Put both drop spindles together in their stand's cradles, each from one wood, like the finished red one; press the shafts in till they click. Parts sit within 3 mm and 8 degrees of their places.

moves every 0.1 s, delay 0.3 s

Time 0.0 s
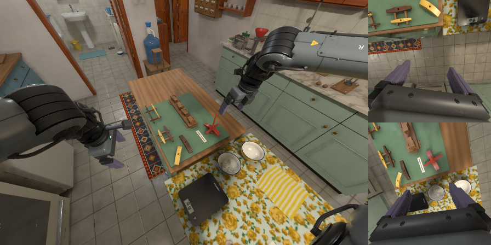C550 R554600354488599511593508536094e612521290 L440608306507599510521509403094e411522229

hold
R500498500 L500498500
R500492500e500492500 L500492500e500492500
R500485500e500484500 L500485500e500484500
R500478501e500479500 L500479501e500479500
R500475500e499477499 L500475500e501478499
R500475500e499478499 L500475500e501478499
R500479500e500480500 L500479500e500479499
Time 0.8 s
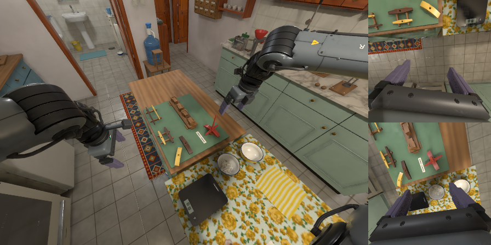C551 R554599351487599511593508537094e614522288 L441607302507599511522509403094e414523224

R500481500e500480500 L500481500e500480500
R500481500e500480500 L500480500e500480500
R500480500e500480500 L500480500e500480500
R500480500e500480500 L500480500e499480500
R500480500e500480500 L499480500e500480500
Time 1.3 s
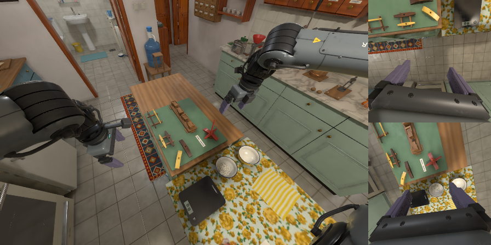C550 R550595349488599511593508535094e608519285 L436604302507599510521509403094e407520224

R500482500e500481501 L499482500e499481500
R500488500e501484502 L500488500e498484502
hold
hold
R500500499 L500500499
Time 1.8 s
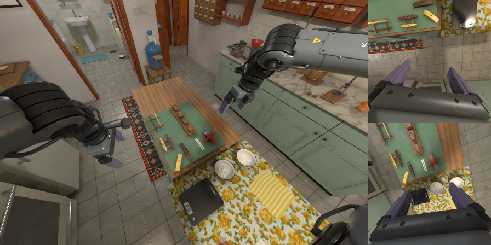C550 R553599348487599511592508537094e613522285 L441607299507599511522509403094e413523220

hold
hold
hold
B501499494
B504498485
B506496474
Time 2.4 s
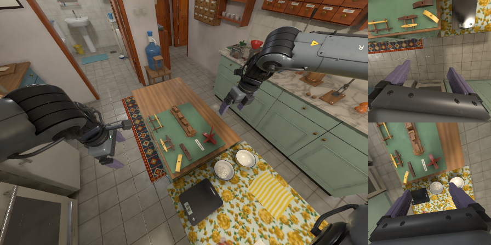C551 R554602349488599511593508536094e613523286 L440610301507599510521509403094e411524224

B508494463
B510492453
B513491445
B514490438
B515488433
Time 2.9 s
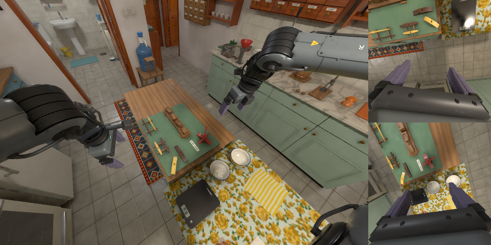C551 R556603349488599511593508535094e614524286 L442611302507599510520509402094e412525225

B516487428
B517487424
B517487423
B516487423
B516487425
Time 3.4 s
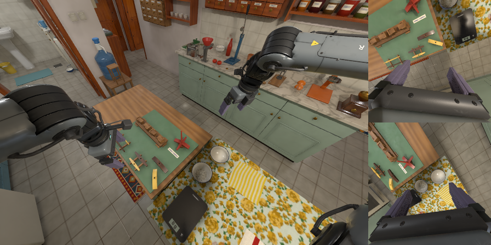C550 R564603351488599512595508530094e622524283 L448611311508599510515509402094e416525239

B516488428
B515489433
R500500500 B513490439
B512491446
B510492454
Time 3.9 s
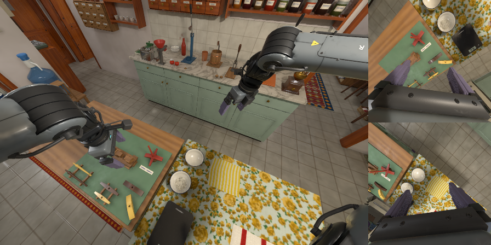C550 R561600349488599512595508531094e619521281 L445608307507599510516509402094e413522235

B508494464
B506496474
B504498485
hold
hold
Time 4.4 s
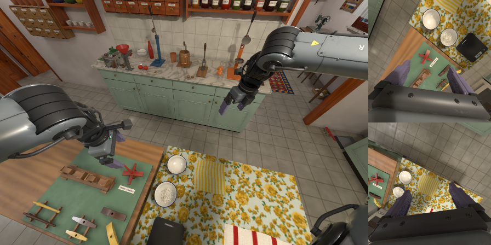C551 R560601349488599511594508533094e618522283 L445609305507599510518509402094e414523229

hold
hold
hold
L500501500
L501503502501500500500
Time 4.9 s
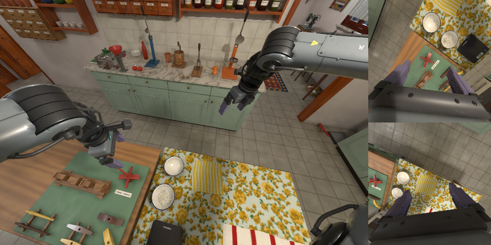C551 R552600350487599511592508537094e613521288 L440608301507599510523509403094e412523223

L502508505503500499500
L504513508504500499500
L506516510506500498500
L509519513508499497500
L510523515509498496500e486523504
L513525517511497495500e484528504
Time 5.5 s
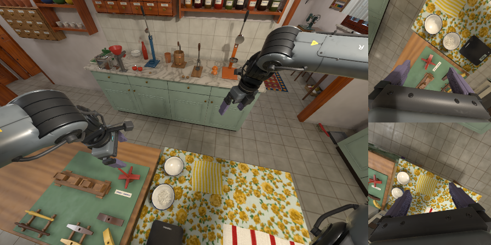C551 R553600350487599511592508537094e613521288 L441612303508599515523513403094e410526224

L515525519513495494500e484529503
L517524520514493492500e483532501
L518522520515491490500e482535499
L517519518516489489500e482538497
L515516517517485488500e482540494
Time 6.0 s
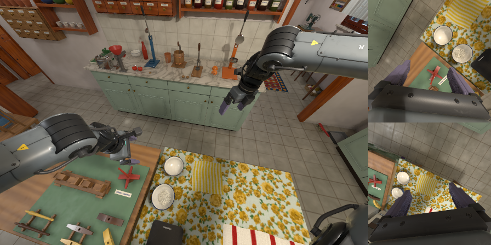C551 R553600350487599511592508537094e613521288 L447624311514593533529528408094e404537225

L512513515517482486500e483544492
L506509512517479484500e484545490
L499507508516476483500e485545486
L491506502514473483500e487543484
L482505496513470483500e491544481
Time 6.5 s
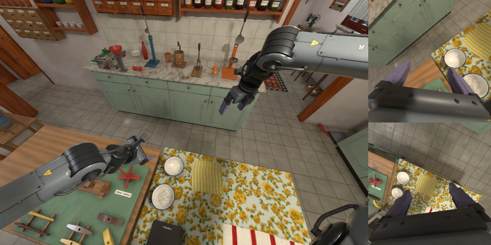C551 R553600350487599511592508537094e613521288 L456635322519572566561544434094e393564223

L474505490512467483500e491543478
L468509482510466483500e494541476
L463512474508465484500e495538474
L459514466505465486500e497535473
L459517459504464487500e498531473
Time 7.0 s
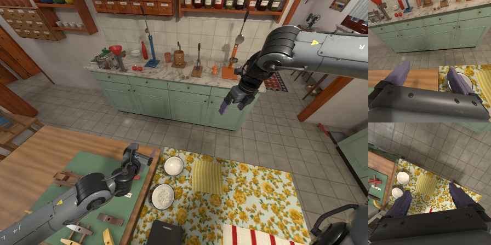C551 R552600350487599511592508537094e613521288 L447638320494550586596528490094e388587212

L460519453503464488500
L464520447500466489500
L467519445499468491500
L472519443498469493500
L477517445497471494500
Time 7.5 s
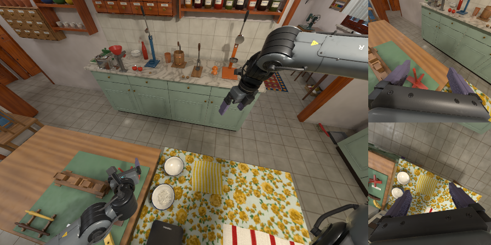C551 R553600350487599511592508537094e613521288 L427646301456550575587503549094e387601199

L482515448497475495500
L487513452496478496500
L491510458496481497500
L494508465497485498500
L496505473497488499500
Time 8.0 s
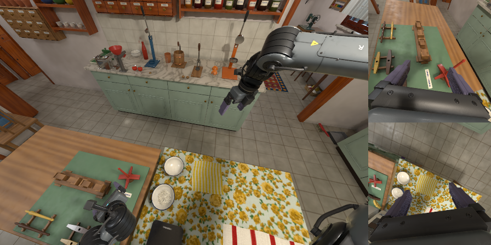C551 R553600350487599511592508537094e613521288 L413656270431560540547496588094e387610185

L497503482498492499500
L499502491499496499500
hold
hold
L500501500500500500460
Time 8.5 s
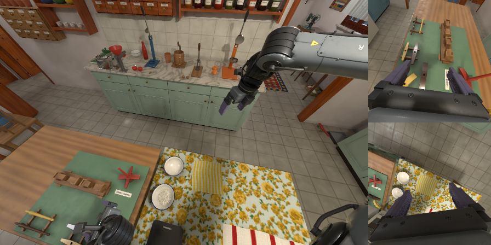C551 R553600350487599511592508537094e613521288 L410660252426565517522499597094e388613179

L500509499500500500460
L500519499500499500460
L500529500
L500535500
L500538499500500500468
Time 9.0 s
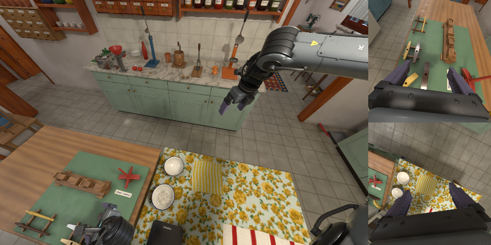C551 R552600350487599511592508537094e613521288 L410663251426565516521500598094e389613178

L499538499
L496535500
L493530501500500500500
L490525501
L490520502
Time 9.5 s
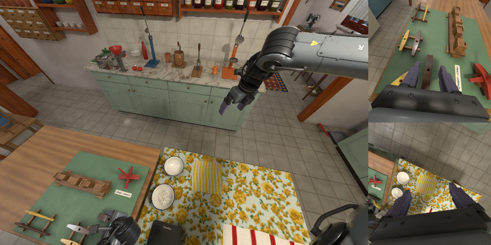C551 R553600350487599511592508537094e613521288 L409683251425565515520500598048e391617181

L492513502
L495508501
L497505501
L498503500
hold
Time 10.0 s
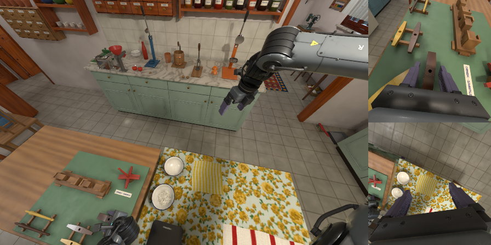C551 R553600350487599511592508537094e613521288 L404694252425565515520500598048e393620181

L500500500
L500500500500500500460
L500500500500500500460
L500500500500500500460
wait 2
L500500500500500500467
hold
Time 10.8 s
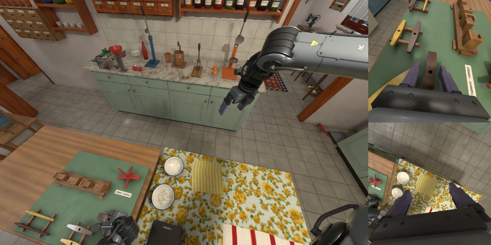C551 R553600350487599511592508537094e613521288 L404695252425565515520500598048e393620181

hold
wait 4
L500488500
L498476502
L485472509
L471473517
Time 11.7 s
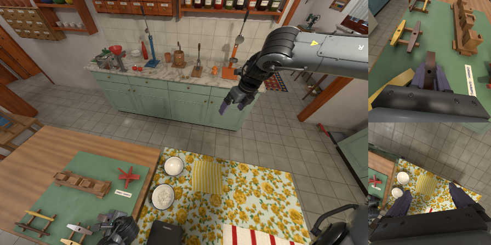C551 R553600350487599511592508537094e613521288 L404695252425565515520500598026e393620181

L461479524
L456487527
L455491529
L454491530
L454491530
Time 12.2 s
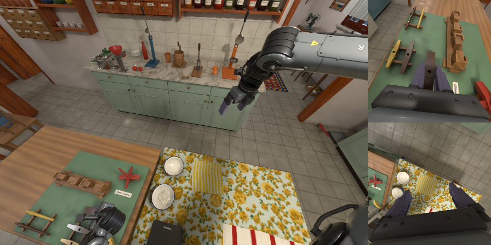C551 R553600350487599511592508537094e613521288 L388681262425565515520500598026e393621174

L454492529
L454494529e510510518
L454494529
L455495530
L454494531
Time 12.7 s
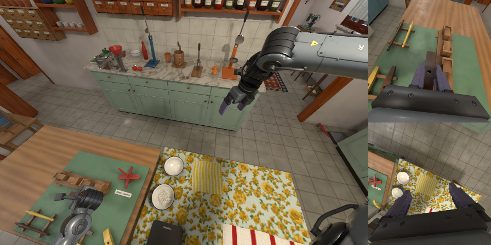C551 R552600350487599511592508537094e613521288 L364677276425565514519500598026e397626178

L454495531
L455496530
L461500526
L469505521
L484510513
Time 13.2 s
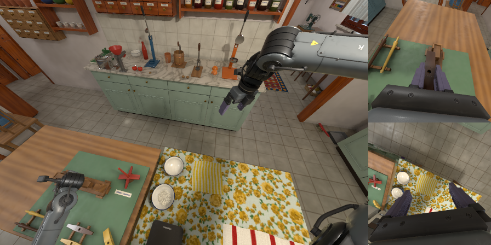C551 R552600350487599511592508537094e613521288 L338675291425565514519500598026e401626194

L496510506500501501500
L500508501
L500504501
L500502501
hold
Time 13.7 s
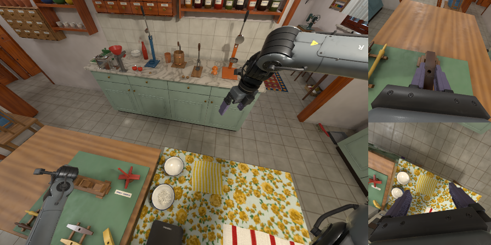C551 R553600350487599511592508537094e613521288 L327679298425564515520501598026e403620210

hold
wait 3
L501501500500501499500
hold
L500501500
L500502501
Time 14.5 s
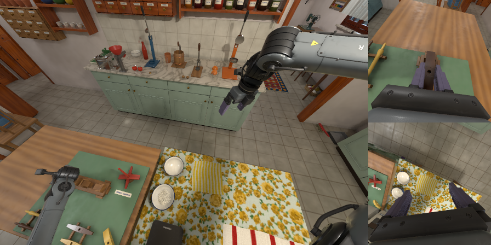C551 R553600350487599511592508537094e613521288 L327680299425565516521500598026e403621210

L500503501
L500504500
L500504500
L500504500
hold
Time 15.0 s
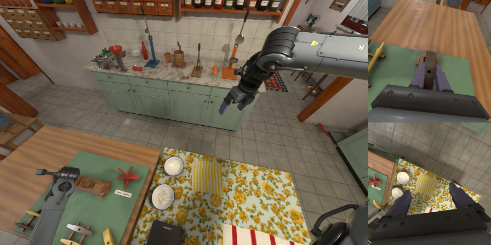C551 R553600350487599511592508537094e613521288 L327681299426565516521500598026e404621210

L500501500
hold
hold
hold
L500500500500500500512
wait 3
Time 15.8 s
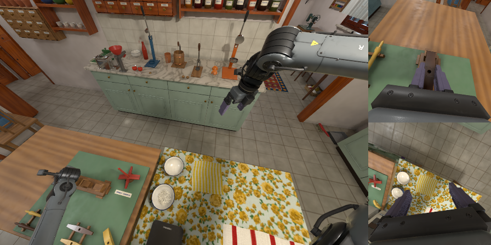C551 R553600350487599511592508537094e613521288 L327682299426565516521500598026e404621211

L503495499500501500511
L508487498500502500500
L516482492500504500500
L528482483500506500500e491514456
L536488474500507500500
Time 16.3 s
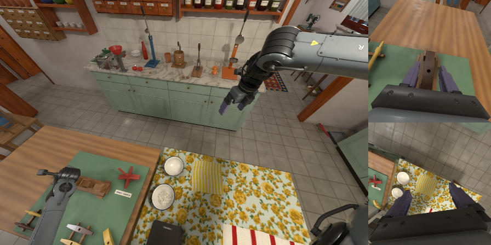C551 R553600350487599511592508537094e613521288 L328681298426565517522500598049e404621210

L539495468500507500500
L538499467500508500500
L539501466500508499500
L539502466499507499500
L539502466499507500500
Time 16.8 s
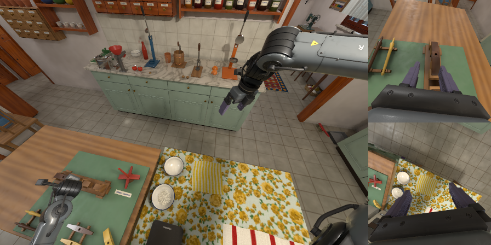C551 R552600350487599511592508537094e613521288 L348674284429565527535500593049e399627180

L540502466500508500500e496490458
L540503465500508499500e495486462
L540504466500507499500e490477468
L539503467500507500500
L538504468499507500500
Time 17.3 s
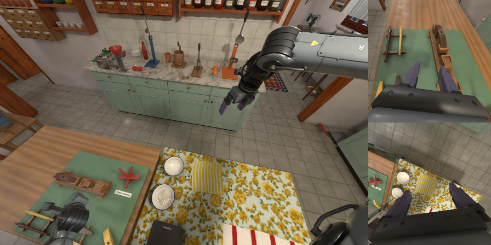C551 R553600350487599511592508537094e613521288 L370675266434566537549500587049e397623157

L536504469499507499500
L535505470500507499500
L534505470500506500500
L533504471500506500500
L534505470500507500500
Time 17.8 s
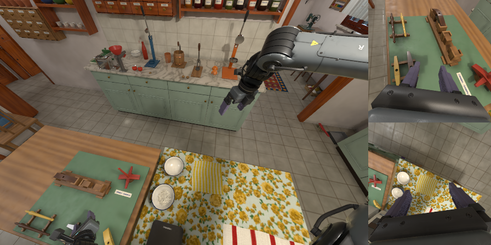C551 R552600350487599511592508537094e613521288 L389676250440566544559500580049e390609150

L536505468499507500500e518525489
L537508468499507501500e524527478
L534511471500507501500e524520473
L521513484500506500500e514507478
L506515498500506500500e504496487
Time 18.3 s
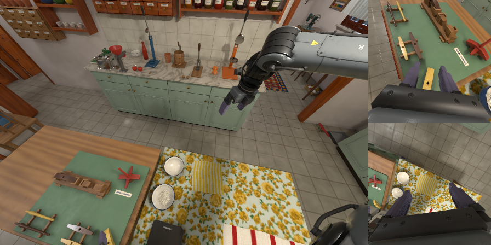C551 R553600350487599511592508537094e613521288 L412679231448567552571500571049e395616147

L498512504e499494494
L498507502
L500503502
L500501501500501500500
hold
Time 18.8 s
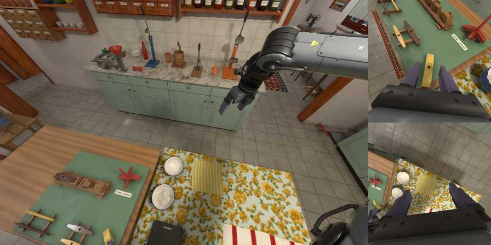C551 R552600350487599511592508537094e613521288 L416685228452567556576500565049e398616140

hold
L497507504
L494515508
L493518510
L494517508
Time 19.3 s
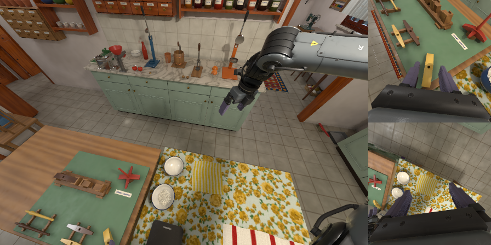C551 R553600350487599511592508537094e613521288 L416686228452567557576500564049e398616140

L495513505
L497508504
L498504503
L499502502
hold
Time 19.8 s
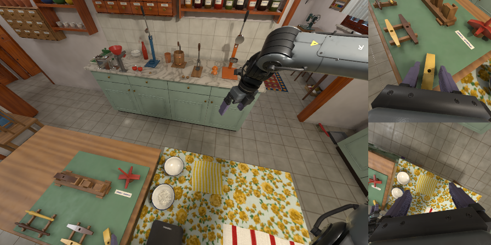C551 R552600350487599511592508537094e613521288 L413695232452567556576500565049e398618143

hold
L500500500500501500460
L500500500500501500460
L500500500500500500460
L501500500500500500460
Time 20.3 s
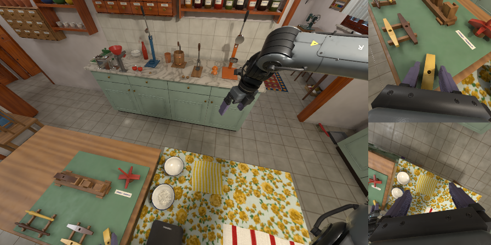C551 R553600350487599511592508537094e613521288 L412696233453567557577500564049e398618143

L500500500500500500473
L500500499
hold
hold
hold
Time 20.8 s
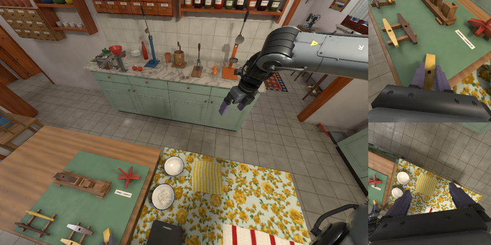C551 R552600350487599511592508537094e613521288 L412696233453567557577500564026e398617143

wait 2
L500489500500498500500
L498478502500495500500
L490472512500492500500
L481471524500490500500
L474478534500489500500
L471486539500489500500
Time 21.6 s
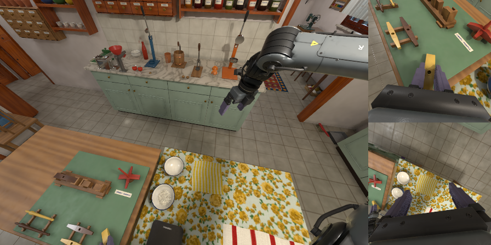C551 R553600350487599511592508537094e613521288 L412689234450567554574500568026e398618144

L470489541500489500500
L469490541500490500500
L469491541500490500500
L470492541500489500500
L470493542500489500500
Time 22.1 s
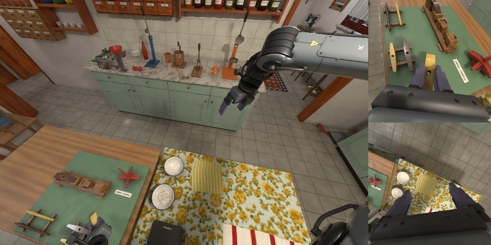C551 R552600350487599511592508537094e613521288 L396679253440567543558500582026e398624157

L469493542501489500500
L469495541501489500500
L471496540500490500500
L475501534500490500500e513505545
L481507526500490501500e512502540
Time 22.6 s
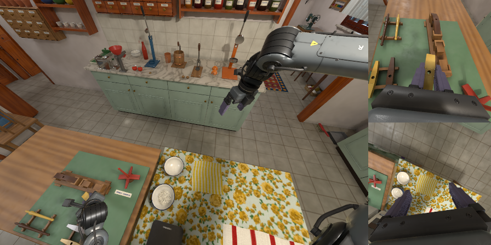C551 R552600350487599511592508537094e612521288 L379676276432567529539500592026e405634177

L491511513500492501500
L497510504501495501500
L499508499501497500500
L500505499500499500500
hold
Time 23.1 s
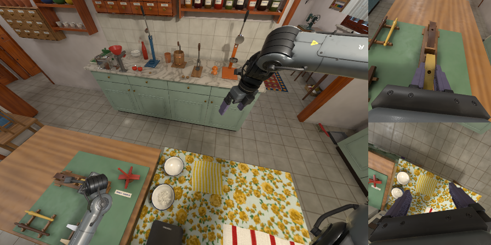C551 R553600350487599511592508537094e612521288 L368678290428567516522500598026e410635195

hold
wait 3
L500501500
L500502500
L500503500500501500500
L500503500
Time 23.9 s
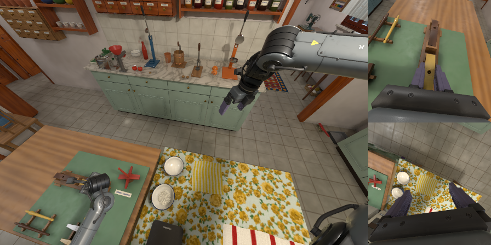C551 R553600350487599511592508537094e613521288 L368680290427567516521500598026e410635195

L501504500
L501504500
L500504500
hold
L500501500
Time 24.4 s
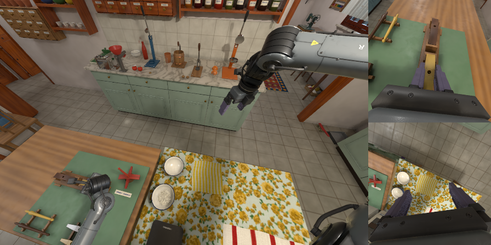C551 R553600350487599511592508537094e613521288 L368682290428567516522500598026e411636195

hold
hold
L500500500500500500511
hold
hold
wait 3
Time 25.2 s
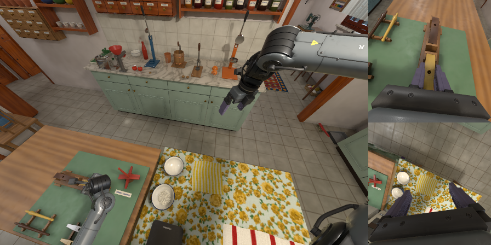C551 R552600350487599511592508537094e613521288 L368683290428567516522500598032e412636195

L503496500500500500511
L507488499
L511477497
L513466496
L514459497
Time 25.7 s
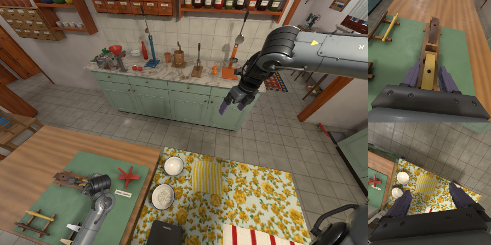C551 R553600350487599511592508537094e613521288 L369681290428567516522500598048e411636195

L514455497
L513456497
L512459497e482474507
L510467498
L505477499
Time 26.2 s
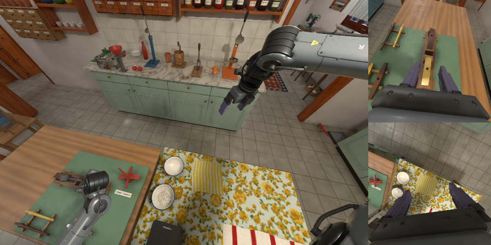C551 R552600350487599511592508537094e613521288 L377661288428567517522499598048e400625195

L503486499
L501492499
hold
hold
hold
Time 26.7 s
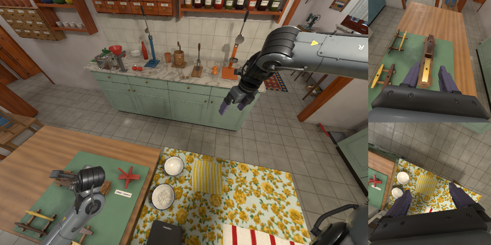C551 R552600350487599511592508537094e613521288 L381647287428567516522500598048e394616197

R500498500 L500498501
R500493500e500493500 L500492501e500492501
R500486500e500485500 L500485500e500484501
R500479500e500480500 L500479500e500479500
R500475500e499478499 L500475500e499478500
R500475500e499478499 L500476500e499478500
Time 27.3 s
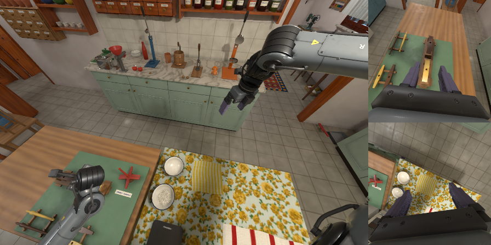C551 R553599350487599511592508537094e612521288 L381645287428567516522500598048e394616197

R500479500e500479500 L500479500e500480500
R500480500e500479500 L500480500e500480500
R500481500e500480500 L500481500e500480500
R500480500e500480500 L500481500e500480500
R500480500e500480500 L500480500e500480500
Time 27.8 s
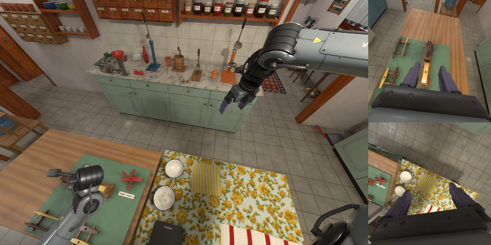C550 R553601350487599511593508536094e612524286 L380647289428567517523500597048e391618199

R499480500e500480500 L500480500e500480500
R500483500e500481501 L500482500e501481500
R500488500e501484502 L500488500e502484500
R500495500 L500495500
hold
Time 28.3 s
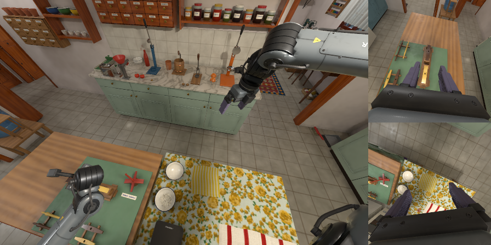C551 R551598347487599511593508537094e610519284 L378644286428567517522500597048e390614196

hold
hold
hold
hold
B502507500
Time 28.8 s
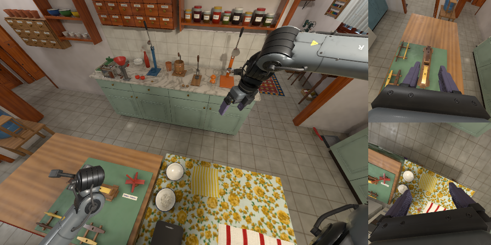C550 R552601350487599511593508537094e612522288 L380647289428567517522500597048e392616199

B506519500
B510533500
B513544501
B515551501
B517556500
B517557500
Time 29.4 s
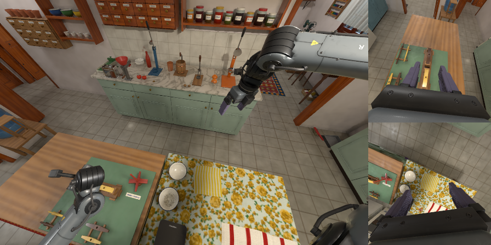C550 R549599347488599511593508536094e608520283 L376645287428567518524500597048e387614197

B516553500
B514547500
B511538500
B508526501
B504513501
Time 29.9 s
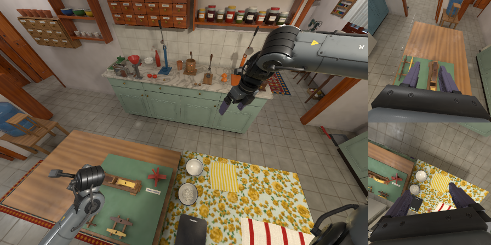C551 R547601348487599511593508537094e604522285 L375647286428567517522500598048e385616195

hold
hold
hold
hold
hold
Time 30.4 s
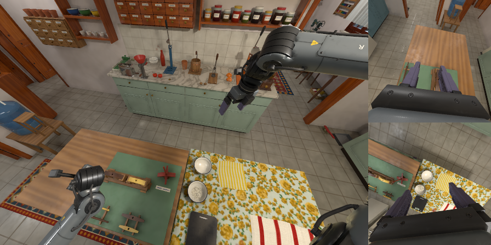C550 R550603347488599511593508536094e609524284 L377649287428567517523500597048e389618197

L507508495500500500490
L516516490
L525525484
L531530481
L534535478
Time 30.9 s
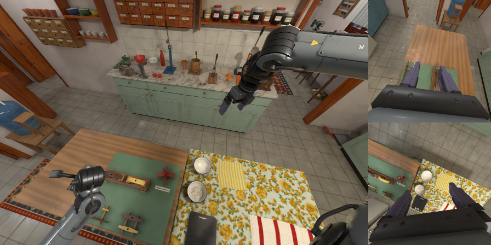C550 R550602347487599511593508536094e609524284 L378650286428567517523500597048e389618196

L535536478
L535536478e502499507
L535536478500500500500
L534536478
L534537479
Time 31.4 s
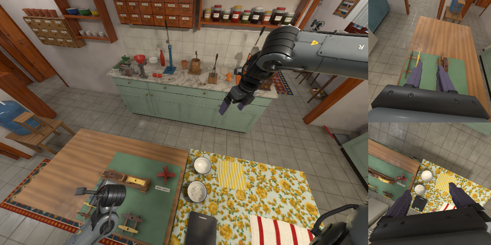C550 R550603347487599511593508536094e609524284 L397669274428567517523500597038e388617196

L533537479
L533538478
L534538478e519516515
L533538480
L530538481
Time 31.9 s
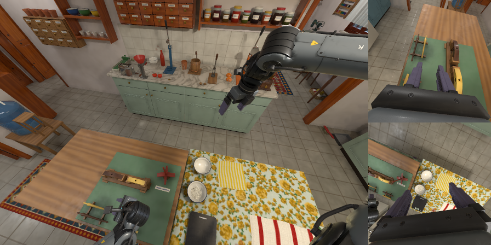C550 R550603347488599511593508536094e609524284 L416690262427566517523500597038e394622202

L524538482
L511531490
L499522497
L495512501500500500500
L496506501
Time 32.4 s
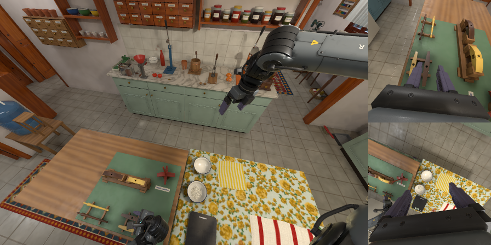C550 R550602347488599511593508536094e609524284 L431709252427566517523500597038e404631206

hold
hold
hold
hold
hold
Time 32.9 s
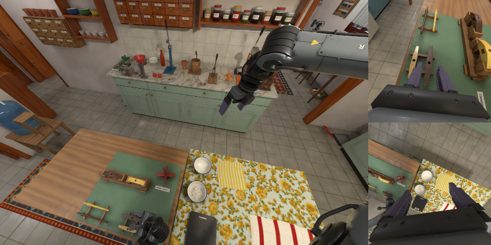C550 R550602347487599511593508536094e609524284 L430716251427566517523500597038e406634203

L496507501
L491515502500499500500
L489518502
L490518502
L492513502
L495508501
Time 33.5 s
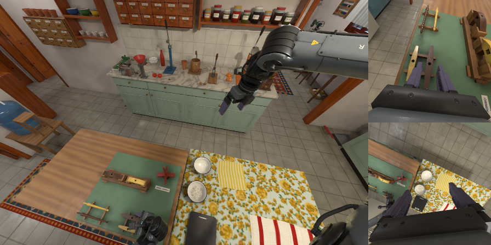C550 R550602347487599511593508536094e609524284 L427720252427566516522500598038e407636201

L497505501
hold
L500501501
L500500501500500500462
L500500500
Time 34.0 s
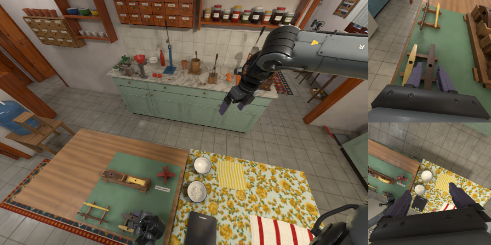C550 R550602347487599511593508536094e609524284 L424726253427566516522500598038e409639198

hold
hold
hold
hold
hold
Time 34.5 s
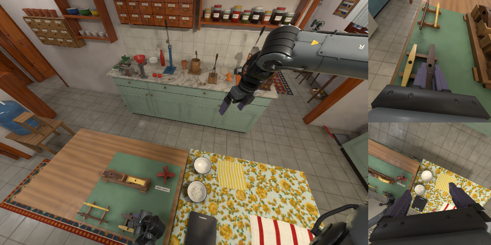C550 R550602347487599511593508536094e609524284 L424726253427566516522500598020e410639198

hold
L500490501500503500500
L499479502500507500500
L492475505500512500500
L486478508500517500500
L480483511500519500500
L476489513500518500500
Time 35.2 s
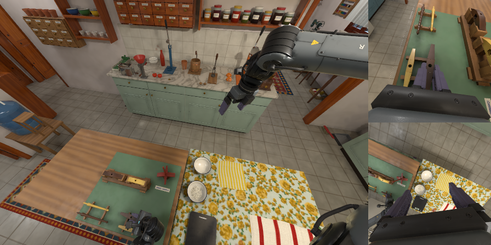C550 R550602347487599511593508536094e609524284 L423720254429566522530500596019e406635199

L473494514500518500500e479481483
L473495514500519500500e480482479
L473496514500519500500
L473497515500519500500
L473497515500519500500
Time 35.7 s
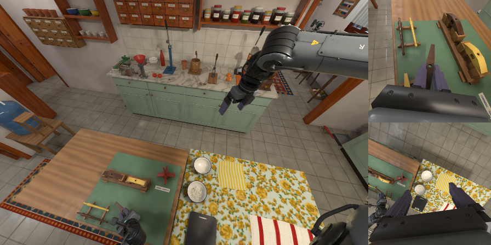C550 R550602347487599511593508536094e609524284 L410712261442566547563500577019e389620193

L473497513500519500500
L473498513500519499500
L473498513500519499500
L474498512500519500500
L474499512500519500500e495490491
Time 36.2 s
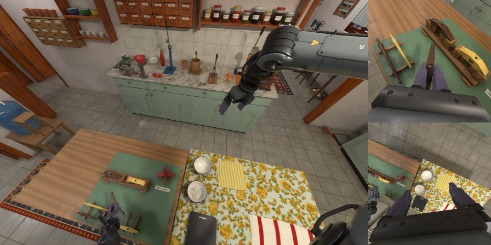C550 R550602347487599511593508536094e609524284 L396711268460566563585501553019e382611185

L474500513500519499500
L474500512500519499500
L475500514500519500500
L477502514500519500500
L482504516500519500500
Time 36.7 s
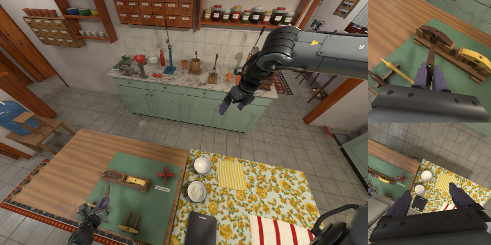C550 R550602347487599511593508536094e609524284 L381711275486567573598500519019e378604181

L487507517500518500500
L495507516500514500500
L502506510500509500500
L503504505500504500500
L501502503
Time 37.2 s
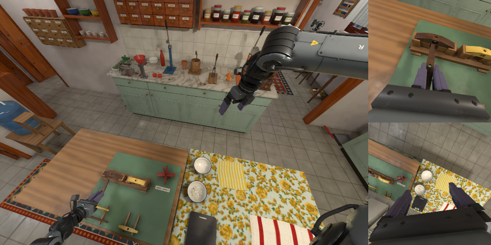C550 R550602347488599511593508536094e609524284 L371713284512566574599500484019e380605189

hold
L500500501500500500500
hold
hold
hold
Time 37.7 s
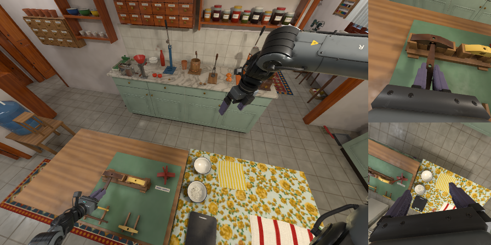C550 R550603347488599511593508536094e609524284 L372714287517567573598500478019e382607194

L500500501
L500500502
L501500503
L501500503
L500500503
L500500502
L501501502
L501501503
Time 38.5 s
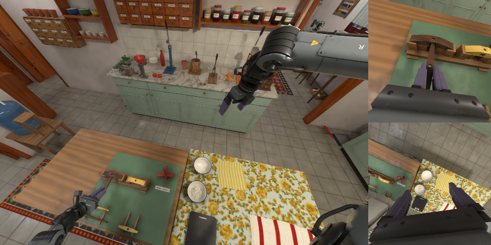C550 R550602347487599511593508536094e609524284 L372714288517567573598500478019e383608195

hold
hold
hold
hold
L502500509
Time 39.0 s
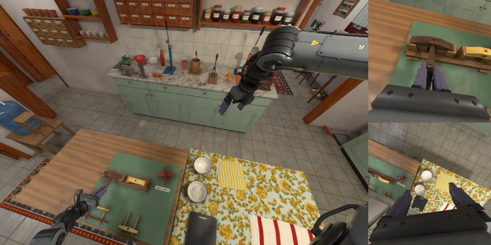C550 R550602347487599511593508536094e609524284 L372715289517567573598500478019e383608196

L504500517
L505500522
L505500522
L505500521
L505500520500499500500
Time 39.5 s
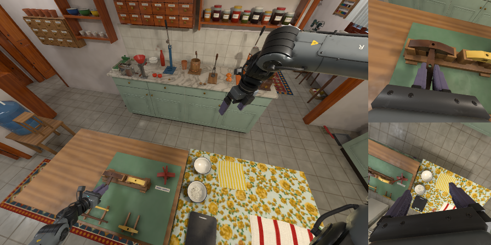C550 R550602347488599511593508536094e609524284 L374715294517566573597500478019e385609198

L503500514
L502500508500500500510
hold
hold
hold
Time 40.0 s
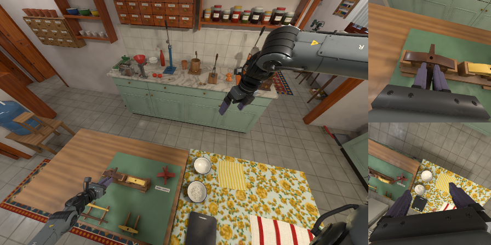C550 R550602347488599511593508536094e609524284 L376715304516566573598500478019e390612206

L499500499
L498502491
L496504482
L493506472
L492507467
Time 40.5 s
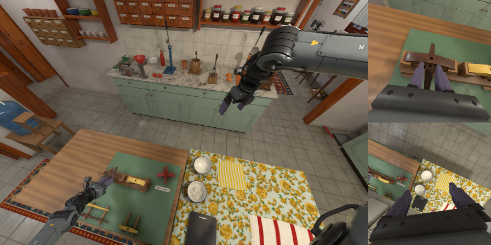C550 R550602347487599511593508536094e609524284 L376715303516566573598500478029e389612205

L493507468
L495506476500500500487
L497503485
L499501493
hold
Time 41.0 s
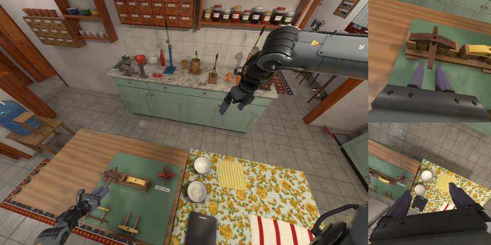C551 R550602347487599511593508536094e609524284 L372718288516567573598500478029e385611197

L500500500
L500500500500500500484
hold
hold
hold
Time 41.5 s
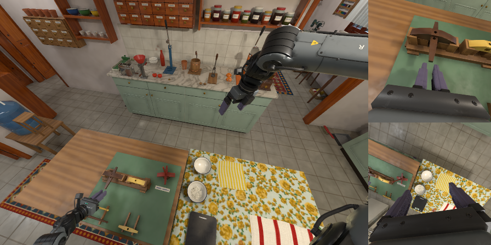C550 R550602347487599511593508536094e609524284 L372719285516567573598500478010e384611194

L500500501
L501500505
L502499510
L503498511
L502498510
L501500507
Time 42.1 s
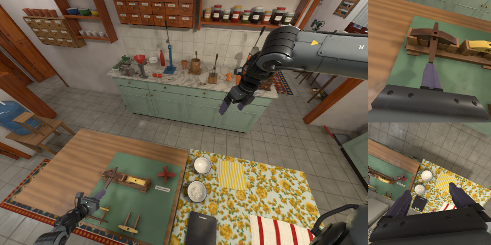C551 R550603347487599511593508536094e609524284 L372719287516567573598500478000e385612195

L501500504
hold
hold
L500500500
hold
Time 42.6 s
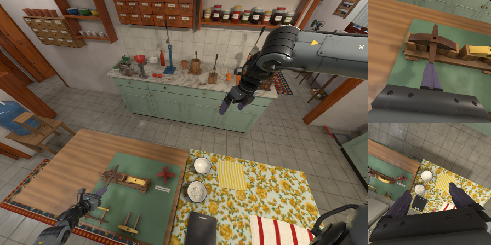C550 R550602347488599511593508536094e609524284 L373718291516567573598500478000e386612198

L500499499500500500534
L498493493500497500500
L497487486500494500500
L504486480500489500500e484479476
L515487478500484499500e486481473
L522491478500482499500
L524495479500482500500
L526497480500482500500
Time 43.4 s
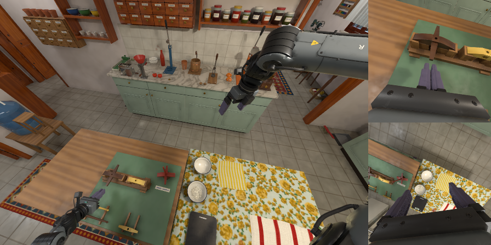C550 R550603347487599511593508536094e609524284 L374713284506567574600500491021e379604187

L526497481500482500500
L526498480500482500500
L527498480500482500500
L526498481500482500500e505512502
L526499481500482500500
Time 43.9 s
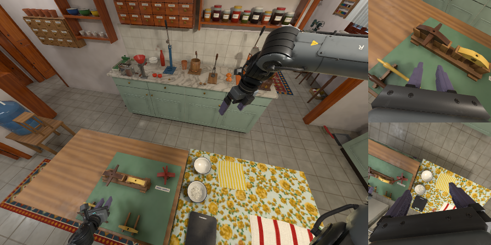C550 R550603347487599511593508536094e609524284 L386710274483567572597500523034e378604179

L527500480500482500500
L527500479500481500500
L527500480500481500500
L527500480499482500500
L528501479499482501500
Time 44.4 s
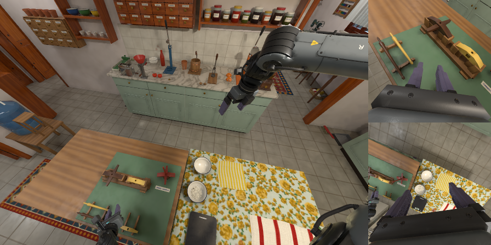C550 R550603347487599511593508536094e609524284 L403709261458567561582499558034e383614181

L528501478500482501500
L528501480500482500500e529500569
L525501480500481501500e525498550
L524504479500481502500e522507526
L523507480499482501500e519517506
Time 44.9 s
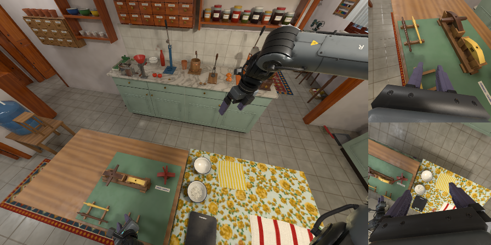C551 R550603347488599511593508536094e609524284 L417710250442568544560499580034e392621199

L511511488499484500500e511521488
L498513496500486500500e504520478
L493510499500492500500e501513482
L497505500500498500500e499505490
L499502501
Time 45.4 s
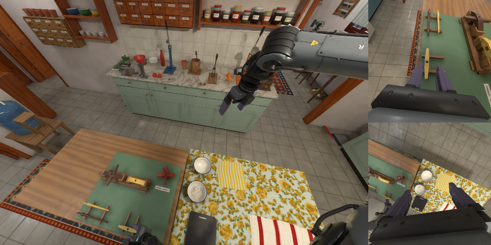C550 R550602347488599511593508536094e609524284 L428714239429568520527500596034e403629208

hold
hold
hold
hold
L495507501
L490515502e500510482
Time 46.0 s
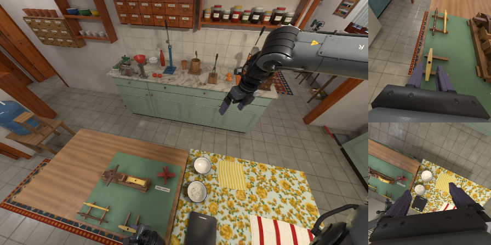C550 R550603347487599511593508536094e609524284 L427716239428568517523500597034e403630205

L489518502e501512479
L490518502
L492513502
L494508501
L497505501500500500500
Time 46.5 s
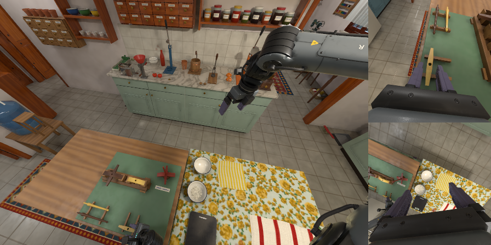C551 R550603347487599511593508536094e609524284 L423722240428568516523500597034e403633199

L499503500
L500501501
hold
hold
L500500500500500500466
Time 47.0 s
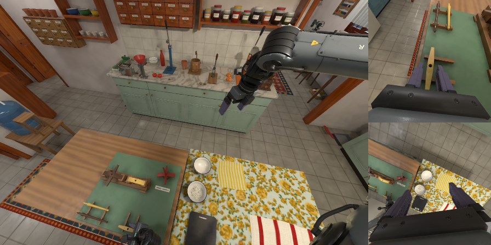C550 R550602347487599511593508536094e609524284 L421726241428568516522500597034e405636195

hold
hold
hold
hold
hold
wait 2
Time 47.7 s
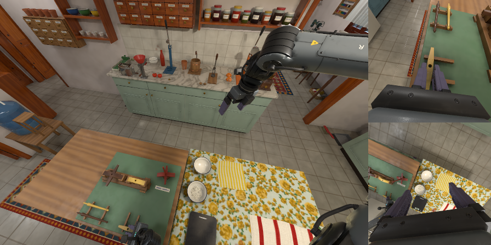C550 R550602347487599511593508536094e609524284 L421726241428568516522500597016e405636195

L500493500500501500500
L500486500500503500500
L500483502500507500500
L500483504500511500500
L498484507500514500500
L496486510500517500500
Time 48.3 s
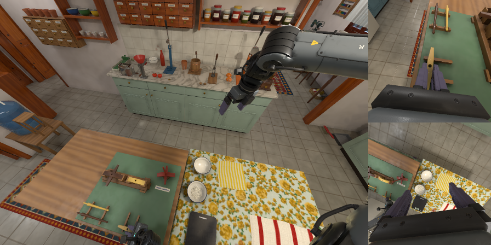C550 R550602347487599511593508536094e609524284 L421722241429568519526500597015e401632198

L496489513500518500500
L495491516500518500500
L495493517500518500500
L495495517500518500500e489485497
L495496517500518500500e489489490
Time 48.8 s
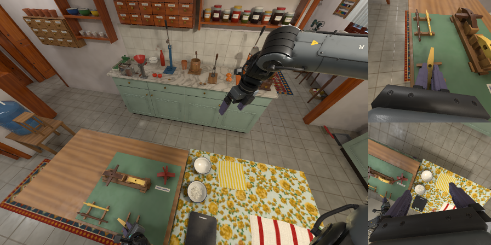C550 R550602347487599511593508536094e609524284 L420714246438568540554500584015e393619203

L495496517500518500500e488490485
L495497518500518500500e487491481
L495498517500518499500e487491479
L495498516501518499500e488490479
L495498517501518500500e490490481
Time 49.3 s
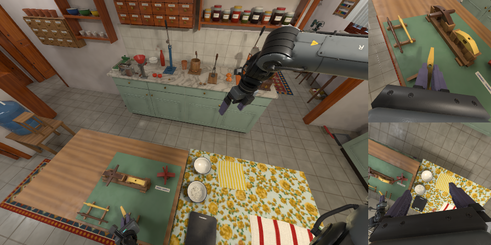C550 R550603347487599511593508536094e609524284 L417712255453568556577501564015e388614199

L495499517500518500500e492491483
L495499517500518500500e492491485
L496500516500519500500e494492487
L496500516500519500500e495493490
L497501516500518499500e497495494
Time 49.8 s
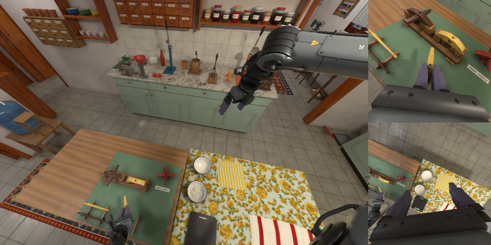C550 R550602347487599511593508536094e609524284 L414711265475568569594500534015e382609189

L498502516500518499500e498497497
L500504516500518500500e500500500
L502506515500517500500e502503504
L504506512500513500500e503503507
L504505509500509500500
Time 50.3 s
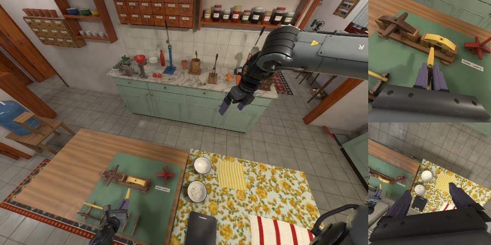C550 R550603347487599511593508536094e609524284 L413711274501567574600500499015e380606185

L502504505
L501502503
hold
hold
hold
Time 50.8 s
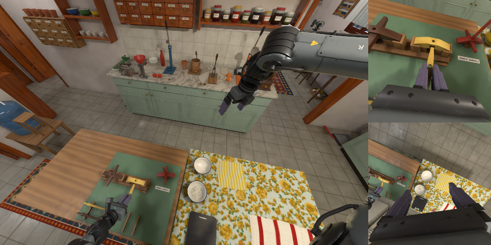C550 R550603347487599511593508536094e609524284 L414714280517567572597500478015e381608188

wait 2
L500500502
L500501504
L500501505
L500501503
L501500503
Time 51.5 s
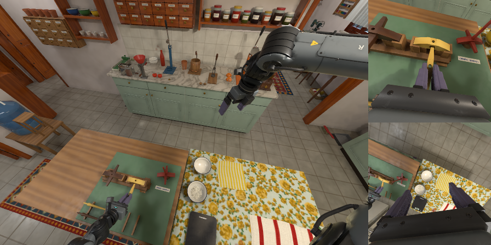C550 R550603347487599511593508536094e609524284 L414715281516567572598500478015e381608189

L501500503
hold
L500500501
hold
hold
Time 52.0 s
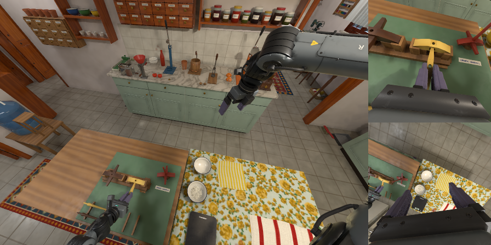C550 R550603347487599511593508536094e609524284 L414715282516567572598500478015e382609190

L502500507
L503500514
L504500518
L504500518
L504500517
L504499516
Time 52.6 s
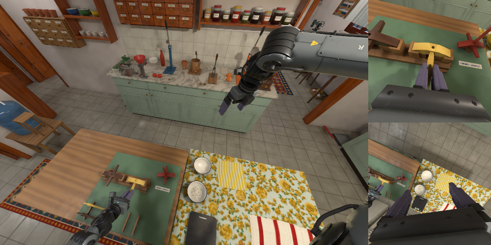C550 R550603347488599511593508536094e609524284 L415715287516567572598500478015e383609192

L502500510
L502500506500500500510
hold
hold
hold
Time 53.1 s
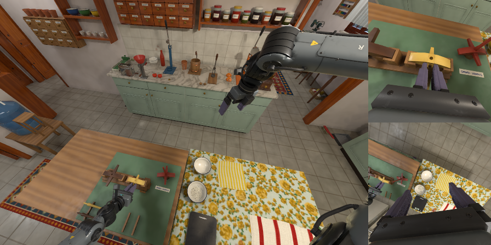C550 R550603347488599511593508536094e609524284 L417715294516567572598500478015e386611198

hold
hold
L499500499
L498502492
L496504484
L494507475
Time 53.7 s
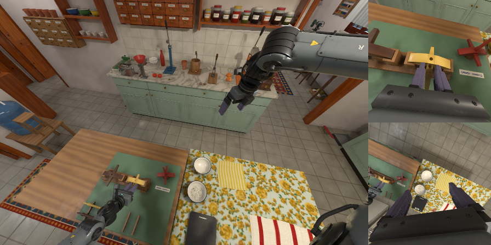C550 R550603347487599511593508536094e609524284 L417715295516567572598500478025e386611199

L494508471
L495507474
L496505480500501500491
L497503488
L498502494
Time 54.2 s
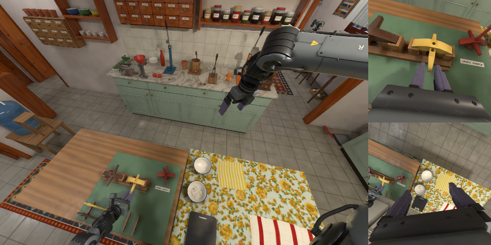C550 R550603347487599511593508536094e609524284 L415718283516568572598500478025e384611192

hold
L500500499
L499500500500500500484
hold
hold
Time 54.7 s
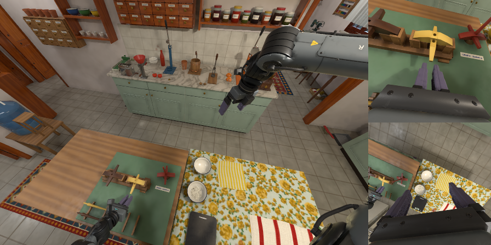C550 R550603347487599511593508536094e609524284 L414719278517568572597500477016e383611188

hold
L501500501
L502499505
L502499509
L502498511
L502499510
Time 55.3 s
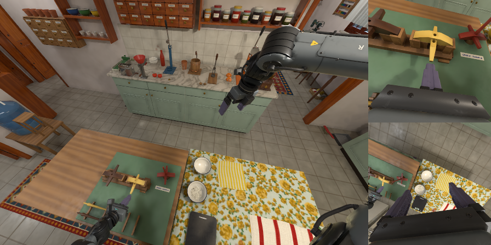C550 R550603347487599511593508536094e609524284 L414719279517568572597500477000e383611189

L501499507
L501499504
hold
hold
L500500500
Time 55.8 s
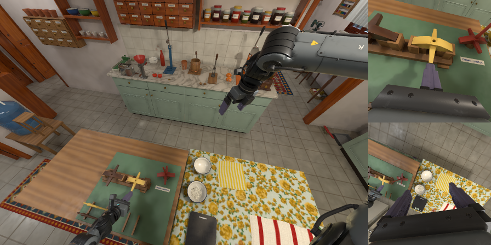C550 R550603347488599511593508536094e609524284 L415719284517568572597500477000e384611191

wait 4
L501500500
hold
hold
hold
L498494494500498500532
L496488489500495500500
L491487486500489500500e492491486
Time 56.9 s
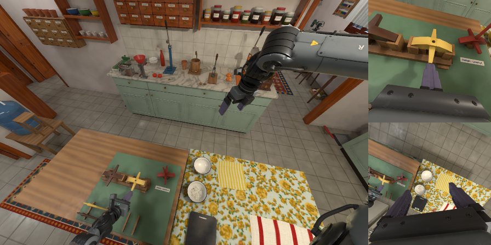C550 R550603347487599511593508536094e609524284 L415719284517568572597500477000e384612192

L486489486500484500500
L482492487500482500500
L479494488500482500500
L478495488500482500500
L477496488500481500500
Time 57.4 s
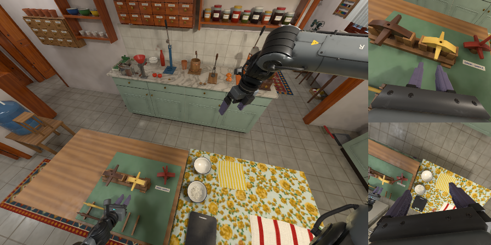C550 R550602347487599511593508536094e609524284 L409712277500568574600500500032e380608184

L477497489500481500500
L477498490500482501500
L477498489500482501500
L478499488500481500500
L477499488500481500500
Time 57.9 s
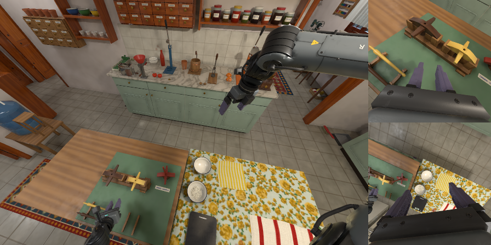C550 R550602347487599511593508536094e609524284 L397710271477568570595500532032e380608178

L477500488500482500500
L476500488500481500500
L477500488500481501500
L478501488500482501500
L478502488500482500500
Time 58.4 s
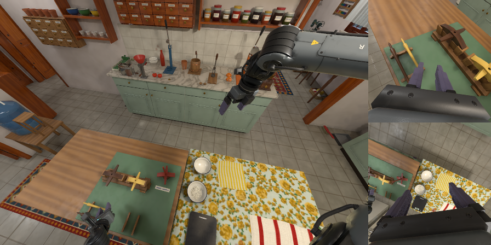C550 R550602347487599511593508536094e609524284 L385710265454568557578500563032e380610176

L478502487500481500500
L478503488500481500500
L479506489500481500500
L480508491500482500500
L485510495500484500500
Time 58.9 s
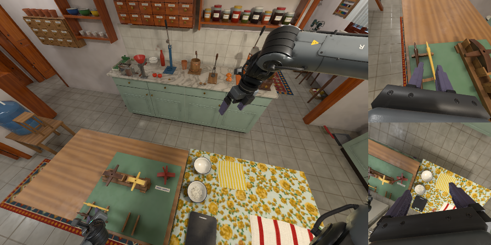C550 R550602347487599511593508536094e609524284 L372710258436567538551500586032e382613174

L489512497499487500500
L494509499499493500500
L497505500
hold
hold
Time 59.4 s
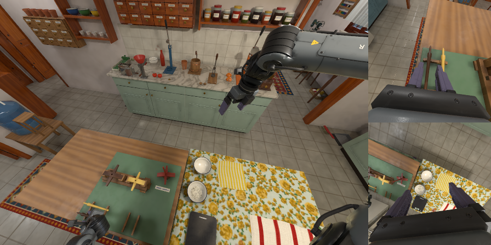C550 R550602347488599511593508536094e609524284 L364716254428568517524500597032e387622175

hold
hold
L495507501
L491515502500499500500
L490518503
L490518503
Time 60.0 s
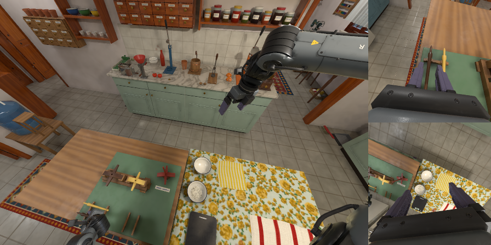C550 R550602347487599511593508536094e609524284 L362718254428567517523500597032e389623176

L492513502
L496508501
L497505500
L498503500
hold
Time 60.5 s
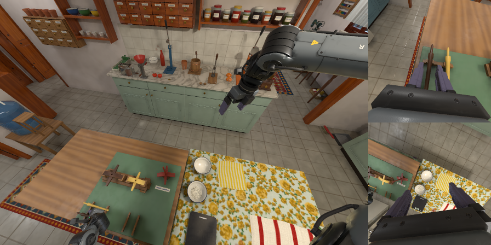C550 R550602347488599511593508536094e609524284 L358725256428567516522500598032e391626181

hold
L500500500500500500468
hold
hold
hold
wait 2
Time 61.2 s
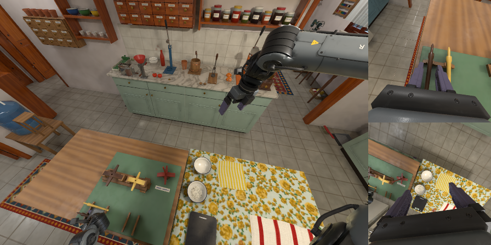C550 R550602347487599511593508536094e609524284 L357726256428567516522500597032e392627181

hold
hold
L500491500501499499500
L501483500502498497500
L500481501505494493500
L502482503507491489500e497497485
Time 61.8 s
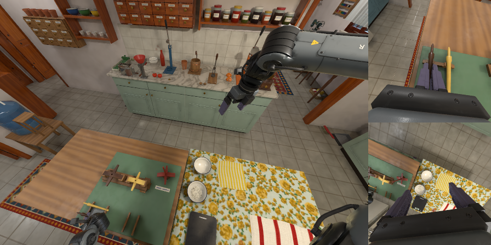C550 R550602347487599511593508536094e609524284 L357726256428568516522500598010e392627181

L504483506508490488500
L504483510509489487500
L505485512508489487500
L506486513508489487500
L507487515509489487500
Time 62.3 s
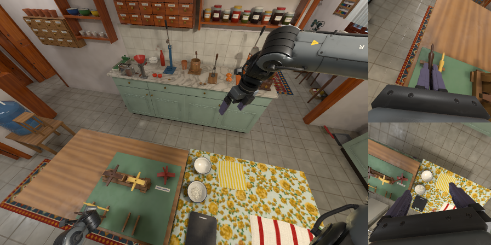C550 R550602347487599511593508536094e609524284 L359715259440579516504484599010e390626173

L506487515508489487500
L506487516508489487500
L507487517509489487500
L507488517508489487500
L507488517508489488500
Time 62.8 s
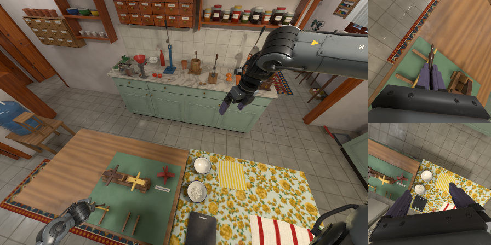C551 R550602347487599511593508536094e609524284 L362708266456588518481471594010e394631174

L507487518508489488500
L507488517508489487500
L507488519509489487500
L507489519509489487500
L507489519508489487500
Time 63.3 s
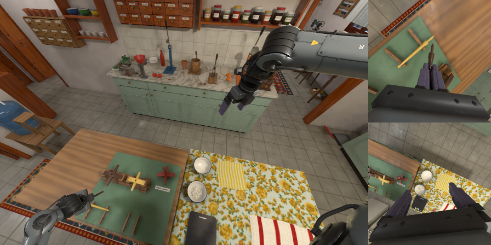C550 R550602347488599511593508536094e609524284 L366701275474593525454465582010e399635181

L507490520508489487500
L507490521509489488500
L507491520509490488500
L507492520509490487500
L507492522509489487500
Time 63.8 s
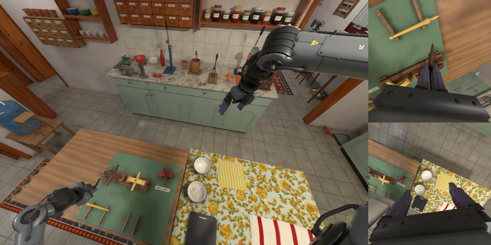C550 R550602347488599511593508536094e609524284 L370695286491593536429468563010e403637189

L507492522509489487500
L507493521508489488500
L507494522508489488500
L507494522509489487500
L506496522509489487500
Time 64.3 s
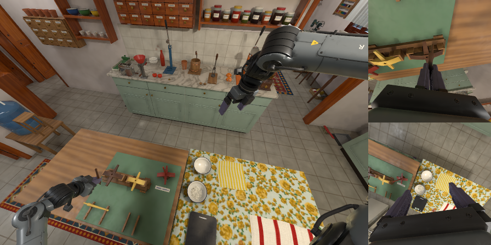C550 R550602347488599511593508536094e609524284 L374691298504586551412479542010e407638196

L505499520509490488500
L504504513507492491500
L502508505504494494500
L500507501502497497500
L499504500
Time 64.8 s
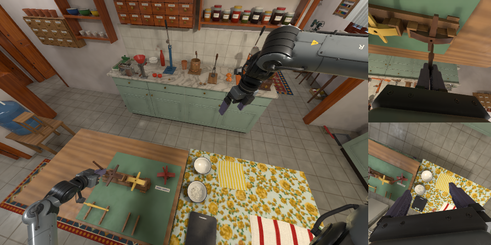C550 R550602347488599511593508536094e609524284 L377689310512574566402497520010e412639201

L500502500500500500500
hold
hold
hold
L500504500
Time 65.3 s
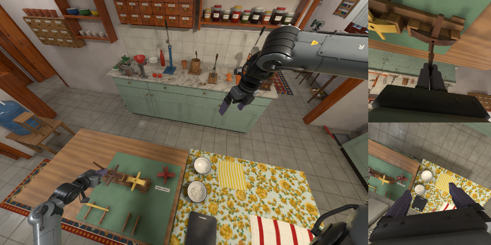C550 R550602347487599511593508536094e609524284 L377692310512573568401500517010e413640201

L500508500
L500509500
L500508500
L500509500
L500511500
L500512500
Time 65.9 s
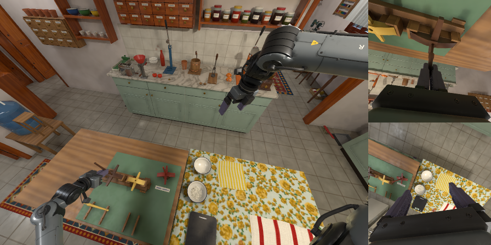C550 R550602347487599511593508536094e609524284 L377695310512573568401500517010e413640201

L500512500
L501511499
L500510499
L501508499
L501509498
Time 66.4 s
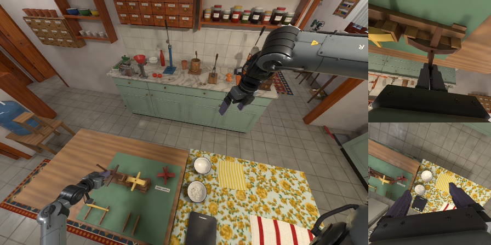C550 R550602347487599511593508536094e609524284 L378700310512572568401500517010e413640202

hold
L501509497
hold
hold
L501505499
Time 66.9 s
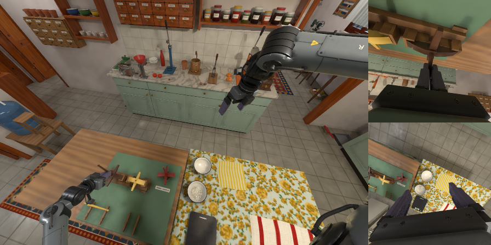C550 R550603347487599511593508536094e609524284 L378702310512572569402500517010e413640202

L501502499
L500500499
L500498500e503500502
L500497500
L500497500
hold
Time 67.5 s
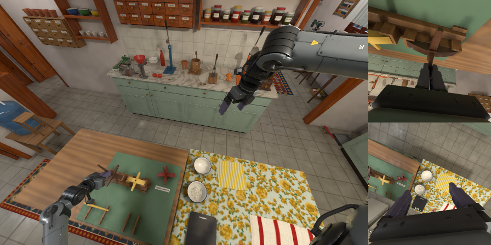C550 R550602347487599511593508536094e609524284 L378702310512572568401500517010e414640203

hold
hold
hold
L500499500
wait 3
L500501500
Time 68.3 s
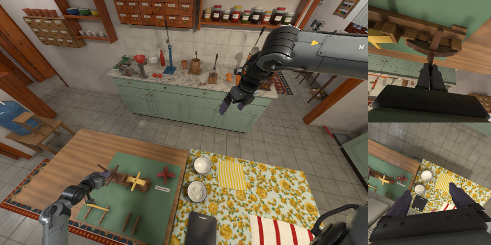C550 R550603347487599511593508536094e609524284 L378701310512573568401500517010e414640203

L500503500500500500522
hold
hold
hold
hold
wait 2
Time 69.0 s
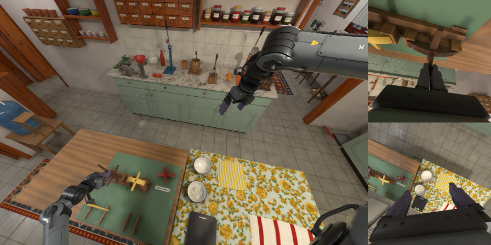C550 R550603347487599511593508536094e609524284 L378702310512573568401500517011e414640203

hold
L499500499
L499499494
L498498490499500500500
L498498487498502502500
L498497487497504505500
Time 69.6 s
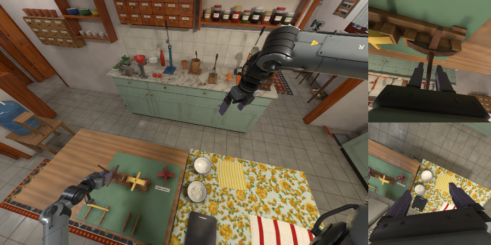C550 R550602347487599511593508536094e609524284 L377702309512573568401500517032e414640202

L498498487495507508500
L497499487493509510500
L497500486492510511500
L498501485492511512500
L498501486492511512500
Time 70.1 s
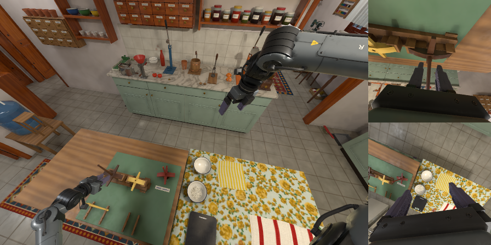C551 R550603347487599511593508536094e609524284 L376701302509579561404490527032e412641197

L498501486492511512500
L498502486491511513500
L498503485491511513500
L498503486492510512500
L497504486492510512500
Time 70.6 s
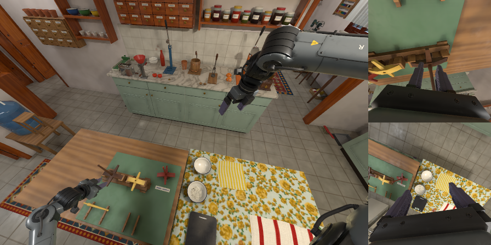C550 R550603347487599511593508536094e609524284 L375701294502588548415476547032e409640194

L498504486491511513500
L498504487491511513500
L498504487492511512500
L498505487492511512500
L498505486491510512500
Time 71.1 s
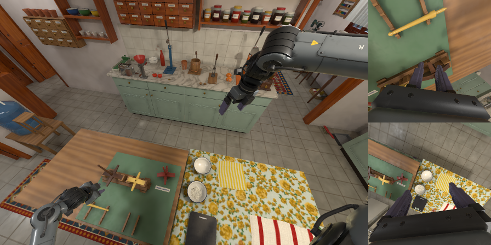C550 R550603347487599511593508536094e609524284 L374703286487593534434466567032e406639189

L498505487491510513500
L497504488492511513500
L497505487492511512500
L498505487492511512500
L498505488492511513500
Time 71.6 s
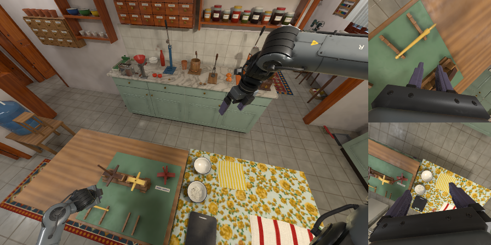C550 R550603347487599511593508536094e609524284 L372706279471593523458466584032e402637185

L498505489491510513500
L498505489491510512500
L497505489492511512500
L497506489492511513500
L497506490492511513500
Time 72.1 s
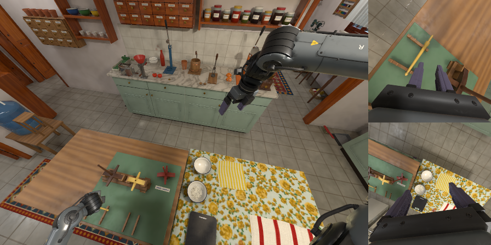C551 R550602347487599511593508536094e609524284 L371709272451586516487475596032e397632181

L496507491492511512500
L495508493492511512500
L494508496492510512500
L493509499493508510500
L493509501495506507500
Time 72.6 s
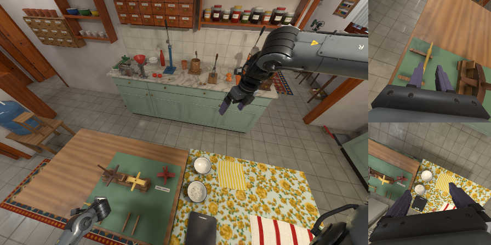C550 R550603347487599511593508536094e609524284 L369712267436576515510488599032e392627182

L495506500498503504500
L498503500
L500502500
L500501501
hold
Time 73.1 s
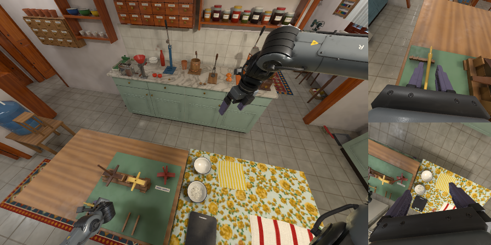C550 R550603347488599511593508536094e609524284 L366716266428567517522500597032e390624188

hold
L496507501
L492515502
L490518503
L490518502499501500500
L492513502
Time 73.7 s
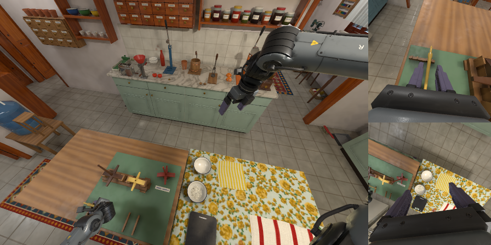C550 R550603347487599511593508536094e609524284 L364719267428568517522500597032e392625190

L495508501500500500500
L497504500
L499503500
hold
hold
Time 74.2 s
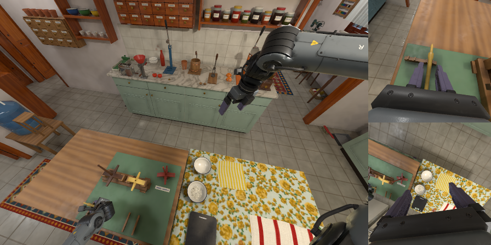C550 R550603347488599511593508536094e609524284 L360726268428568516523500597032e394626194

L499500500500500500468
hold
hold
hold
hold
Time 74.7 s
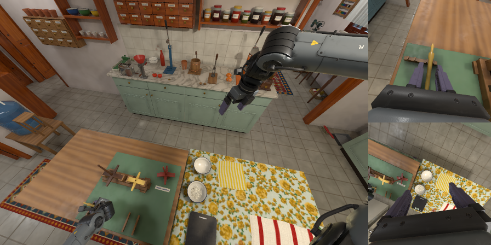C550 R550603347487599511593508536094e609524284 L360727268428568516523500597032e395627194

hold
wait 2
L501491500501499498500
L502482500502497496500
L503479500504494492500
L507481502506491487500
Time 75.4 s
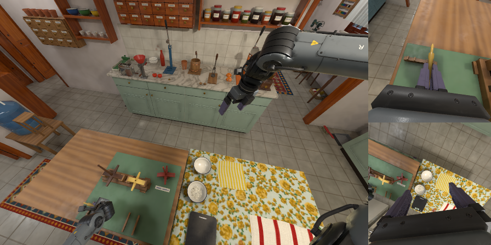C550 R550603347487599511593508536094e609524284 L360727268428568516523500597010e395627194

L511482505507490486500
L515484508507490486500
L519486509507490486500
L520488510507490486500
L520489510507490485500
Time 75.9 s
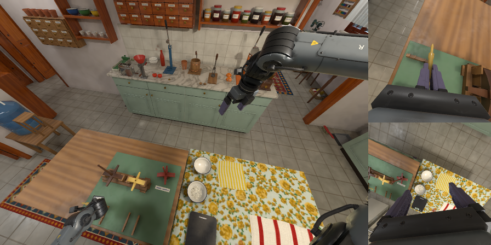C550 R550603347487599511593508536094e609524284 L363716269439578515509488599010e392626186

L521490511507490485500
L521490511507490486500
L522490512507490486500
L521490512507490486500
L521489512507490486500
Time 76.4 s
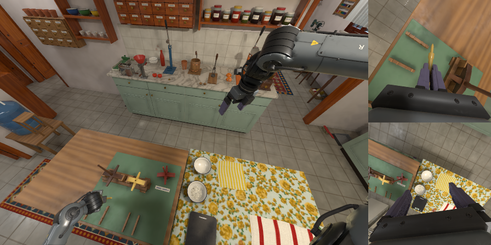C550 R550603347487599511593508536094e609524284 L375709275462591517483474595010e398633185

L522489511507490485500
L522490512507490485500
L522490513507490486500
L521489513507490486500
L522489512507490486500
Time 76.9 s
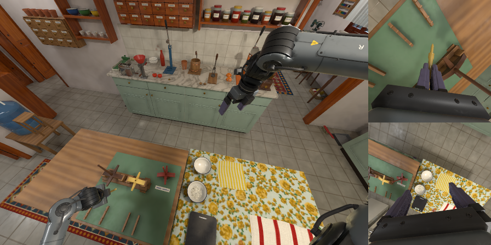C550 R550603347487599511593508536094e609524284 L386703281482595524459470586010e403637187

L522490512507490486500
L521490512507490485500
L521489513508490485500
L522489513508490486500
L522490513507490486500
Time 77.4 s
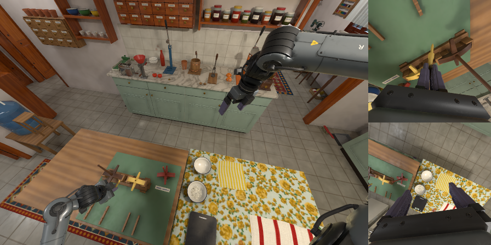C550 R550603347487599511593508536094e609524284 L399698288502594535436474572010e409641190

L521490513507490486500
L521490514508490486500
L522492513508490486500
L520495512507491486500
L513502508505493489500
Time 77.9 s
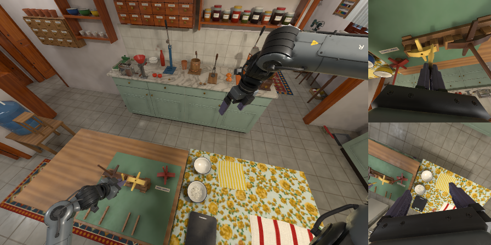C550 R550603347487599511593508536094e609524284 L410692295518585550417486554010e416646189

L505507504504495493500
L501507501502497497500
L500504500501499499500
hold
hold
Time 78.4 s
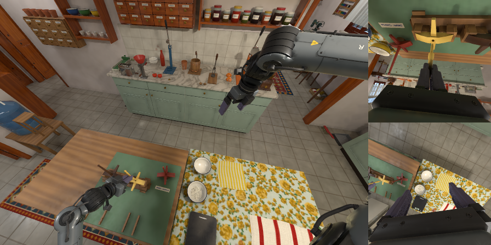C550 R550603347487599511593508536094e609524284 L419691300527573563408500540010e425651187

hold
L500505500
L500509501500501501500
L500509501
L500508500e505502501
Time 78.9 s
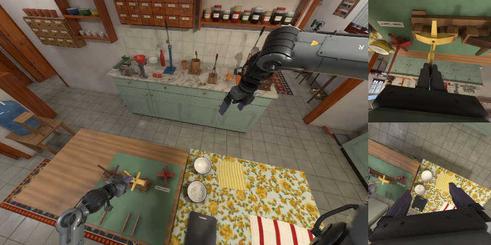C550 R550603347487599511593508536094e609524284 L419692300527572563408500539010e425651186

L500510499
L501511500
L500511500
L500512500
L500511500
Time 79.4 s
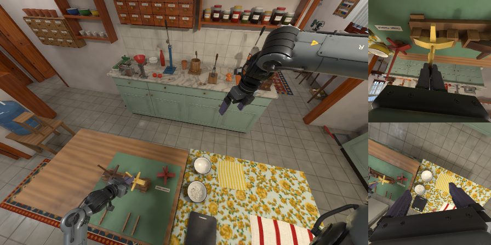C550 R550603347488599511593508536094e609524284 L419697300527573563408500540010e426651186

L500509499
L500508499
L500509498499499500500
L500510497
hold
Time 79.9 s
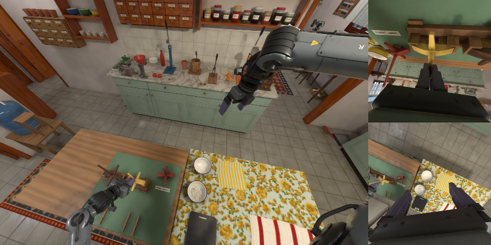C550 R550602347487599511593508536094e609524284 L419702300528572563409499540010e427652186

hold
L501505498
L500502499
L500499499
L500497500
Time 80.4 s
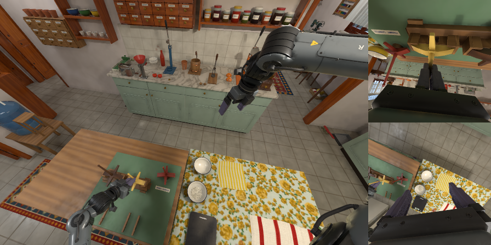C550 R550603347487599511593508536094e609524284 L419703300528572564408500540010e427652186

L500496500
hold
L500499500
hold
hold
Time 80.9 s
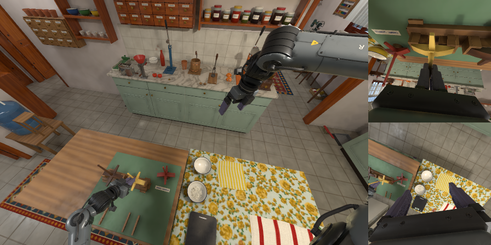C550 R550602347487599511593508536094e609524284 L419702300527573563408500540010e427652186

hold
hold
L500502500
L499503500500500500522
L500502500
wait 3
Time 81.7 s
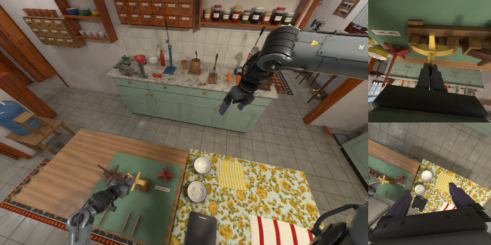C550 R550603347487599511593508536094e609524284 L419703300527573563408500540010e427652186

hold
hold
hold
L499500499500500500540
L496498492500500500540
L492495482500500500540
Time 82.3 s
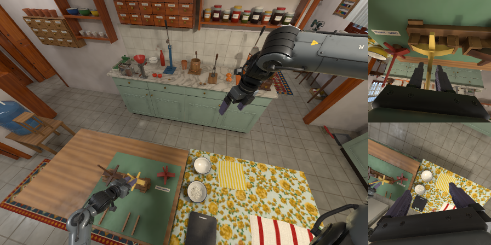C550 R550603347487599511593508536094e609524284 L419703300527573563408500540032e427652186

L488490472500500500534
L486484466
L485476465
L486471466
L487472469e482491474
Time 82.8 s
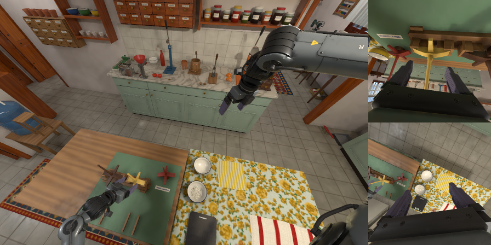C550 R550602347487599511593508536094e609524284 L416700293527573563408499539089e425652180

L488477472e475486472
L491485480e479487478
L496492490e487491487
Le491494494
L500500501
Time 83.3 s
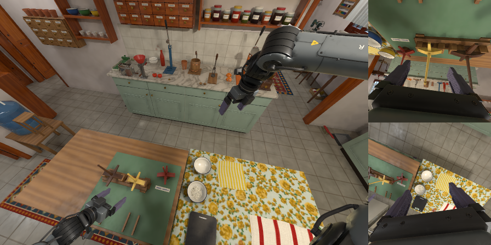C550 R550603347487599511593508536094e609524284 L408686275526573563408499539094e417648164

Le496497499
hold
L500500500
hold
hold
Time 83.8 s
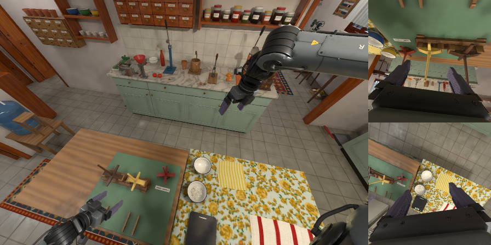C550 R550602347488599511593508536094e609524284 L407684273527573563408500540094e412645161

hold
hold
hold
hold
hold
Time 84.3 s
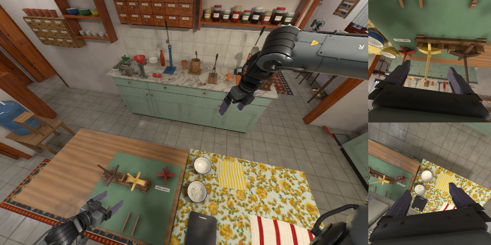C550 R550602347487599511593508536094e609524284 L407684273527573563408500540094e412645160

hold
hold
hold
hold
hold
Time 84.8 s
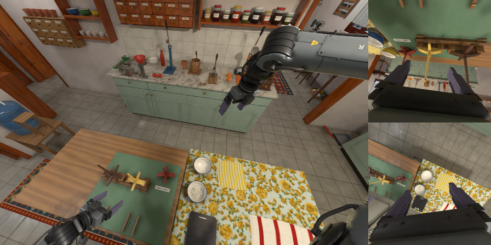C550 R550602347487599511593508536094e609524284 L407684273527573563408500540094e412645160

done
